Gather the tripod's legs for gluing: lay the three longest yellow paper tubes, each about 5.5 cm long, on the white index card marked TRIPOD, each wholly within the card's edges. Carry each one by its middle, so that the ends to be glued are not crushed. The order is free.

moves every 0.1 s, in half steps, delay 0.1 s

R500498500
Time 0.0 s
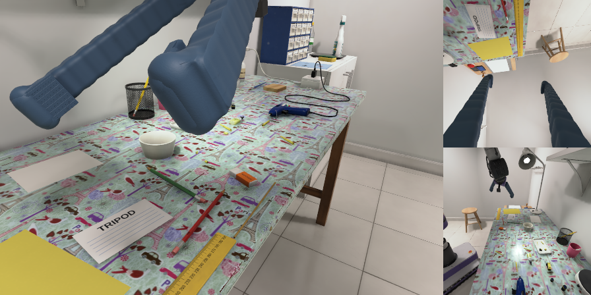C525 R474514304456548424577475441190e556367346

R505498509
R511500523503500500500
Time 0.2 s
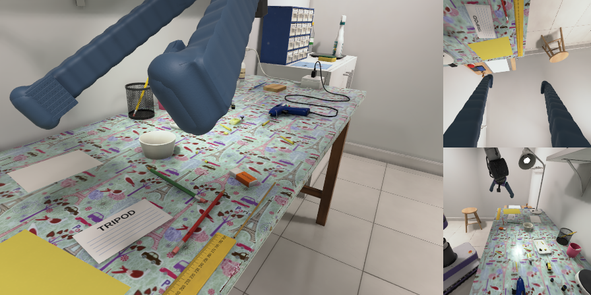C525 R474514304456548424577475441190e556367347

R521504546506498497500
R529508566507498496487
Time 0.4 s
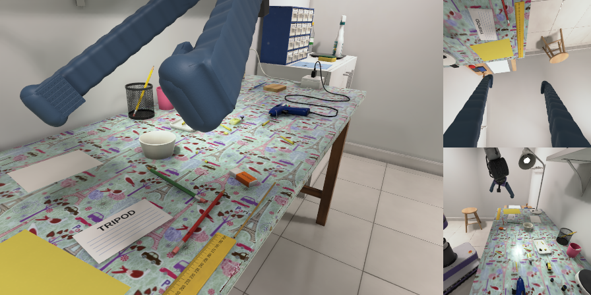C525 R476514309457550425577476441190e558367348

R534512580510498496500
R538514588513496496482
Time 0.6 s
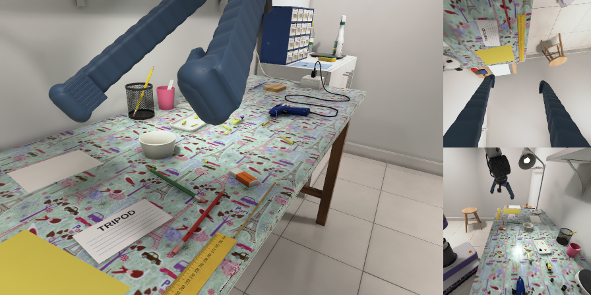C525 R480516318458552426577477440177e561368351

R539512592514496495500
R539514592516496493481
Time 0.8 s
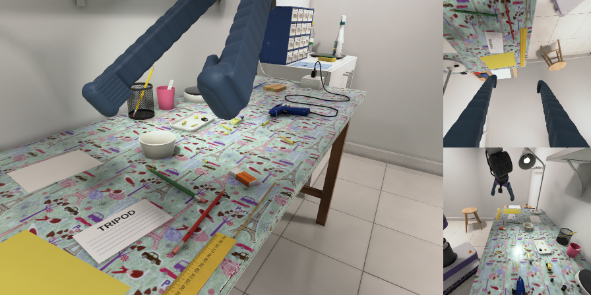C525 R484518328460557428577479440159e565368355

R540512589517496492500
R538512590520496492481
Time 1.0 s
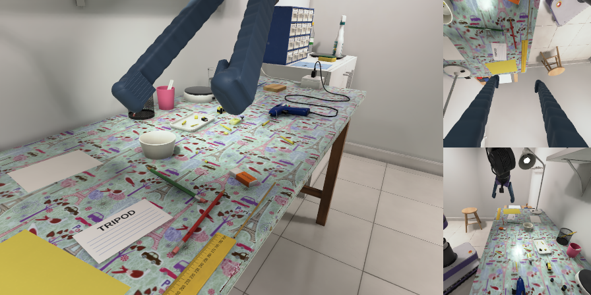C525 R489519338463562431578480440142e567368357

R538514590520496492500
R538514590522496491484
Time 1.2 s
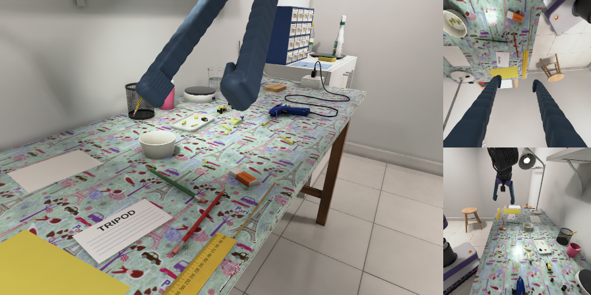C525 R493521348466567435578482440125e570367358

R537514592522496491500
R537512589522496491481
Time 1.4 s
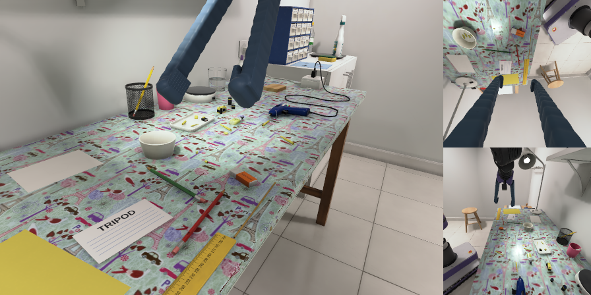C525 R497523358469573439579484440111e572367359

R538514590523494489500
R538514590524494491482
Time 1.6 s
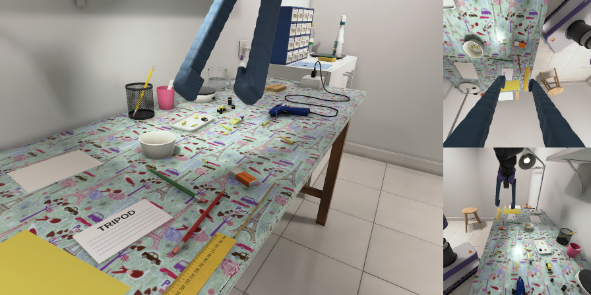C525 R501525368473578444579486441092e573367360

R537514589524496491500
R540514589523496489481
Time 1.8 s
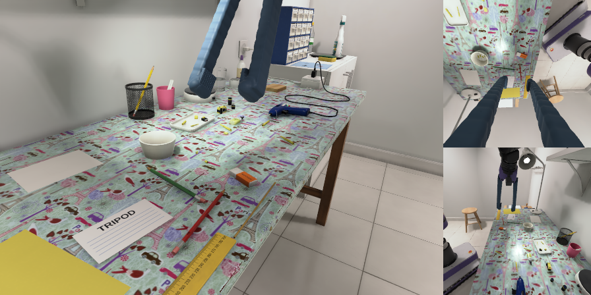C525 R505526378476584451580488441077e575366360

R538514590523494489500
R537518589524494491482
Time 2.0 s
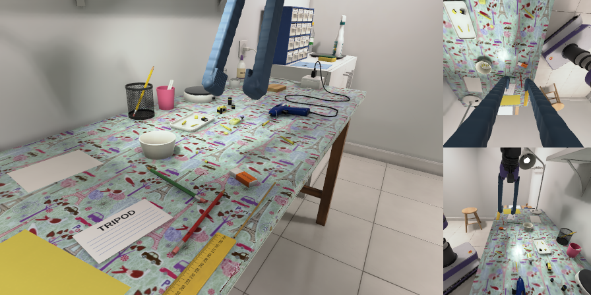C525 R510528388480588457581490442058e575367361

R537518589524496491500
R538516590524496491490
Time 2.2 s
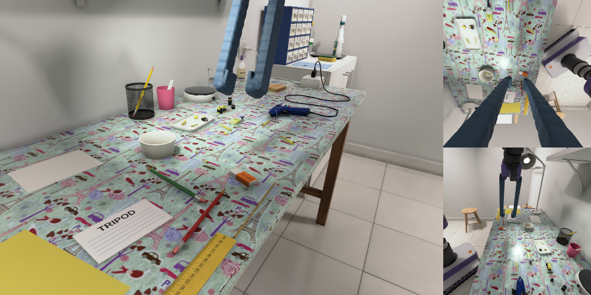C525 R514530398483592464582492443043e576367362

R537520589522494491500
R537522586522494491500
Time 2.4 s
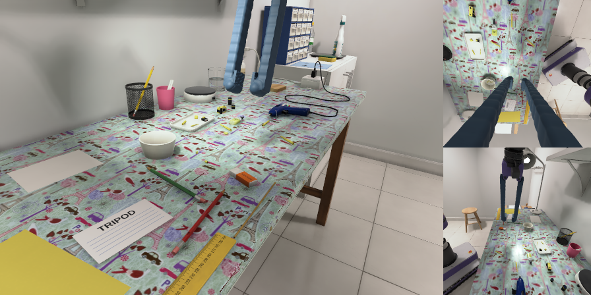C525 R518533407487595470583494444034e577368363

R537524589522496491500
R537522586522496491500
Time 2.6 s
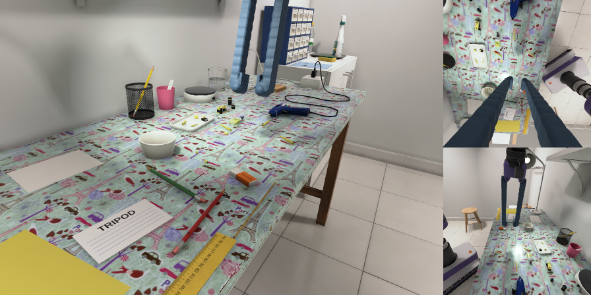C525 R522535417490597477583495445034e577370365

R537526586520496492500
R537528586520496492500
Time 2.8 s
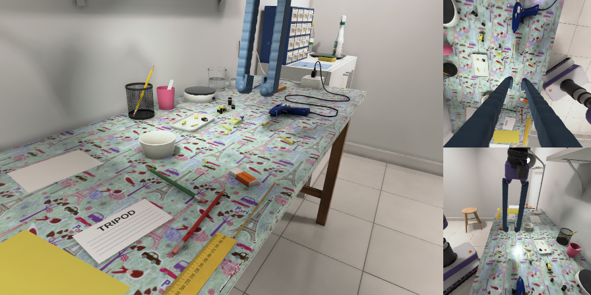C525 R526538427493598483584497446034e577372367

R537530586519496494500
R537534586519496494500
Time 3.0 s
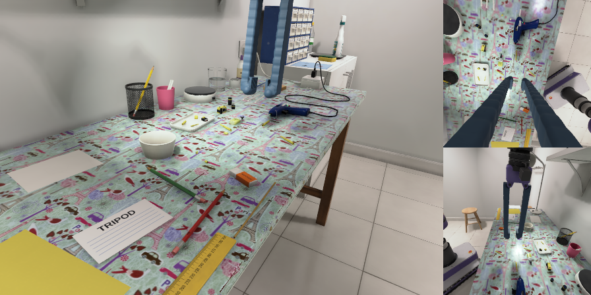C525 R531542436496599489585498447034e578375369

R536536582516498493500
R532538575514498495500
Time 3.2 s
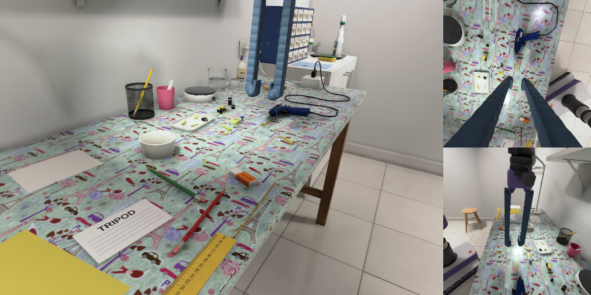C525 R535546446498600494586499448034e578379372

R524534560511498498500
R518524543509498497500
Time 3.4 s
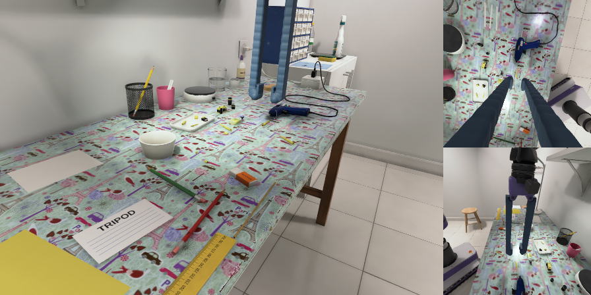C525 R537550453499600497586499449034e579383375

R512512524
hold
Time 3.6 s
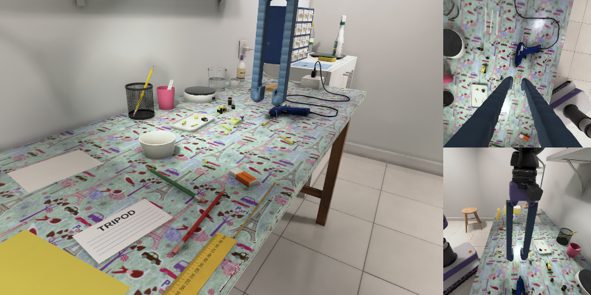C525 R539552456500600499586500449034e579385376

R501498501
hold
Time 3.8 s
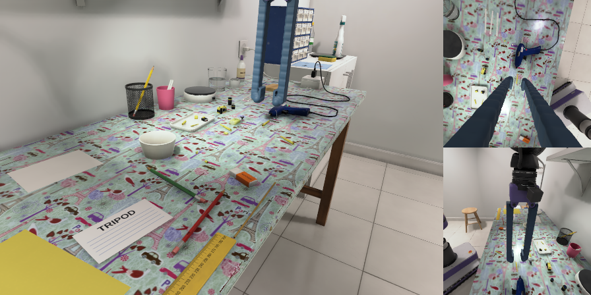C525 R539552456500600499586500449034e579384376

hold
hold
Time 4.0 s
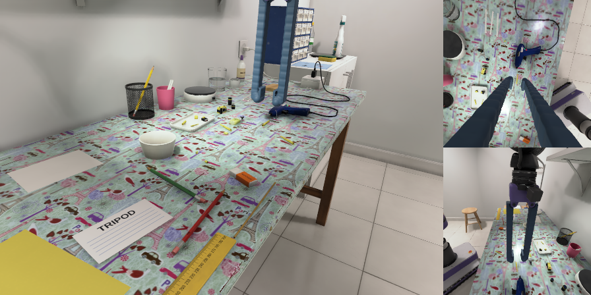C525 R539552456500600500586500449034e579384376

hold
R501496499
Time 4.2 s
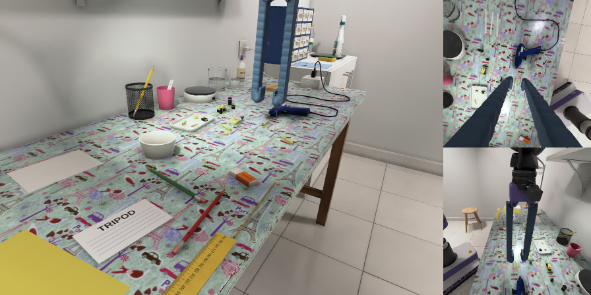C525 R539552456500600500586500449034e579384376

hold
hold
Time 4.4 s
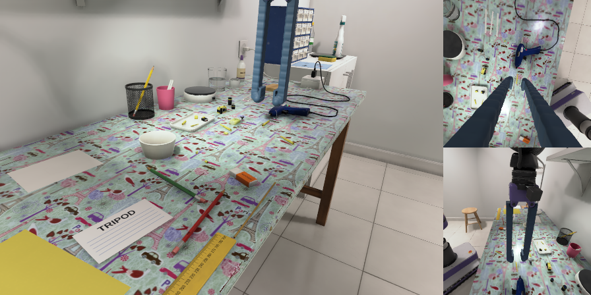C525 R539552456500600500586500449034e579384376

hold
R500508500500500500481
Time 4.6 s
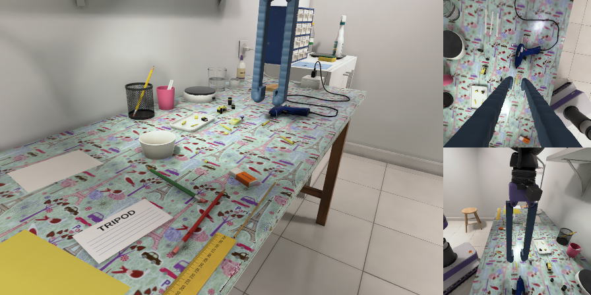C525 R539552456500600500586500449034e579384376

R499522499
R499540499
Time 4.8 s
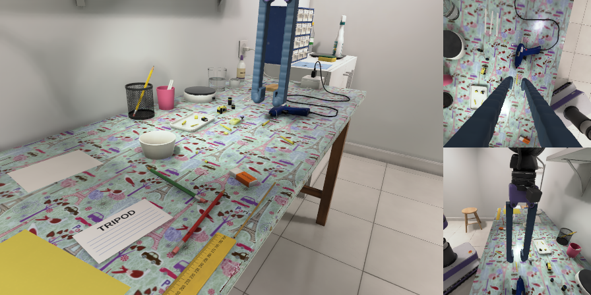C525 R539554456500600500586500449018e578385377

R501550499501502501500
R500548500
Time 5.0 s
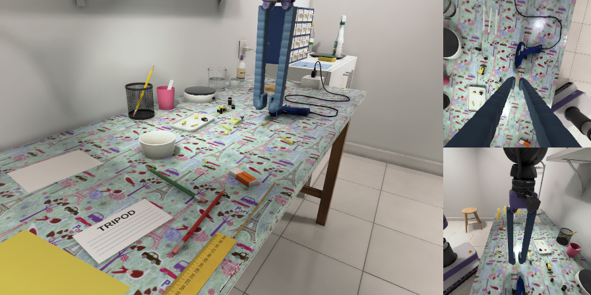C525 R539560456500600500586500449015e578388378

R500538500
R500528500
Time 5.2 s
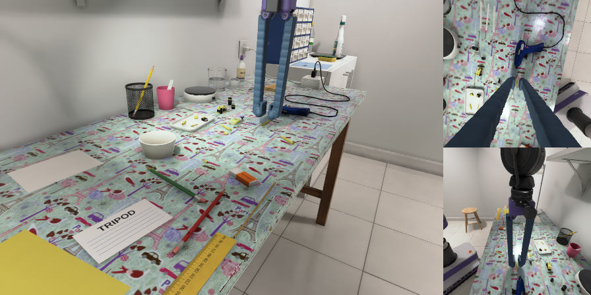C525 R539565455500600500586500449015e577391379

R500516500
R500506500
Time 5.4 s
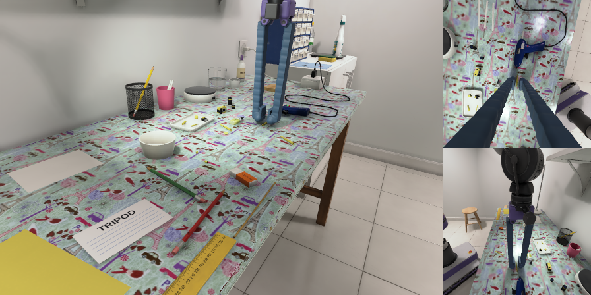C525 R539567456500600500586500449015e577392380

hold
hold
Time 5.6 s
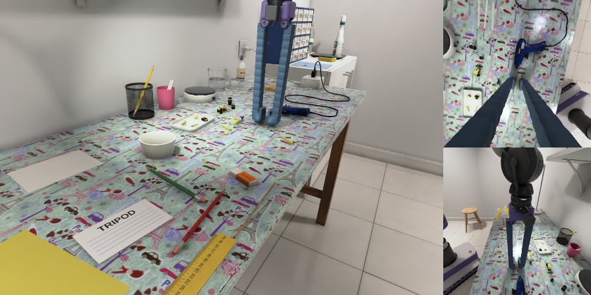C525 R539567456499600500586501449015e577393380

hold
R501500499
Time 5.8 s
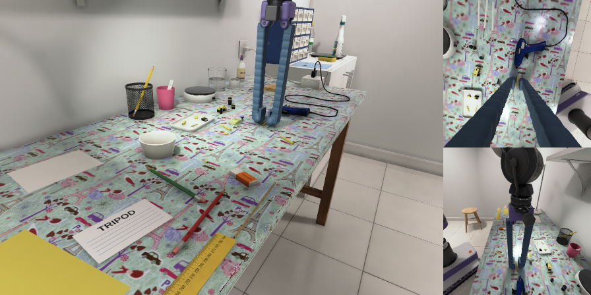C525 R539567456499600500586501449015e577392380

R501502499
R501502501
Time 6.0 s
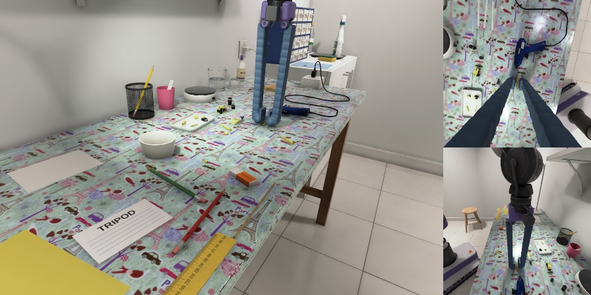C525 R539568455499600500586501449015e577393380

hold
R500498500
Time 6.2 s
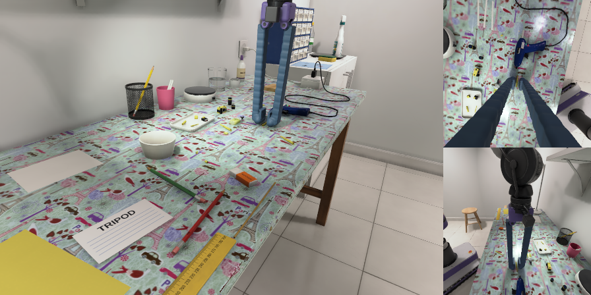C525 R539568456499600500586501449015e577393380

hold
hold
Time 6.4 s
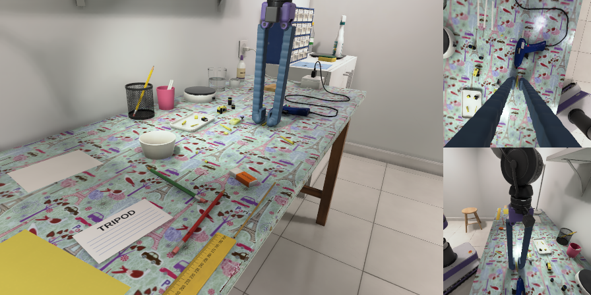C525 R539568455499600500586501449015e577393380

R500500500
R500502500
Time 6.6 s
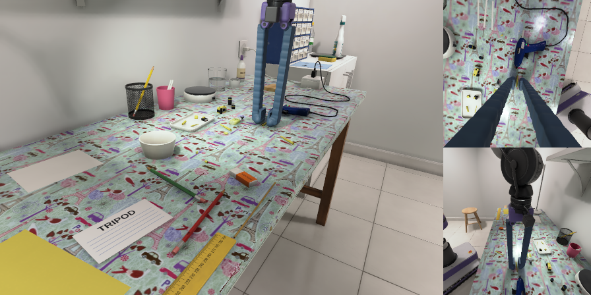C525 R539568455499600500586501449015e577393380

hold
hold
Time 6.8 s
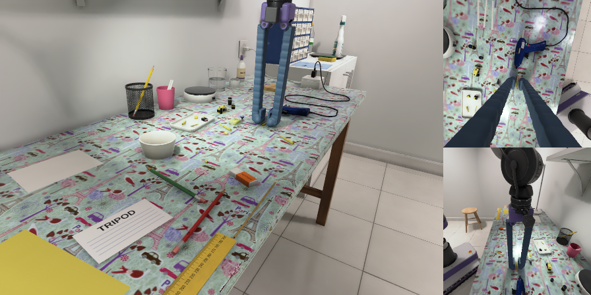C525 R539568455500600500586500449015e577393380

R503502500500500500485
hold
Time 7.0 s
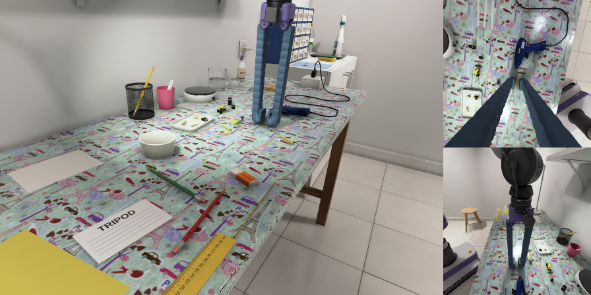C525 R539568455500600500586500449011e577393380

R499502501
hold
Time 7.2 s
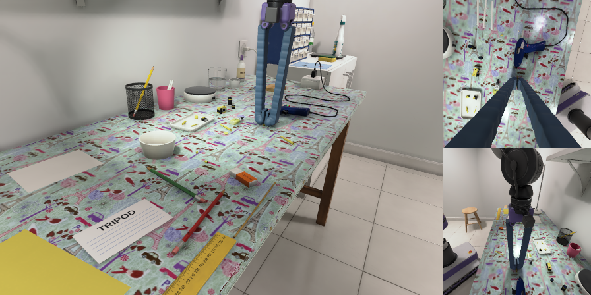C525 R539568456500600500586500449000e577393380

hold
hold
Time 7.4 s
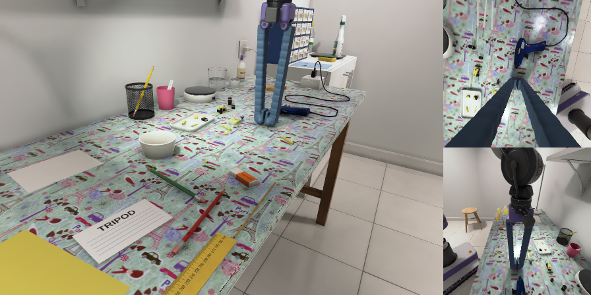C525 R539568456500600500586500449000e577393380

R499490496
R496476490
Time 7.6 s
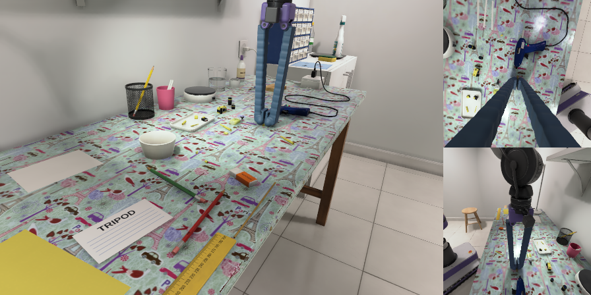C525 R539568455499600500586501449000e577393380

R489460480500498500500
R481450468500494500500
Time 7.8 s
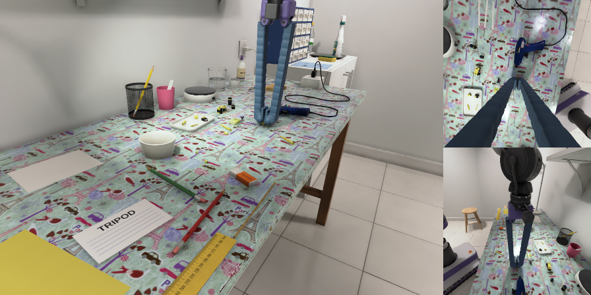C525 R537564453499600501586501449000e577389378

R469452447501488501500
R460456428503482503500
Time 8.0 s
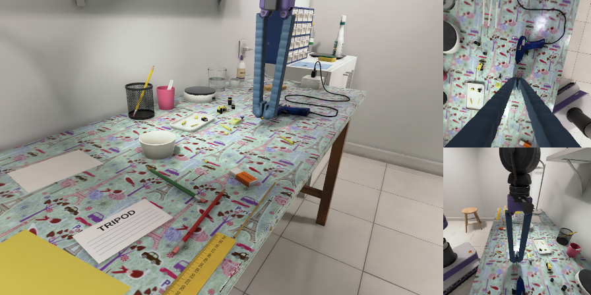C525 R534559448498600502588502453000e575382373

R456470415503476503500
R452480411503472503500
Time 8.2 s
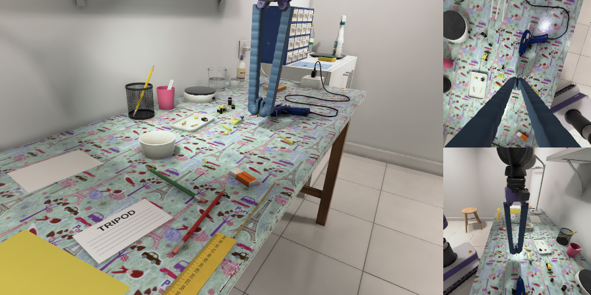C525 R529555439497600504592504461000e573375366

R451490412503470500500
R451494409503468500500
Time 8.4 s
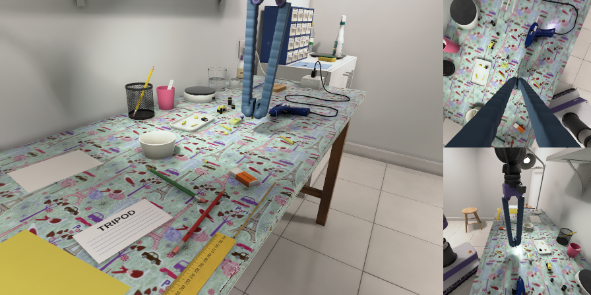C525 R524554429496600506596505472000e570370360

R451498412503466500500
R453498412503464500500
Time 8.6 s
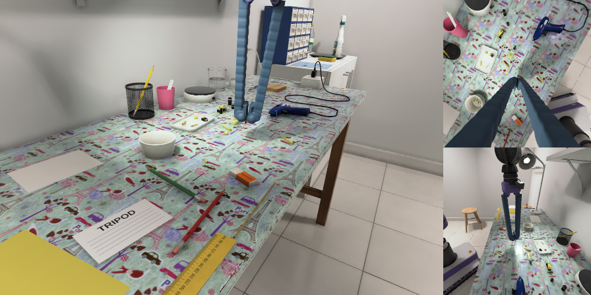C525 R518554419496600508599505485000e566367354

R455496416503466500500
R455498416503464500500
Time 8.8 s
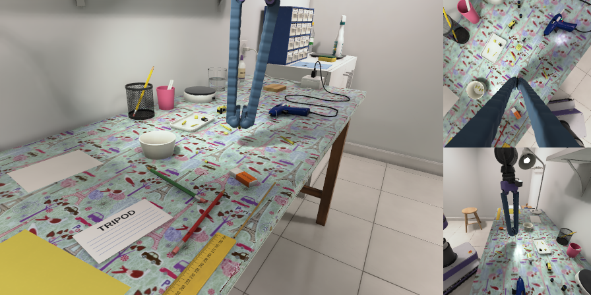C525 R513554410495599509600505498000e562364348

R455498419503464500500
R455498419501464499500
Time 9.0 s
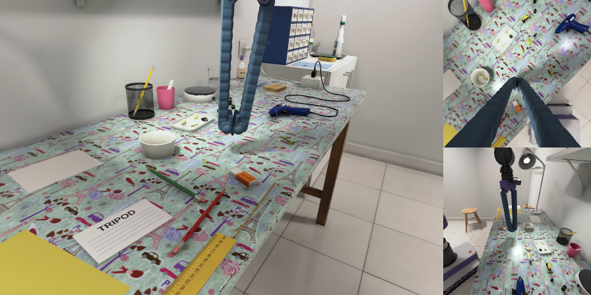C525 R507554401494599511599505512000e559362343

R455498419500464497500
R456496418500464497500
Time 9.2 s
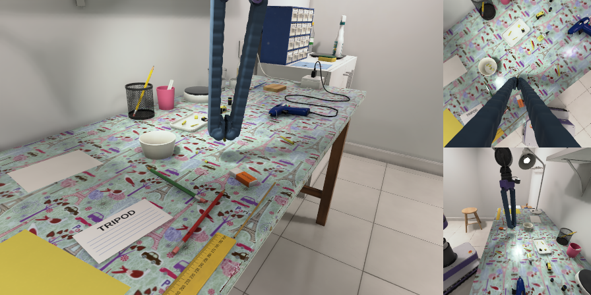C525 R502554392494599511597503526000e555360337

R453496418500464497500
R453498415500464497500
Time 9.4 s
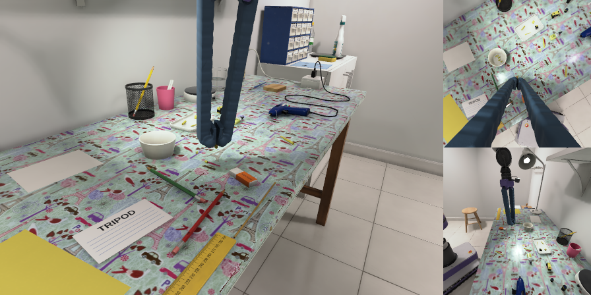C525 R497554383494599511592501539000e552359332

R451500412499466496500
R449498411499466496500
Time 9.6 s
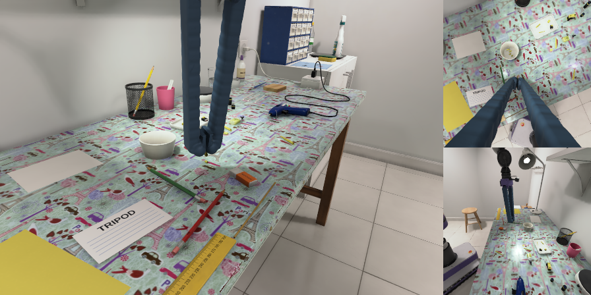C525 R492554373494599511586499551000e548359326

R449502411499468496500
R451506412499470496500
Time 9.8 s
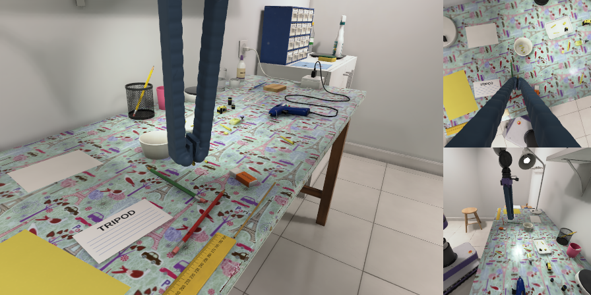C525 R486555363495599511579497561000e543360320

R455512416497474497500
R460518425497478497500
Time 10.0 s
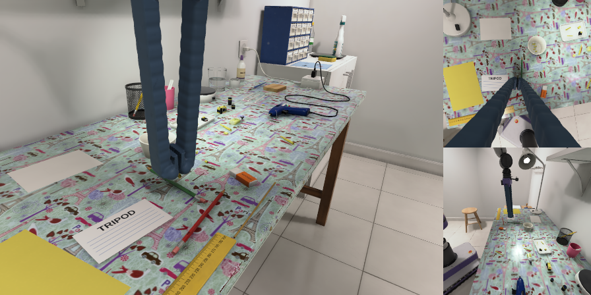C525 R480556354496599510572495569000e539361314

R468526442496484498500
R476528457497488500500
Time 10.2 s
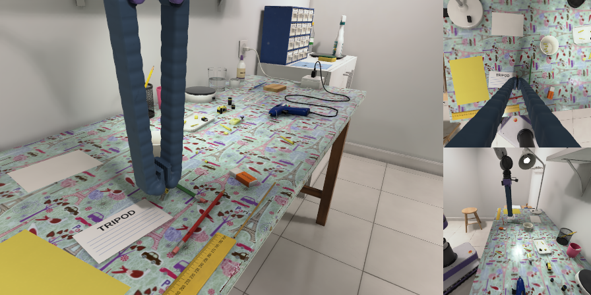C525 R477559347497600510567495574000e535364311

R485526475
R493518487499498501500
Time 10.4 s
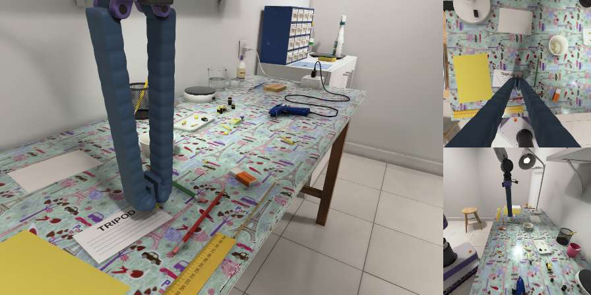C525 R475562344497600509566495575000e532366310

R499510496
R501502499
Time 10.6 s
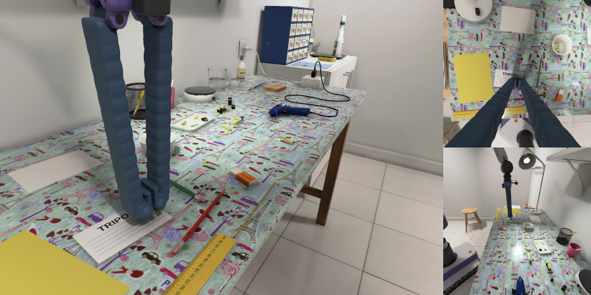C525 R474564344497600509565495576000e532367310

hold
hold
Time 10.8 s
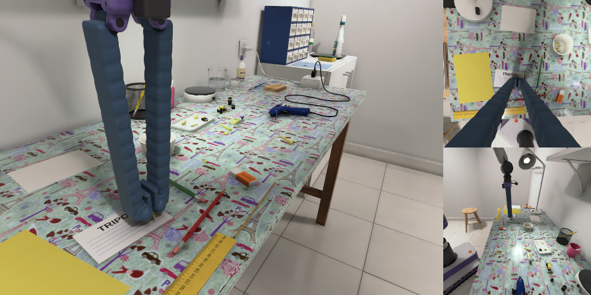C525 R474564343497600509565496576000e532367310

hold
hold
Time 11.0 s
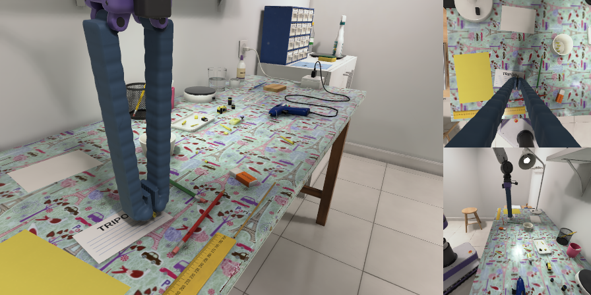C525 R474564344497600509565496576000e532367310

R500506503
R500512506
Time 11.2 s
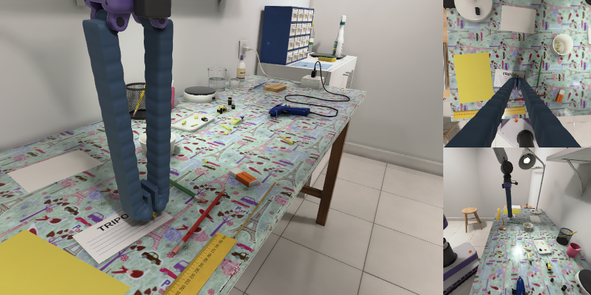C525 R474565344497600509565496576000e531368310

R500510506
hold
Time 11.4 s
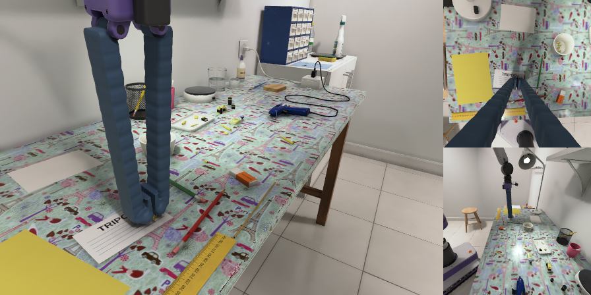C525 R474566344497600508565496576000e531369311

hold
R500496500500500500510
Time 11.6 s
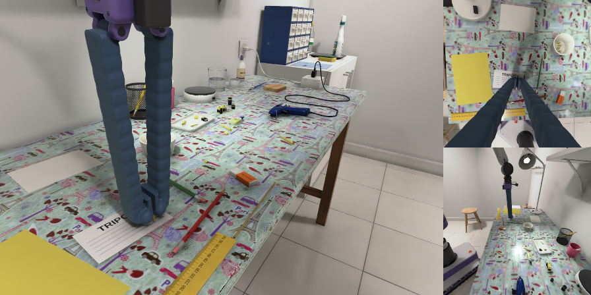C525 R474566344497600509565496576000e531369311

R500496500500500500504
hold
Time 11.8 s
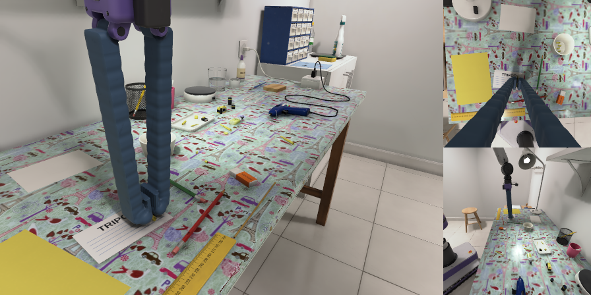C525 R474566344497600508565496576015e531369311

hold
hold
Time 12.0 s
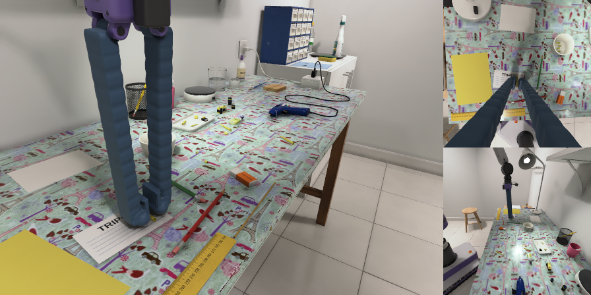C525 R474566344497600509565496576010e531369311

hold
R507484504500500500524
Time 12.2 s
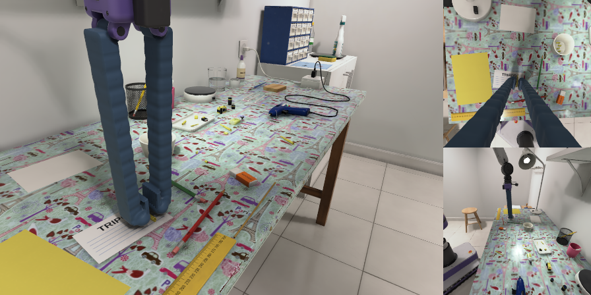C525 R474566344497600509565496576010e531369311

R514470512
R529460528499504501500
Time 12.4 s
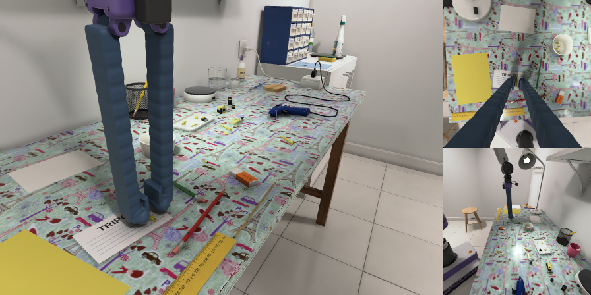C525 R475563346497600509565496576034e533366311

R545458545497506500500
R557466561497508500500
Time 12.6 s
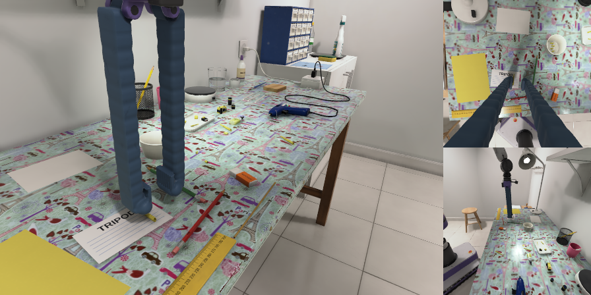C525 R480559350497600508567497574034e537363314

R564476569499510499500
R568486573499510499500
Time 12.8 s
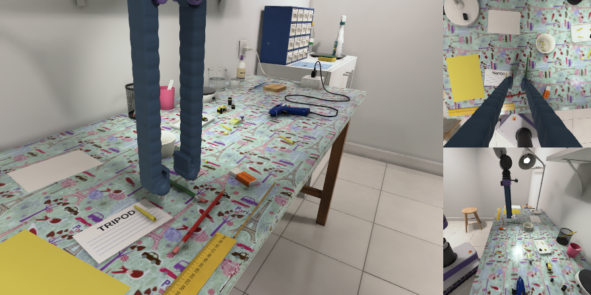C525 R487557357497600507570497572034e542360319

R568490576499512499500
R570494574499512499500
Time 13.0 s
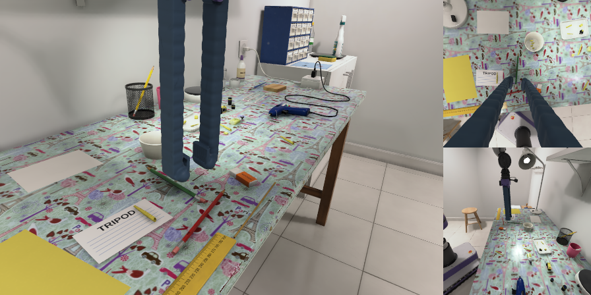C525 R494556366497600506573499569034e547359325

R570498572499512499500
R571498573499514499500
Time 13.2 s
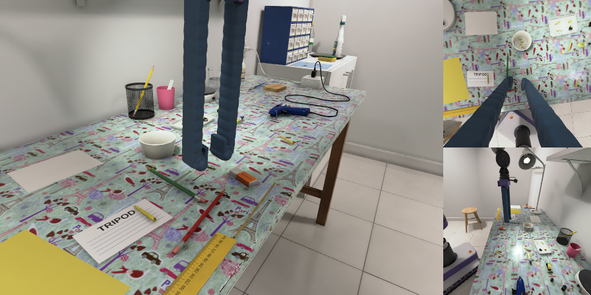C525 R502556374497600505576500565034e552359331

R570498574500514497500
R568498573499514496500
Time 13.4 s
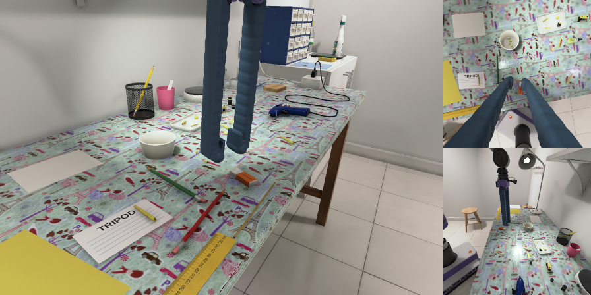C525 R509556382497600504579500561034e557359337

R568498573499514496500
R570498574499514499500
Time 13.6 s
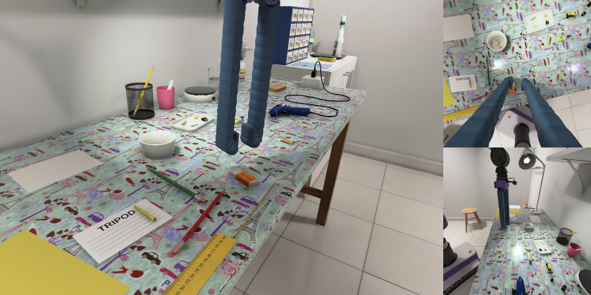C525 R517556390498600502582500557034e561360343

R568496573499514499500
R570498572500512497500
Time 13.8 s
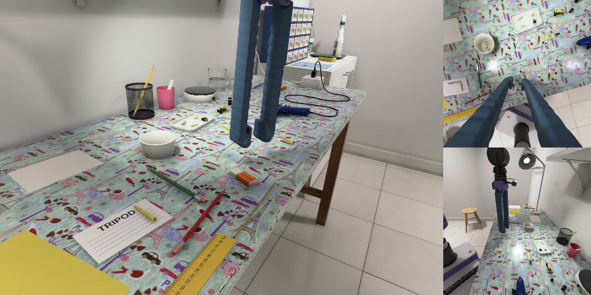C525 R524556398498600501585501552034e566361348

R568500573500512497500
R568500573500512497500
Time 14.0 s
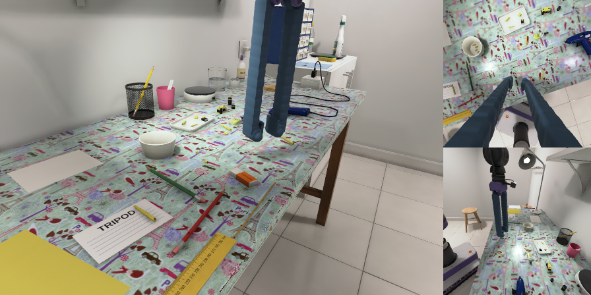C525 R532556406498600500588501548034e571362353

R567502572500510497500
R564508566501508499500
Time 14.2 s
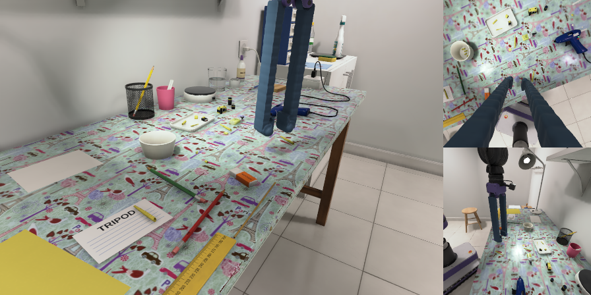C525 R539556414499600499589501545034e576364358

R556512560501506499500
R541514544501506499500
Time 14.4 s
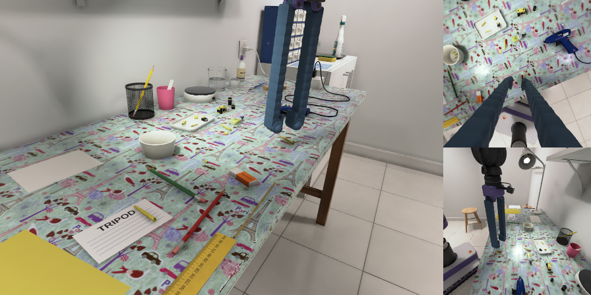C525 R546558420498600499591502542034e580366363

R525514526
R512508510
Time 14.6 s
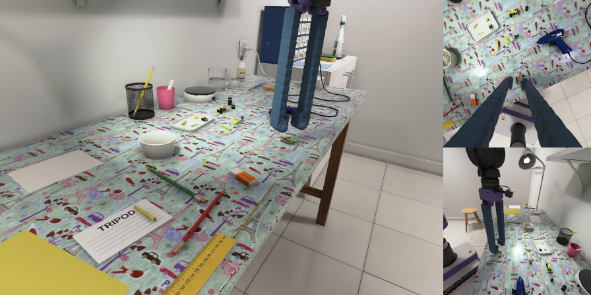C525 R549560424498600499591502541034e581368365

R503500503503500497500
hold
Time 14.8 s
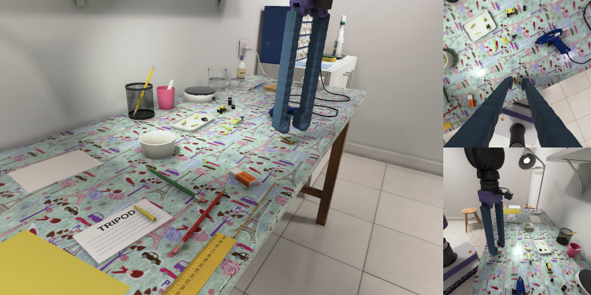C525 R549560424499600499591501541034e581368366

hold
R501508499500500500481
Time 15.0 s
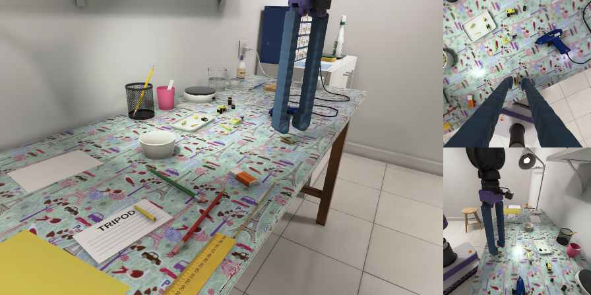C525 R549560424500600500591500541034e581368365

R501518499
R500528500
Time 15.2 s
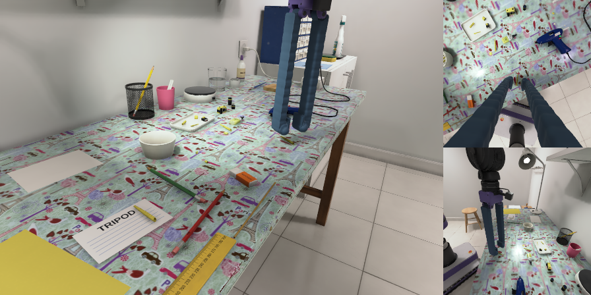C525 R549562424500600500591501541018e580369366

R500530500
R500524500
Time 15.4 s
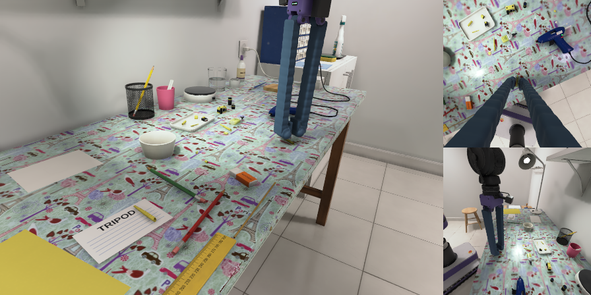C525 R549566424500600500591500541015e579372368

R500514500
hold
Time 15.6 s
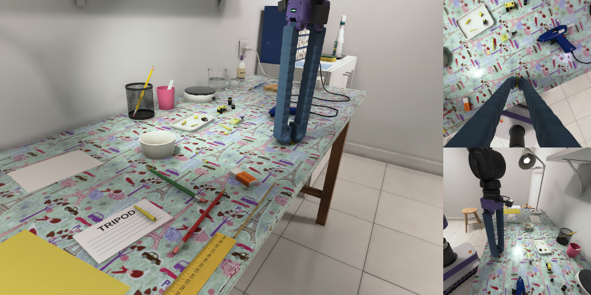C525 R549568424500600500591500541015e579373368

hold
hold
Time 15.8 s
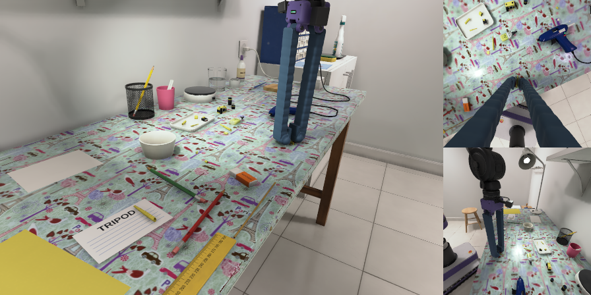C525 R549568424500600500591500541015e579373368

R500500500500500500485
hold
hold
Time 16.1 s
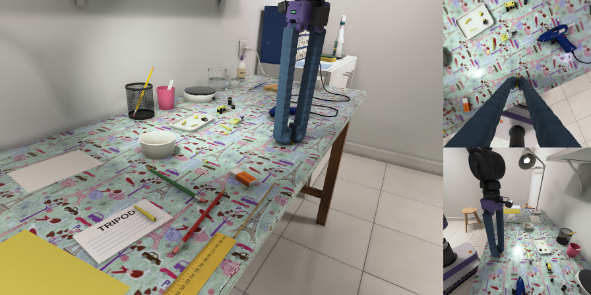C525 R549568424500600500591500541002e579373369

R501498499
hold
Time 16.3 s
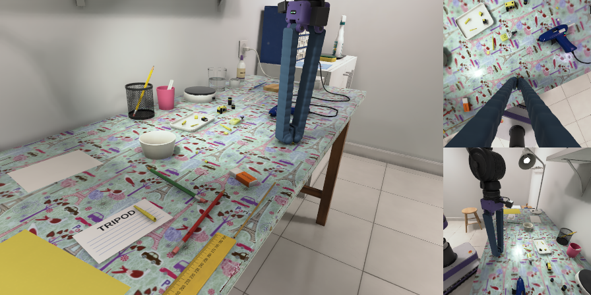C525 R549568424500600500591500541000e579373368

hold
hold
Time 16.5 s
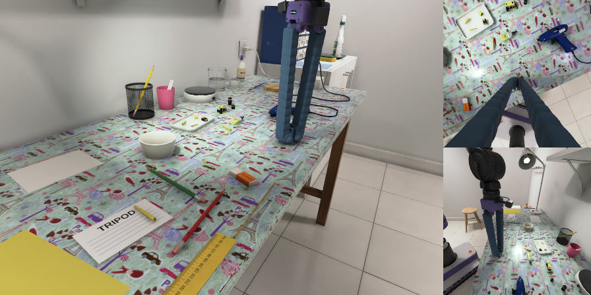C525 R549568424500600500591500541000e579373368

R497488497
R493476493
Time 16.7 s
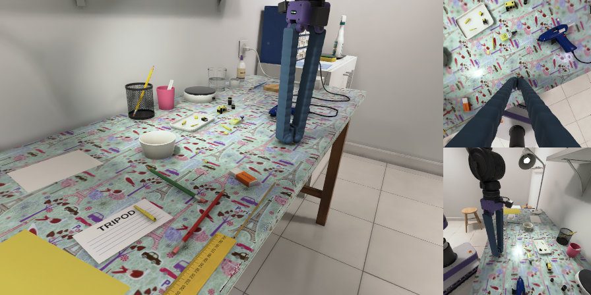C525 R549568424500600500591501541000e579373368

R484462482501498501500
R474456472503496503500
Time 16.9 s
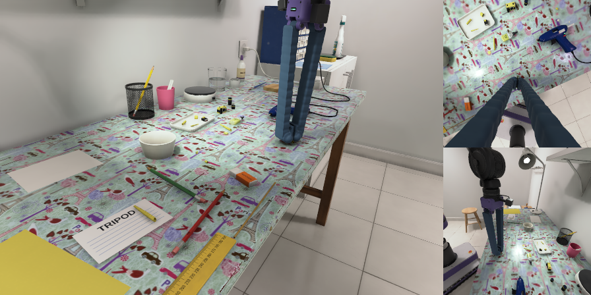C525 R548565422499600500591501541000e579369365

R460458455503496503500
R445466439503494503500
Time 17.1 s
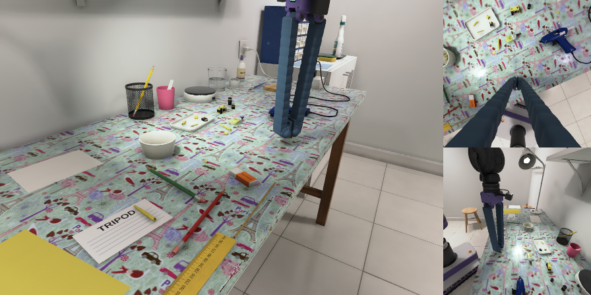C525 R544560419498600502590501543000e577365360

R437476430504492504500
R434484427504490504500
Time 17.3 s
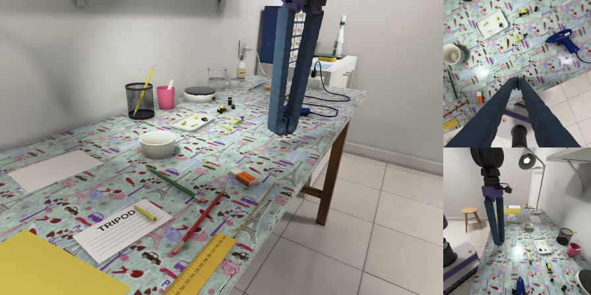C525 R538557412497600504589501545000e574361354

R433490426503490506500
R433494426503488506500
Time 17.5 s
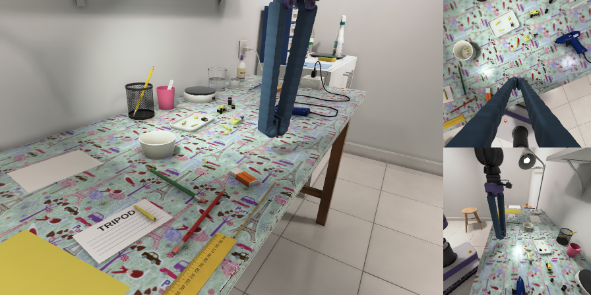C525 R530556404496600506588501548000e569358348

R433498426504488504500
R433498426503488503500
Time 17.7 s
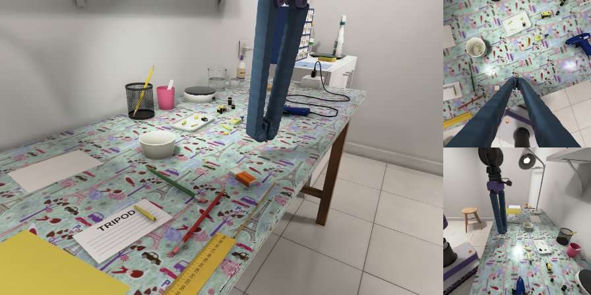C525 R523556395494599508585501552000e565357342

R433498426501486501500
R433498426500486503500
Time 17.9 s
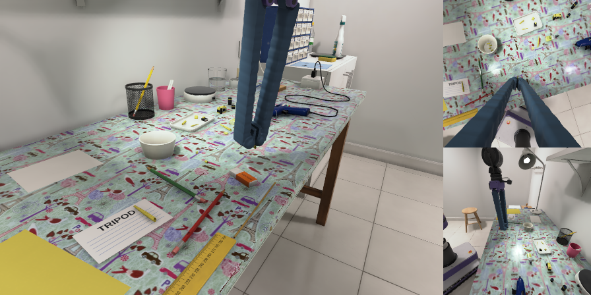C525 R515556387493599510583500556000e560356336

R433498426500488503500
R433496426500488500500
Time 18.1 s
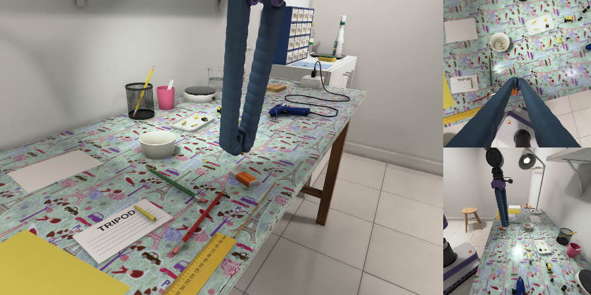C525 R508556379493599511580499560000e555356331

R432498424499486499500
R432498427497488497500
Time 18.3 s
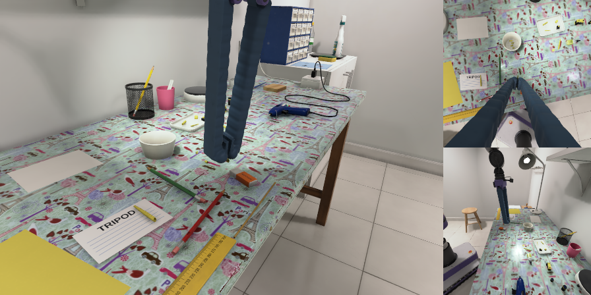C525 R500556371493599511577498564000e550357325

R433498428496488496500
R430498426494488497500
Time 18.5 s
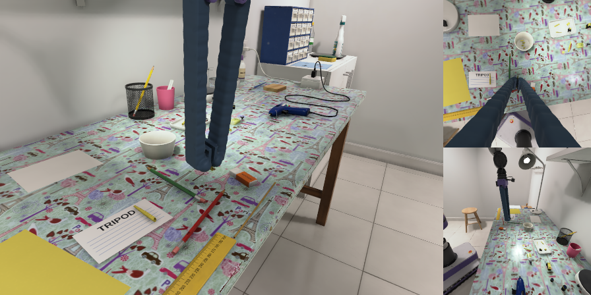C525 R492556363495599510574497567000e545358320

R430504426494490497500
R434508427494490497500
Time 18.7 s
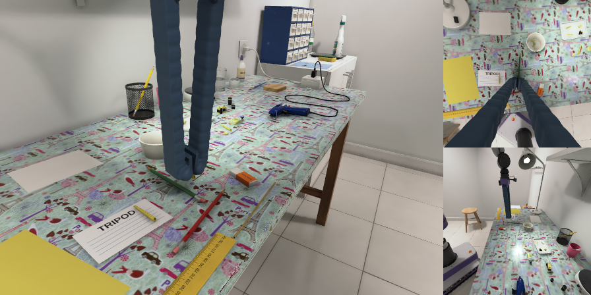C525 R484556355497600509571496571000e539361315

R438514434496492498500
R447520443496494498500
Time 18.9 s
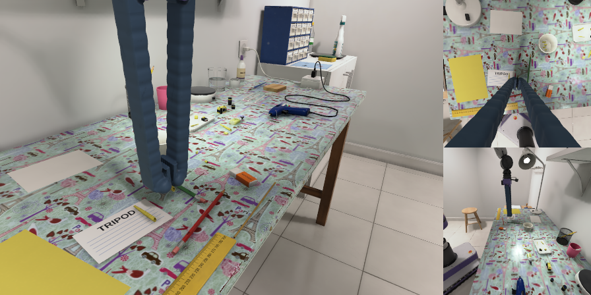C525 R477557347499600508568495573000e534364311

R459528456496494498500
R471532469
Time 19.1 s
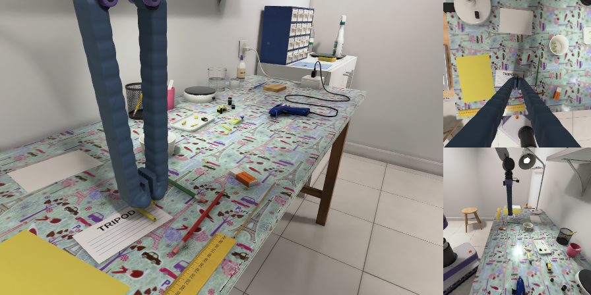C525 R471560341500600507566495575000e530368308

R482526481
R493518490
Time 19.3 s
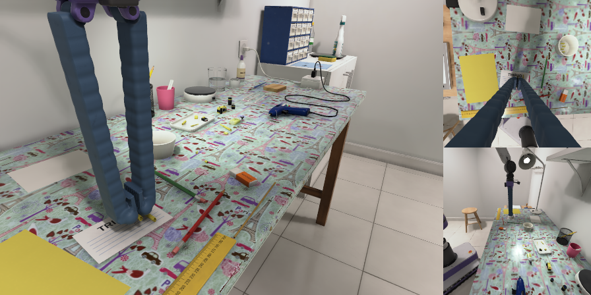C525 R469564338501600506566495575000e527371307

R499508496
hold
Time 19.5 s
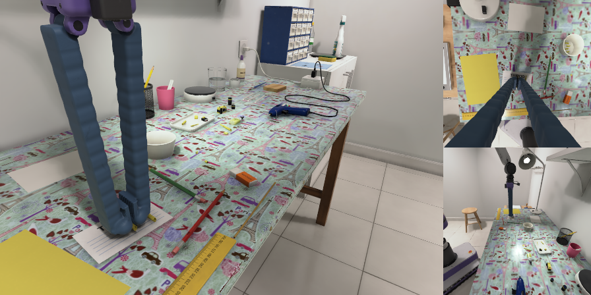C525 R468566337500600506566496575000e527372307

R501496501
hold
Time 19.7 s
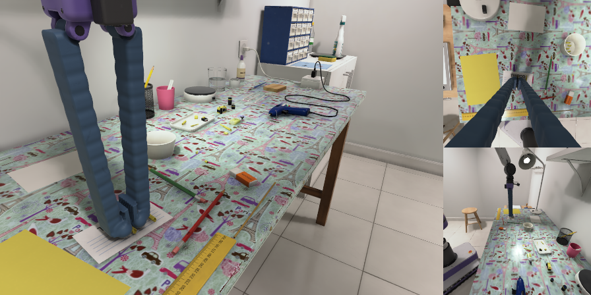C525 R468566337500600506566496575000e527372308

hold
hold
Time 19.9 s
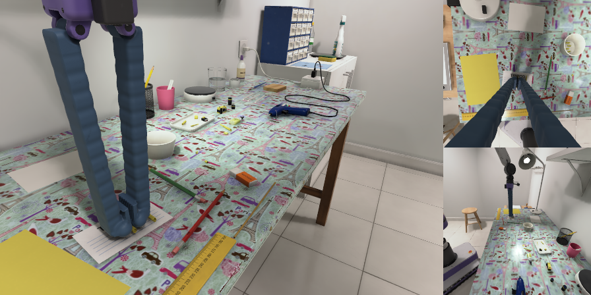C525 R468566337500600505566496575000e527372308

R503496500500500500510
R503498500500500500504
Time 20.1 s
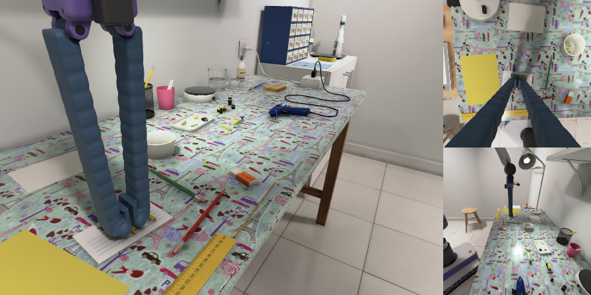C525 R468566337500600506566496575001e527372308

hold
hold
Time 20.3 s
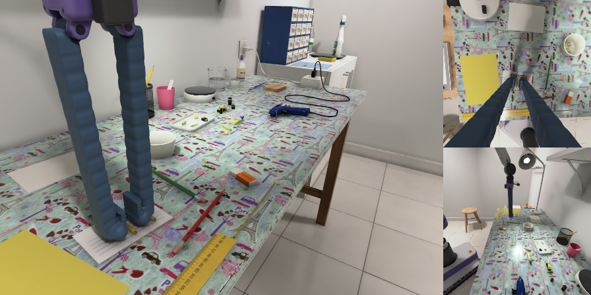C525 R468567337500600506566496575010e527372308

R500496500
hold
hold
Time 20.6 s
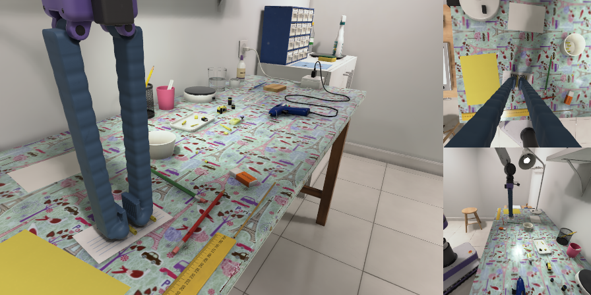C525 R468566337500600506566496575010e527372308

hold
R504482504500500500524
R507464510501500501500
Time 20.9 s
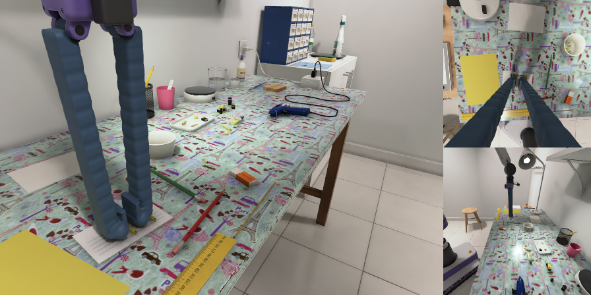C525 R468566337500600506566496575011e527371308

R512444524503502506500
R518436540505504509500
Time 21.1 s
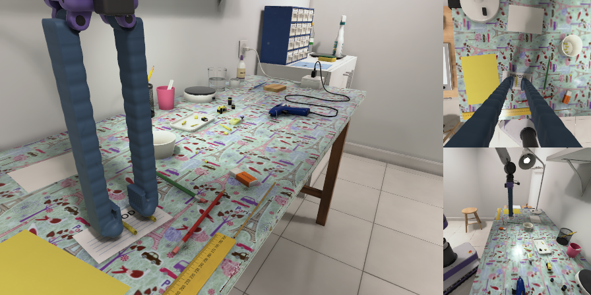C525 R469562339499600506566496575034e531366308

R526440560505504509500
R533452579507504510500
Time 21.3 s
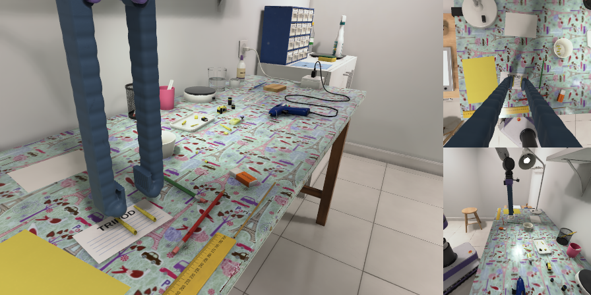C525 R471555344495600508567497574034e537361309

R535468590507506510500
R539480592507506507500
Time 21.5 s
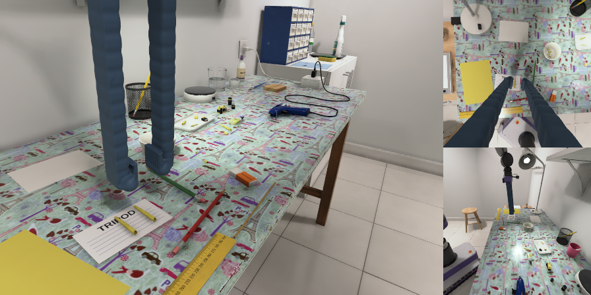C525 R474550354491599511568498573034e543357314

R538488593507508507500
R537494595507508507500
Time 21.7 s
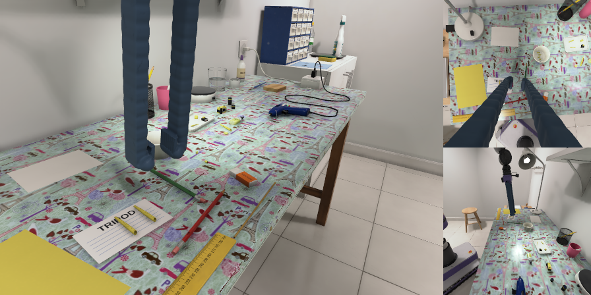C525 R479549364488598513570499571034e547356319

R538496596505508506500
R538498596504508504500
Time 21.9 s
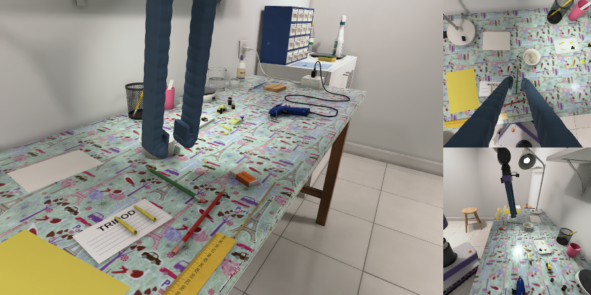C525 R483549374485598515572501569034e551356325

R538498596501508501500
R539498595499508501500
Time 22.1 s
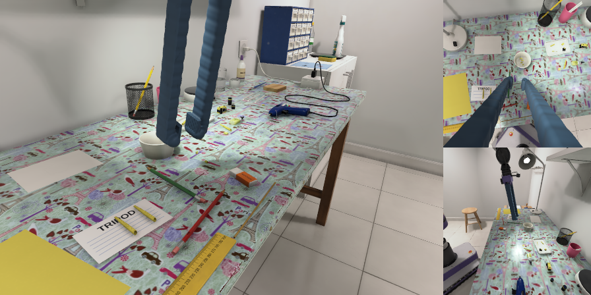C525 R487549384484598515574502567034e554357331

R536496597499508501500
R536496597497508497500
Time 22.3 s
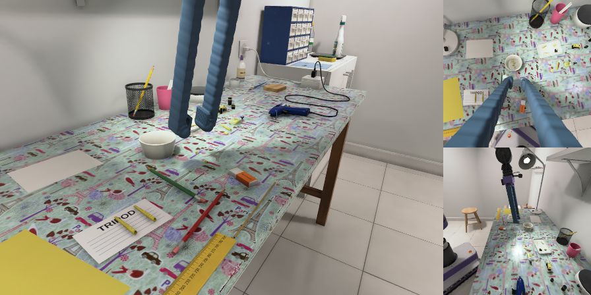C525 R491549395484598514576503565034e557359337

R537498595496508496500
R535500593495508494500
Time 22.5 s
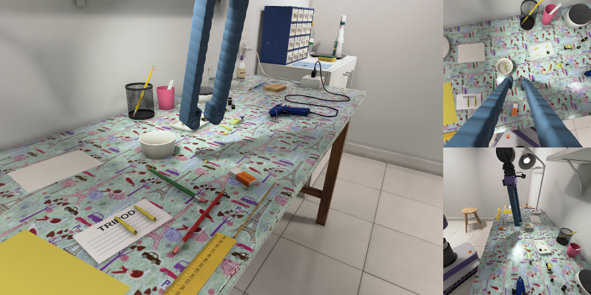C525 R495549406485598512578504562034e560362344

R537500595496508493500
R535502596495506491500
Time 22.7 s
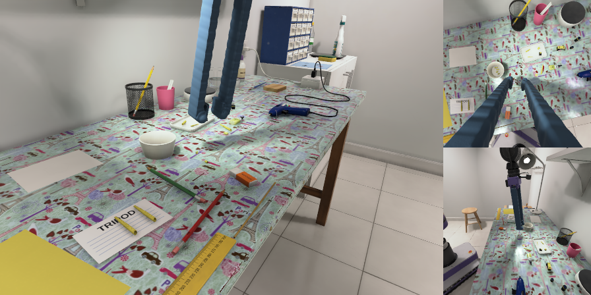C525 R499549416488599509580504560034e561367351

R534510594493506490500
R532518593493506490500
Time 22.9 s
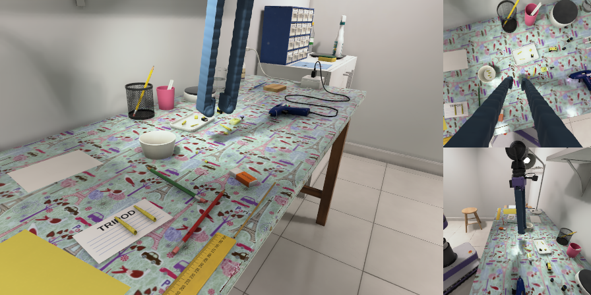C525 R502549427492599506581503558034e562374358

R530530582495506491500
R525540567496506493500
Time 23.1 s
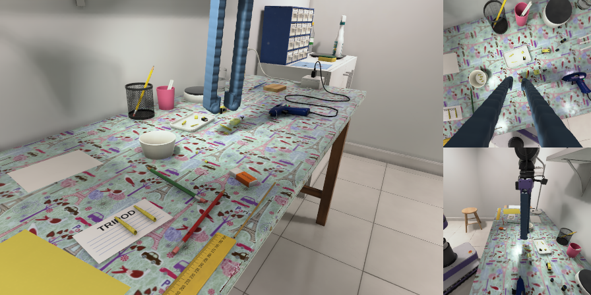C525 R506552436496600502583502556034e562383365

R515540546499504496500
R508534523500502497500
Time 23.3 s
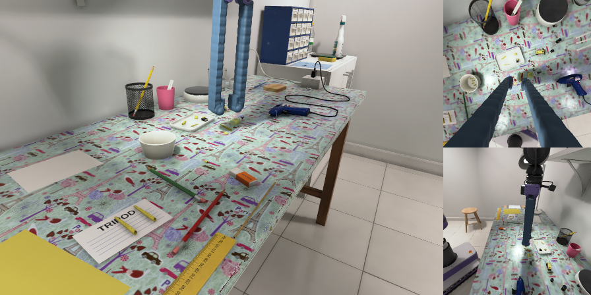C525 R509557443498600499584502554034e562392370

R503516506
hold
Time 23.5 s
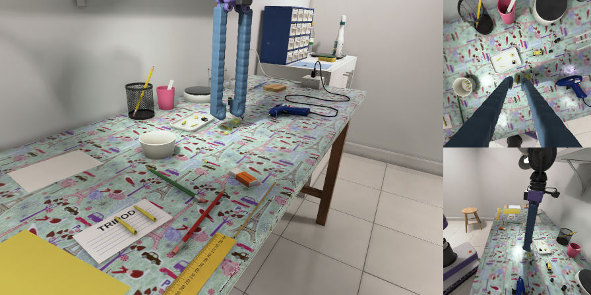C525 R509560445499600499584501554034e561394371

R500496500
hold
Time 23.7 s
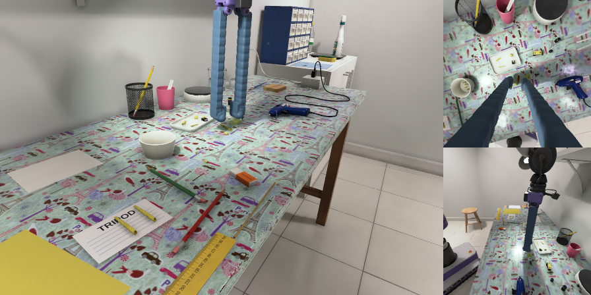C525 R509561445499600500584501554034e561394371

R500500500500500500481
R500508500
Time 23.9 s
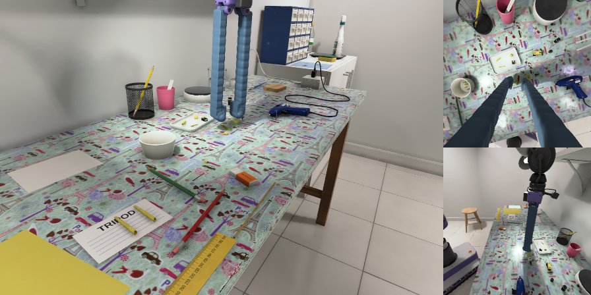C525 R509561445499600500584501554034e561394371

R500518500
R500526500500498500500
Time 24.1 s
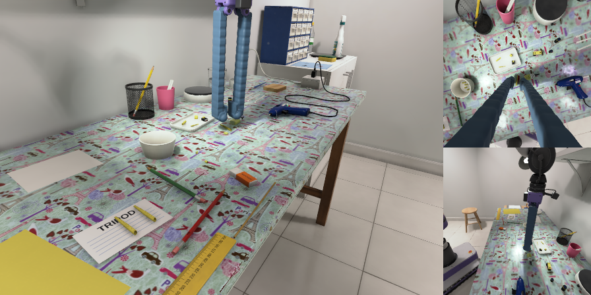C525 R509562445499600500584501554015e560395371

R499526501
R500522500
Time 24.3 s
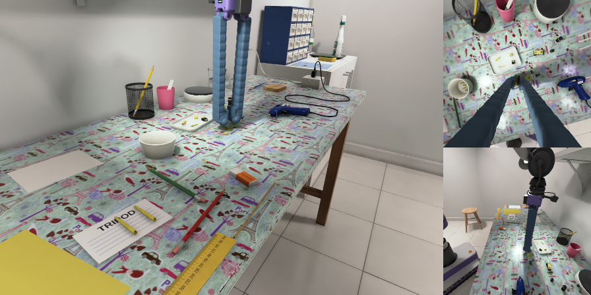C525 R509565445500600500584501555015e560397372

R500516500
R500506500
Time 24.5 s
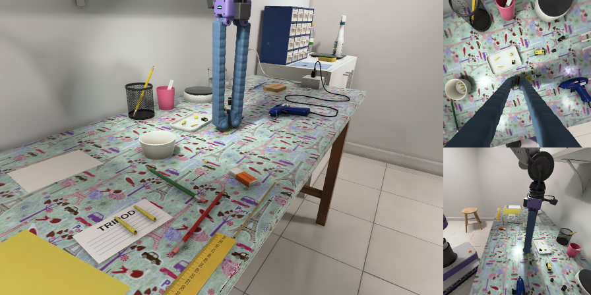C525 R509568445500600500584501555015e560398372

hold
hold
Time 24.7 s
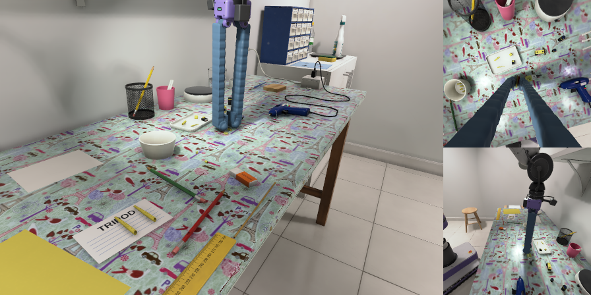C525 R509568445500600500584500555015e559398372

R501504499
hold
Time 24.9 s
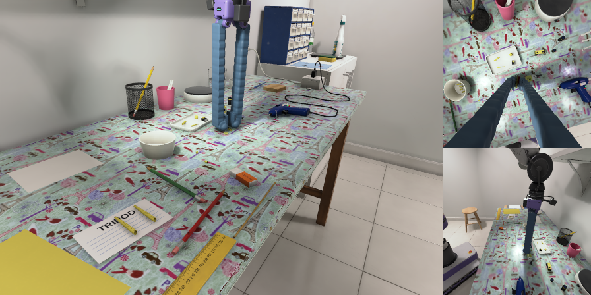C525 R509568445500600501584500555015e559398372

R501502499
hold
hold
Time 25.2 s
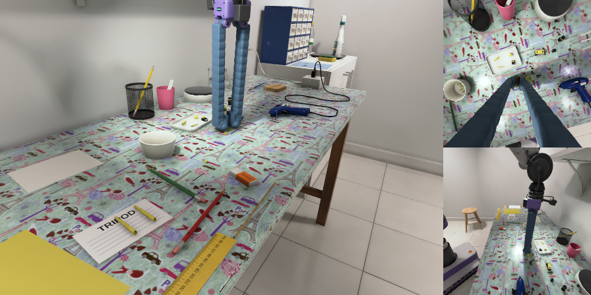C525 R509568445500600501584500555015e559398372

R501502499499500501485
hold
hold
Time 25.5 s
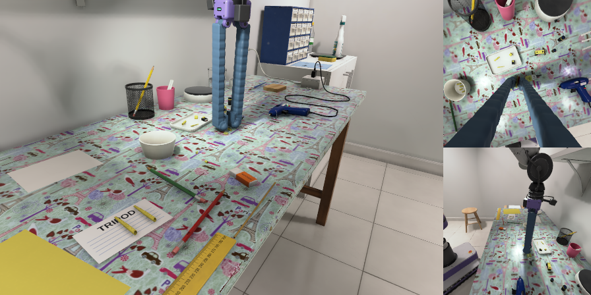C525 R509568445500600501584500555011e559398372

hold
hold
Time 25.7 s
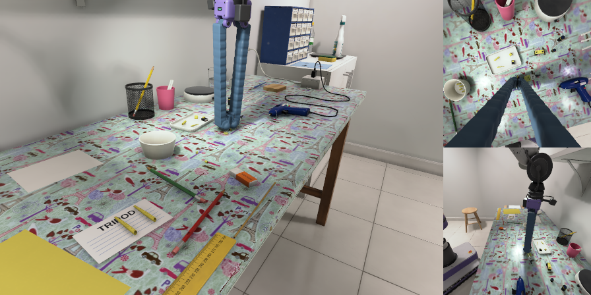C525 R509568445500600501584500555000e559398372

hold
R499500499497500500512
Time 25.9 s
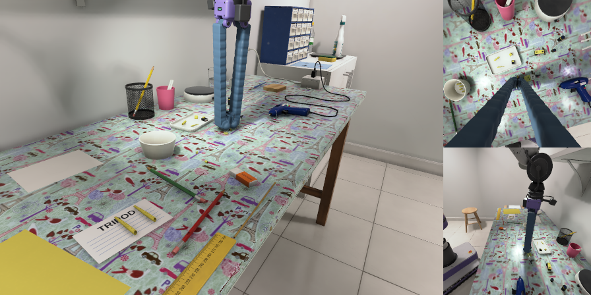C525 R509568445500600501584500555000e559398372

R499498499
hold
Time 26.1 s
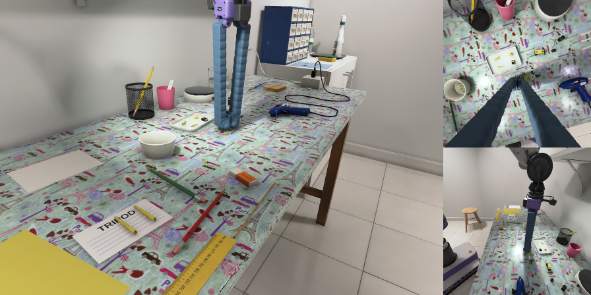C525 R509568445500600500584500555010e559399372

R503498500
hold
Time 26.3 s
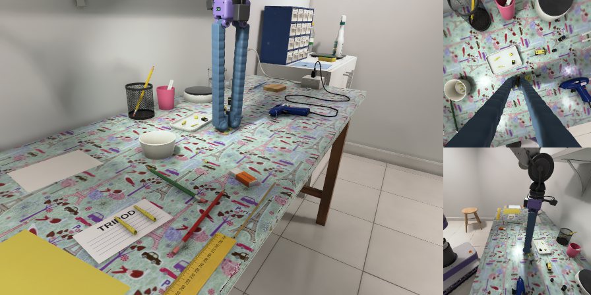C525 R509568445500600500584500555012e559399372

hold
hold
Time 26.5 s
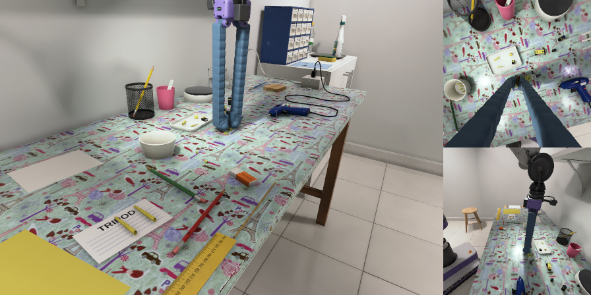C525 R509568445500600500584500555012e559398372

hold
R500498500500500500496
hold
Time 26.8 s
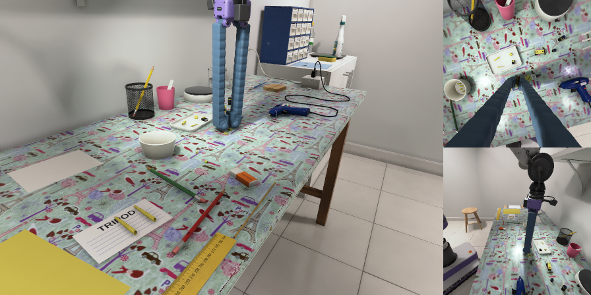C525 R509568445500600500584500555007e559398372

hold
hold
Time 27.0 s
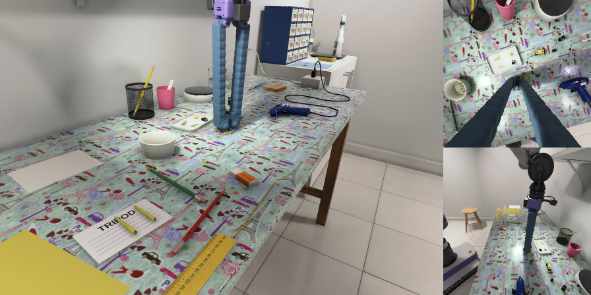C525 R509568445500600500584500555006e559398372

R500500500
R500504500
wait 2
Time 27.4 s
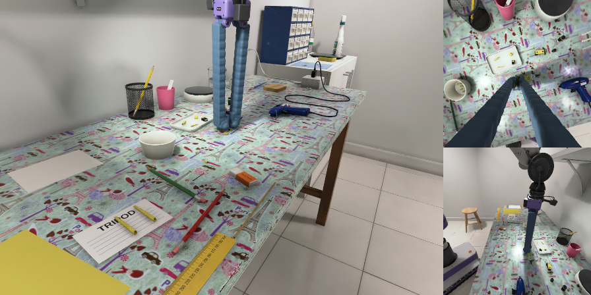C525 R509568445500600500584500555006e559398372

R501502499
R501500499499500501526
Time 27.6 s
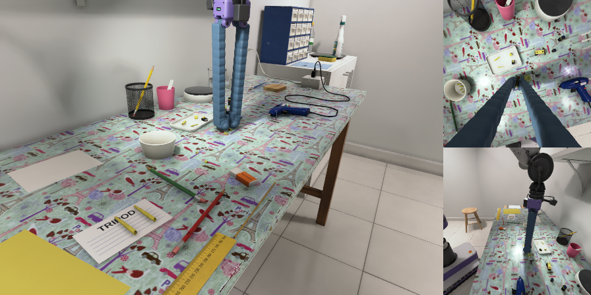C525 R509568445500600500584500554006e559398372

hold
hold
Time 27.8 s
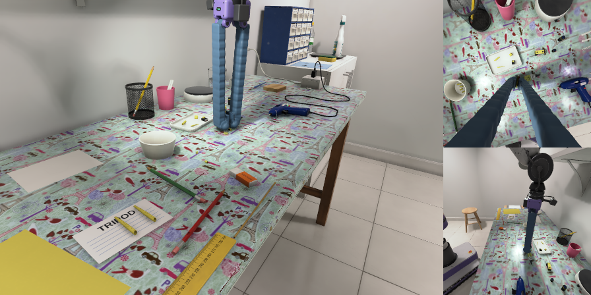C525 R509568445500600500584500554019e559398372

hold
hold
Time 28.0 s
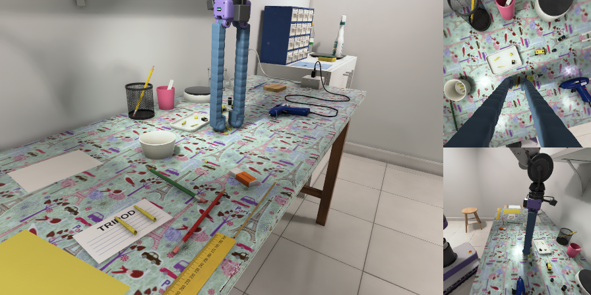C525 R509568445500600500584500554032e559398372

R503490500
R503482500
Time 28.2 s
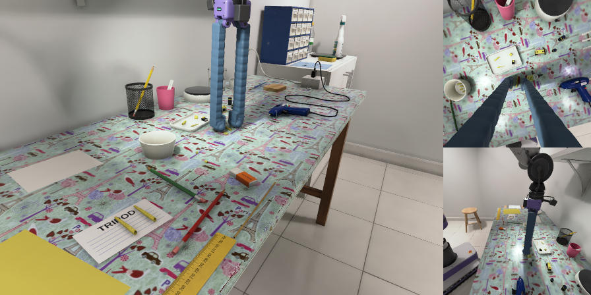C525 R509567445500600500584500554032e560398372

R500484500
hold
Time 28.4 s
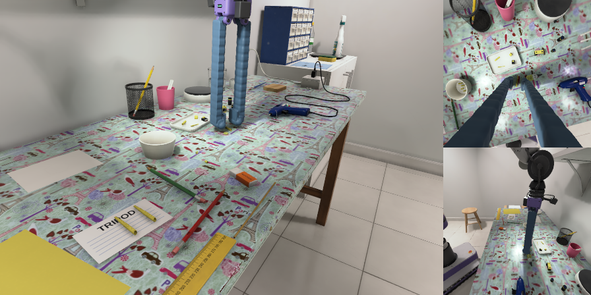C525 R509566445499600500584501554032e560397372

R500498500
hold
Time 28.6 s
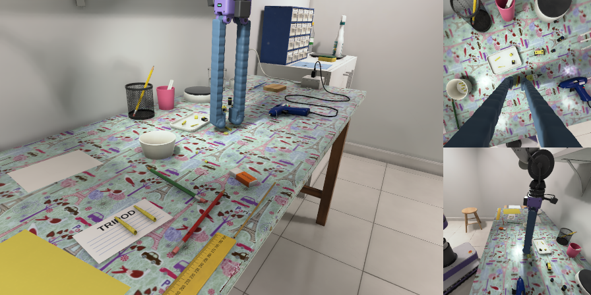C525 R509566445500600500584501554032e560397372

hold
hold
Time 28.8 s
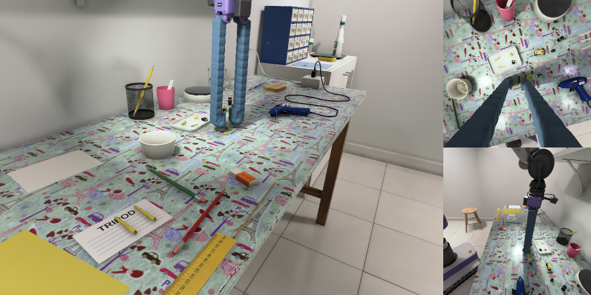C525 R509566445500600500584501554032e560397372

R500498500500500500478
hold
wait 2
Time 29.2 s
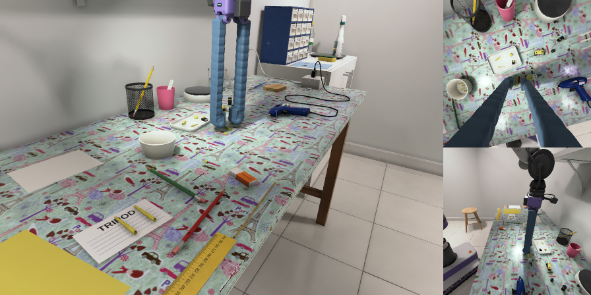C525 R509566445500600500584501554032e560397372

hold
hold
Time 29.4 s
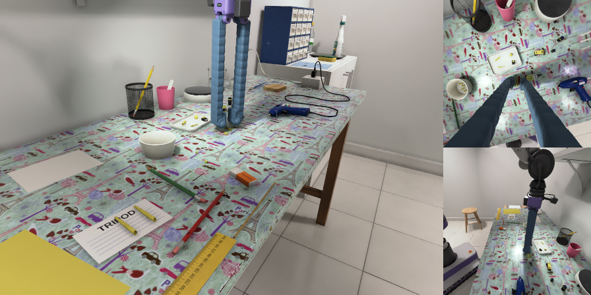C525 R509566445500600500584501554010e560397372

R503502500
R503510500
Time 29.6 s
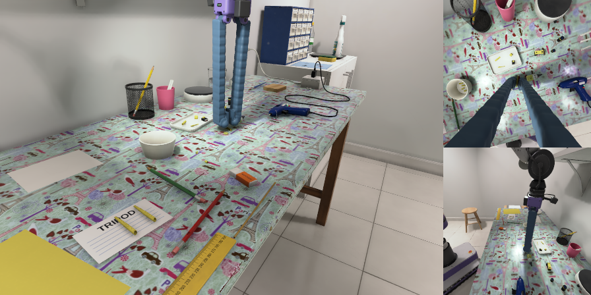C525 R509566445500600500584501554010e560397372

R500514500
R500510500
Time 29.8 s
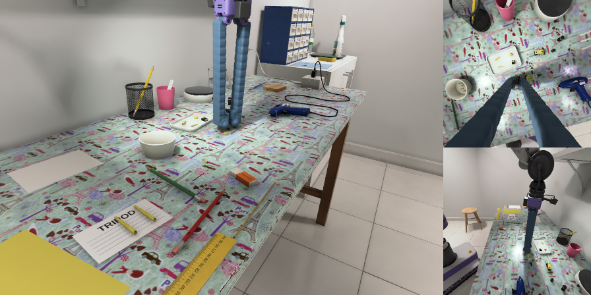C525 R509567445500600500584501554010e560399372

R500504500
hold
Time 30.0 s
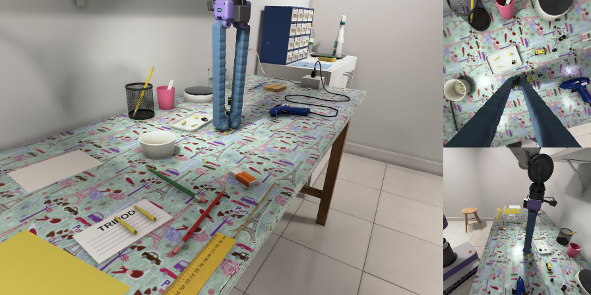C525 R509568445500600500584501554010e559399373

hold
R500500500500500500490
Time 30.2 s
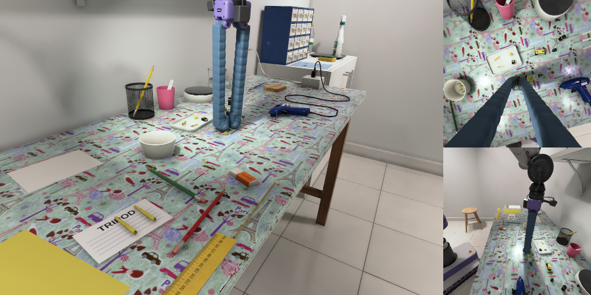C525 R509568445500600500584500554010e559399373

hold
hold
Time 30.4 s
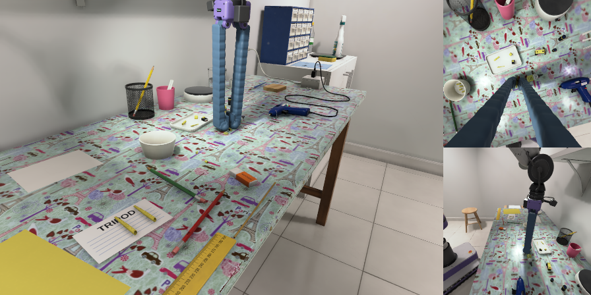C525 R509568445500600500584500554001e559399373

hold
hold
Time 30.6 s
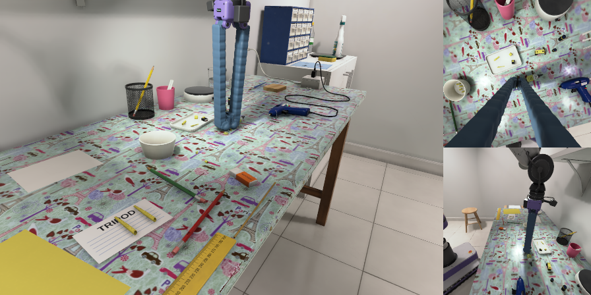C525 R509568445500600500584500554000e559399373

hold
R500488497
R499474493501500501500
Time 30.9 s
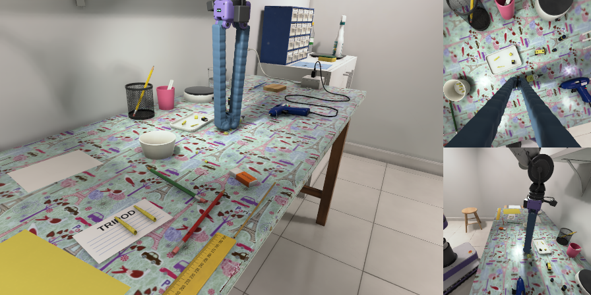C525 R509568445500600500584500554000e559398372

R495454486503500503500
R491442476504498504500
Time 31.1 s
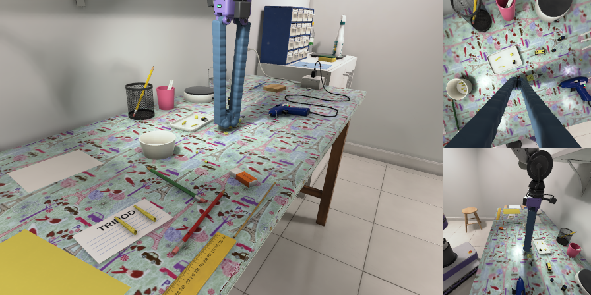C525 R508564443499600501584501554000e560393370

R484436457505496506500
R479438437505496509500
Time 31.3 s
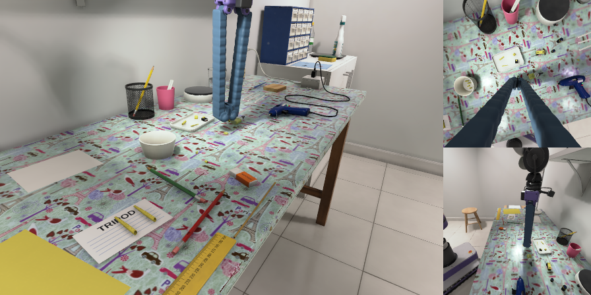C525 R506557439496600504583501556000e561384365

R473450421505496509500
R468466410507494510500
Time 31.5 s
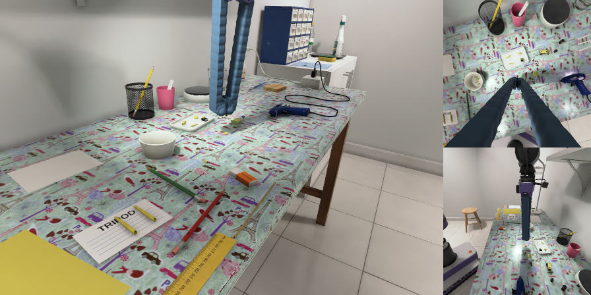C525 R503551430492599507582502557000e562374358

R465480407507494510500
R465488404505494509500
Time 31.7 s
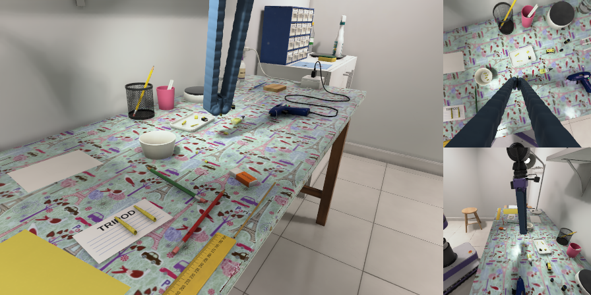C525 R499549420488599511581503559000e561367350

R463494405504494507500
R463498405505492506500
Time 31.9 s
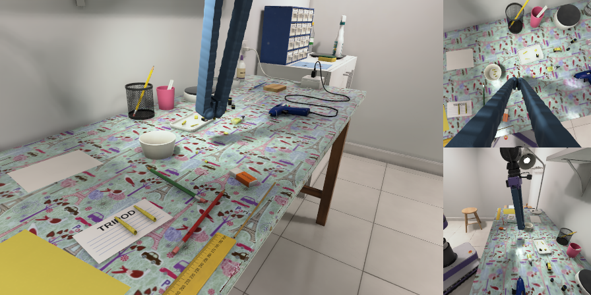C525 R495549410485598514579504561000e560362344

R465498404504492504500
R463498405501492504500
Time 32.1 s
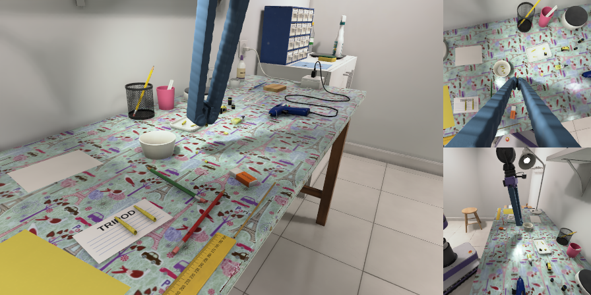C525 R491549399482597516577503563000e557359337

R463498405500492503500
R463498405500492500500
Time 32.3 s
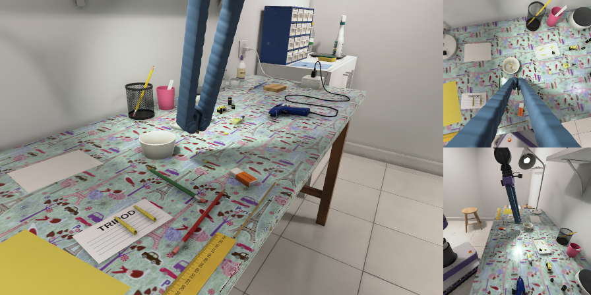C525 R486549388481597517575503566000e554357331

R463496405499492496500
R462498407496492493500
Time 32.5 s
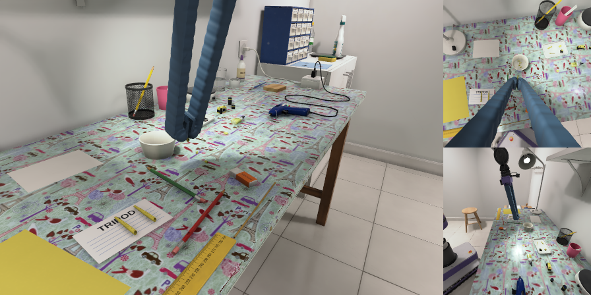C525 R482549378482597517573502568000e551356325

R462498404493494493500
R462498404493494493500
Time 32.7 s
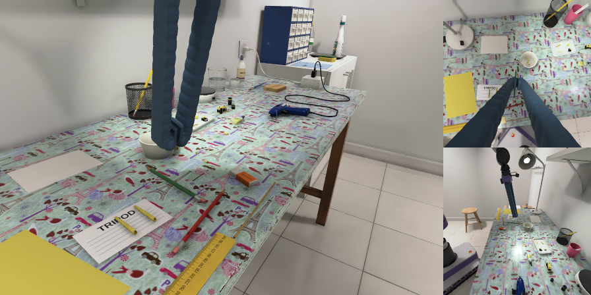C525 R478549368485598515572500569000e547356319

R461500405492492491500
R462506407489492491500
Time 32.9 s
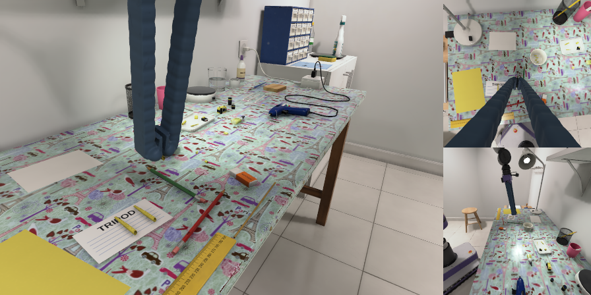C525 R474549357488598513570499571000e543356313

R462514407489494491500
R462522410489494491500
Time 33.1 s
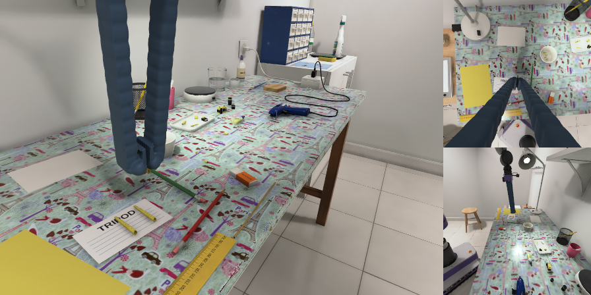C525 R469550347492599510568499573000e538359309

R467536421489494491500
R474548437490496493500
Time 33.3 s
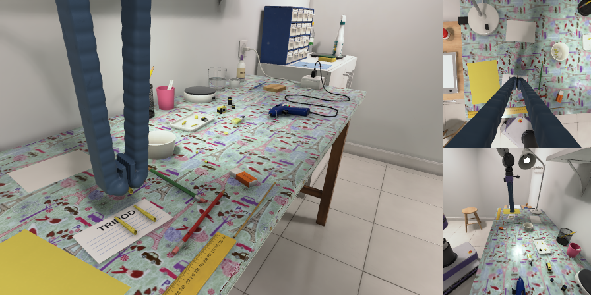C525 R465554338496600506567498574000e533364306

R482552457492498494500
R490546474493498496500
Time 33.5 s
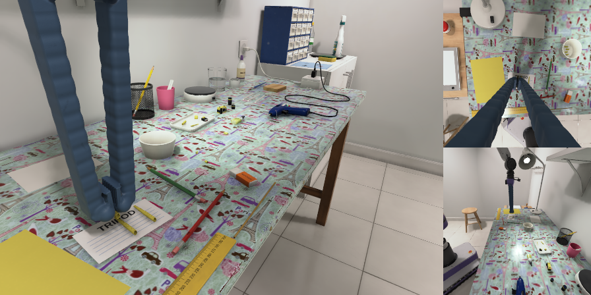C525 R463561333499600504566498575000e527370305

R496536487
R499522493
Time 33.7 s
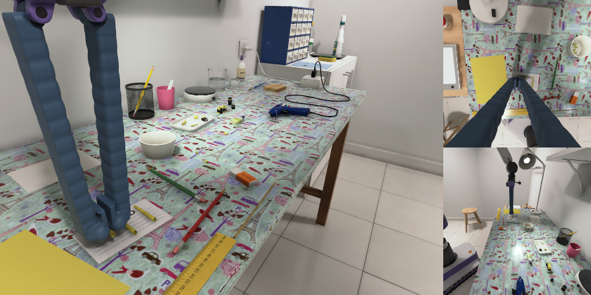C525 R462565331501600502566498575000e525373305

R502508496
hold
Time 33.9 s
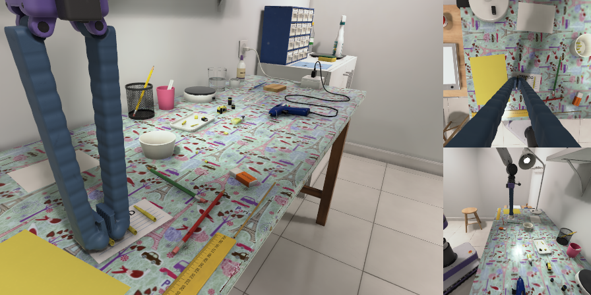C525 R462567331500600502566499575000e524374305

R501498501
hold
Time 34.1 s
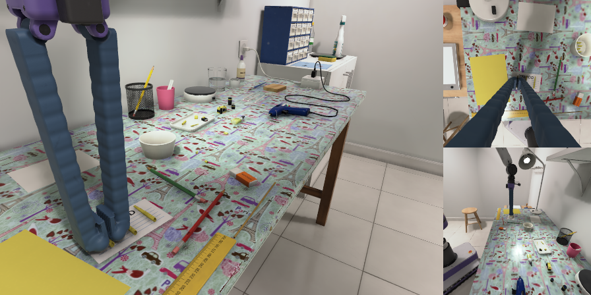C525 R462567331500600502566499575000e524374305

hold
hold
R501496501
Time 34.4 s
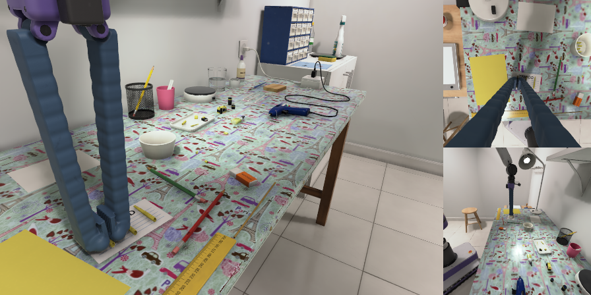C525 R462567331500600502566499575000e524374306

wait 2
R501496501500500500510
R500496500500500500504
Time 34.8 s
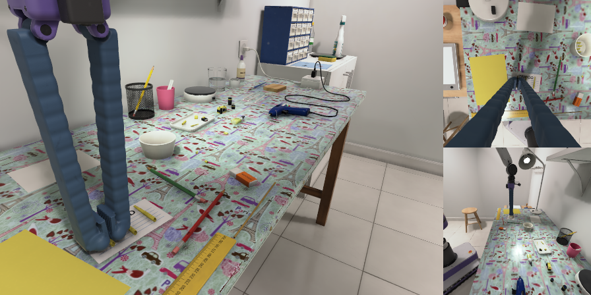C525 R462567331500600502566499575000e524374306

hold
hold
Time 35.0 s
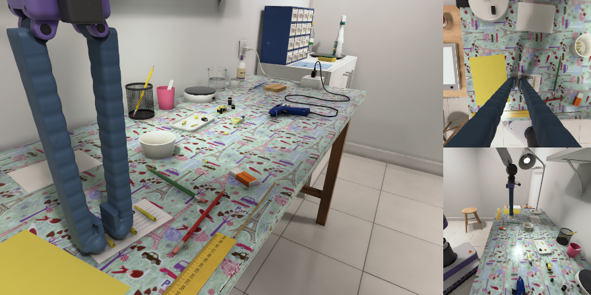C525 R462567331500600502566499575010e524374306

hold
hold
R503484500
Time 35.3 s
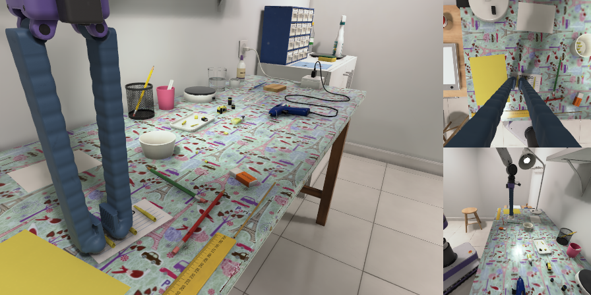C525 R462567331500600502566499575010e524374306

R506470500500500500530
R511448498500500503500
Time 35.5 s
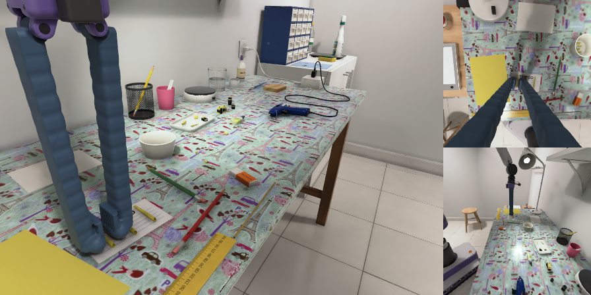C525 R462565331500600502566499575010e526372305

R517434495501500507540
R529422490503500509540
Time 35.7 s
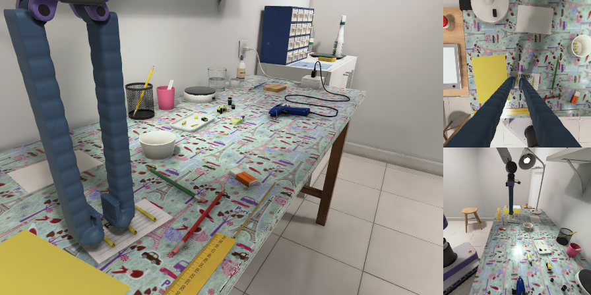C525 R463559330498600502566500575039e530365304

R543420484504500510540
R553424481502500511540
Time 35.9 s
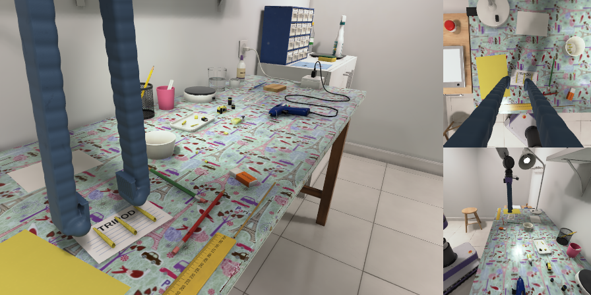C525 R466551329494600503566501575073e538356301

R562430478501500510526
R559440481503500509500
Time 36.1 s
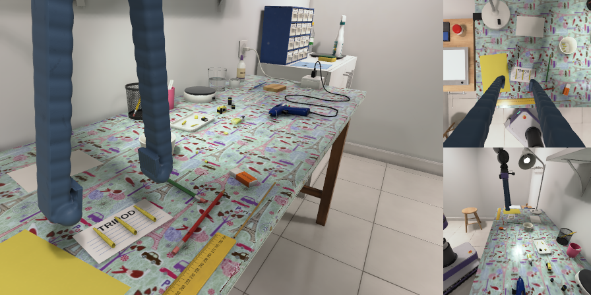C525 R473543327488599505565504575110e547347298

R553452481503500506500
R540466484
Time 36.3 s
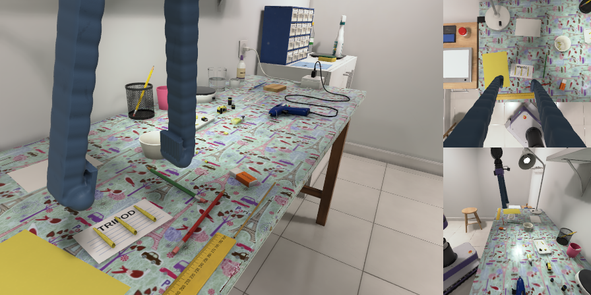C525 R479537325484599506565506576110e554341295

R527478491499500499500
R513488496
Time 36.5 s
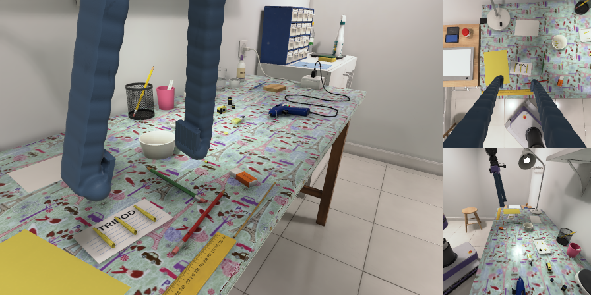C525 R483533323483598507565506576110e557338294

hold
hold
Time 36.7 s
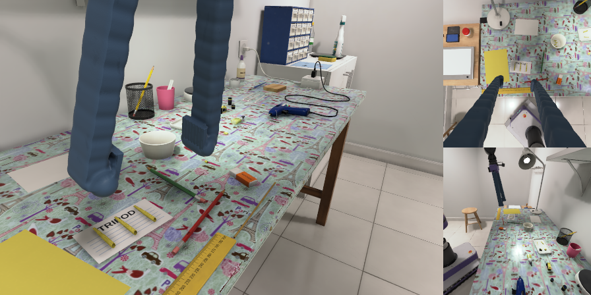C525 R484533323483598506565506576110e558338294

hold
hold
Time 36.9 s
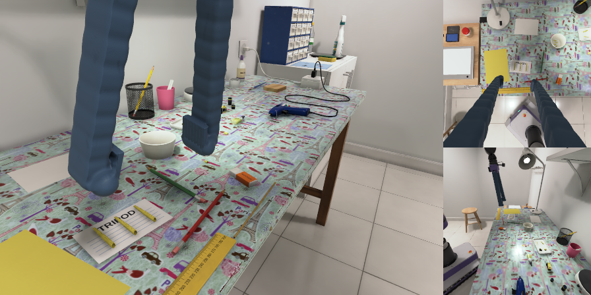C525 R484533323484599506565506576110e557338294

hold
hold
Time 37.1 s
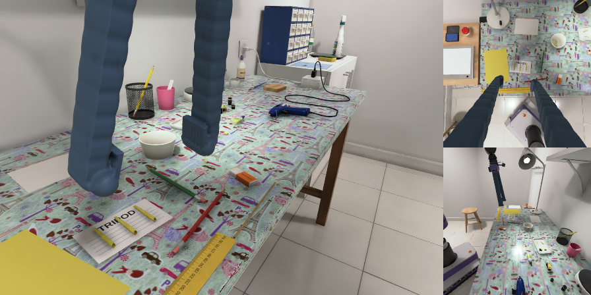C525 R484533323484599506565506576110e557338294

hold
hold
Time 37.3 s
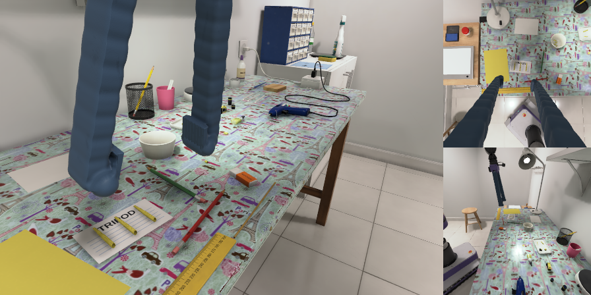C525 R484533323484599506565506576110e557338294

hold
hold
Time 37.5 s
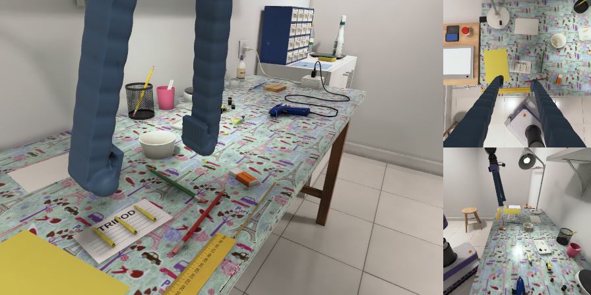C525 R484533323484599506565506576110e557338294

hold
hold
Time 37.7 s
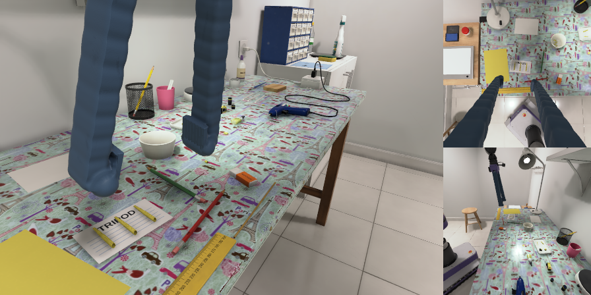C525 R484533323484599506565506576110e557338294

done
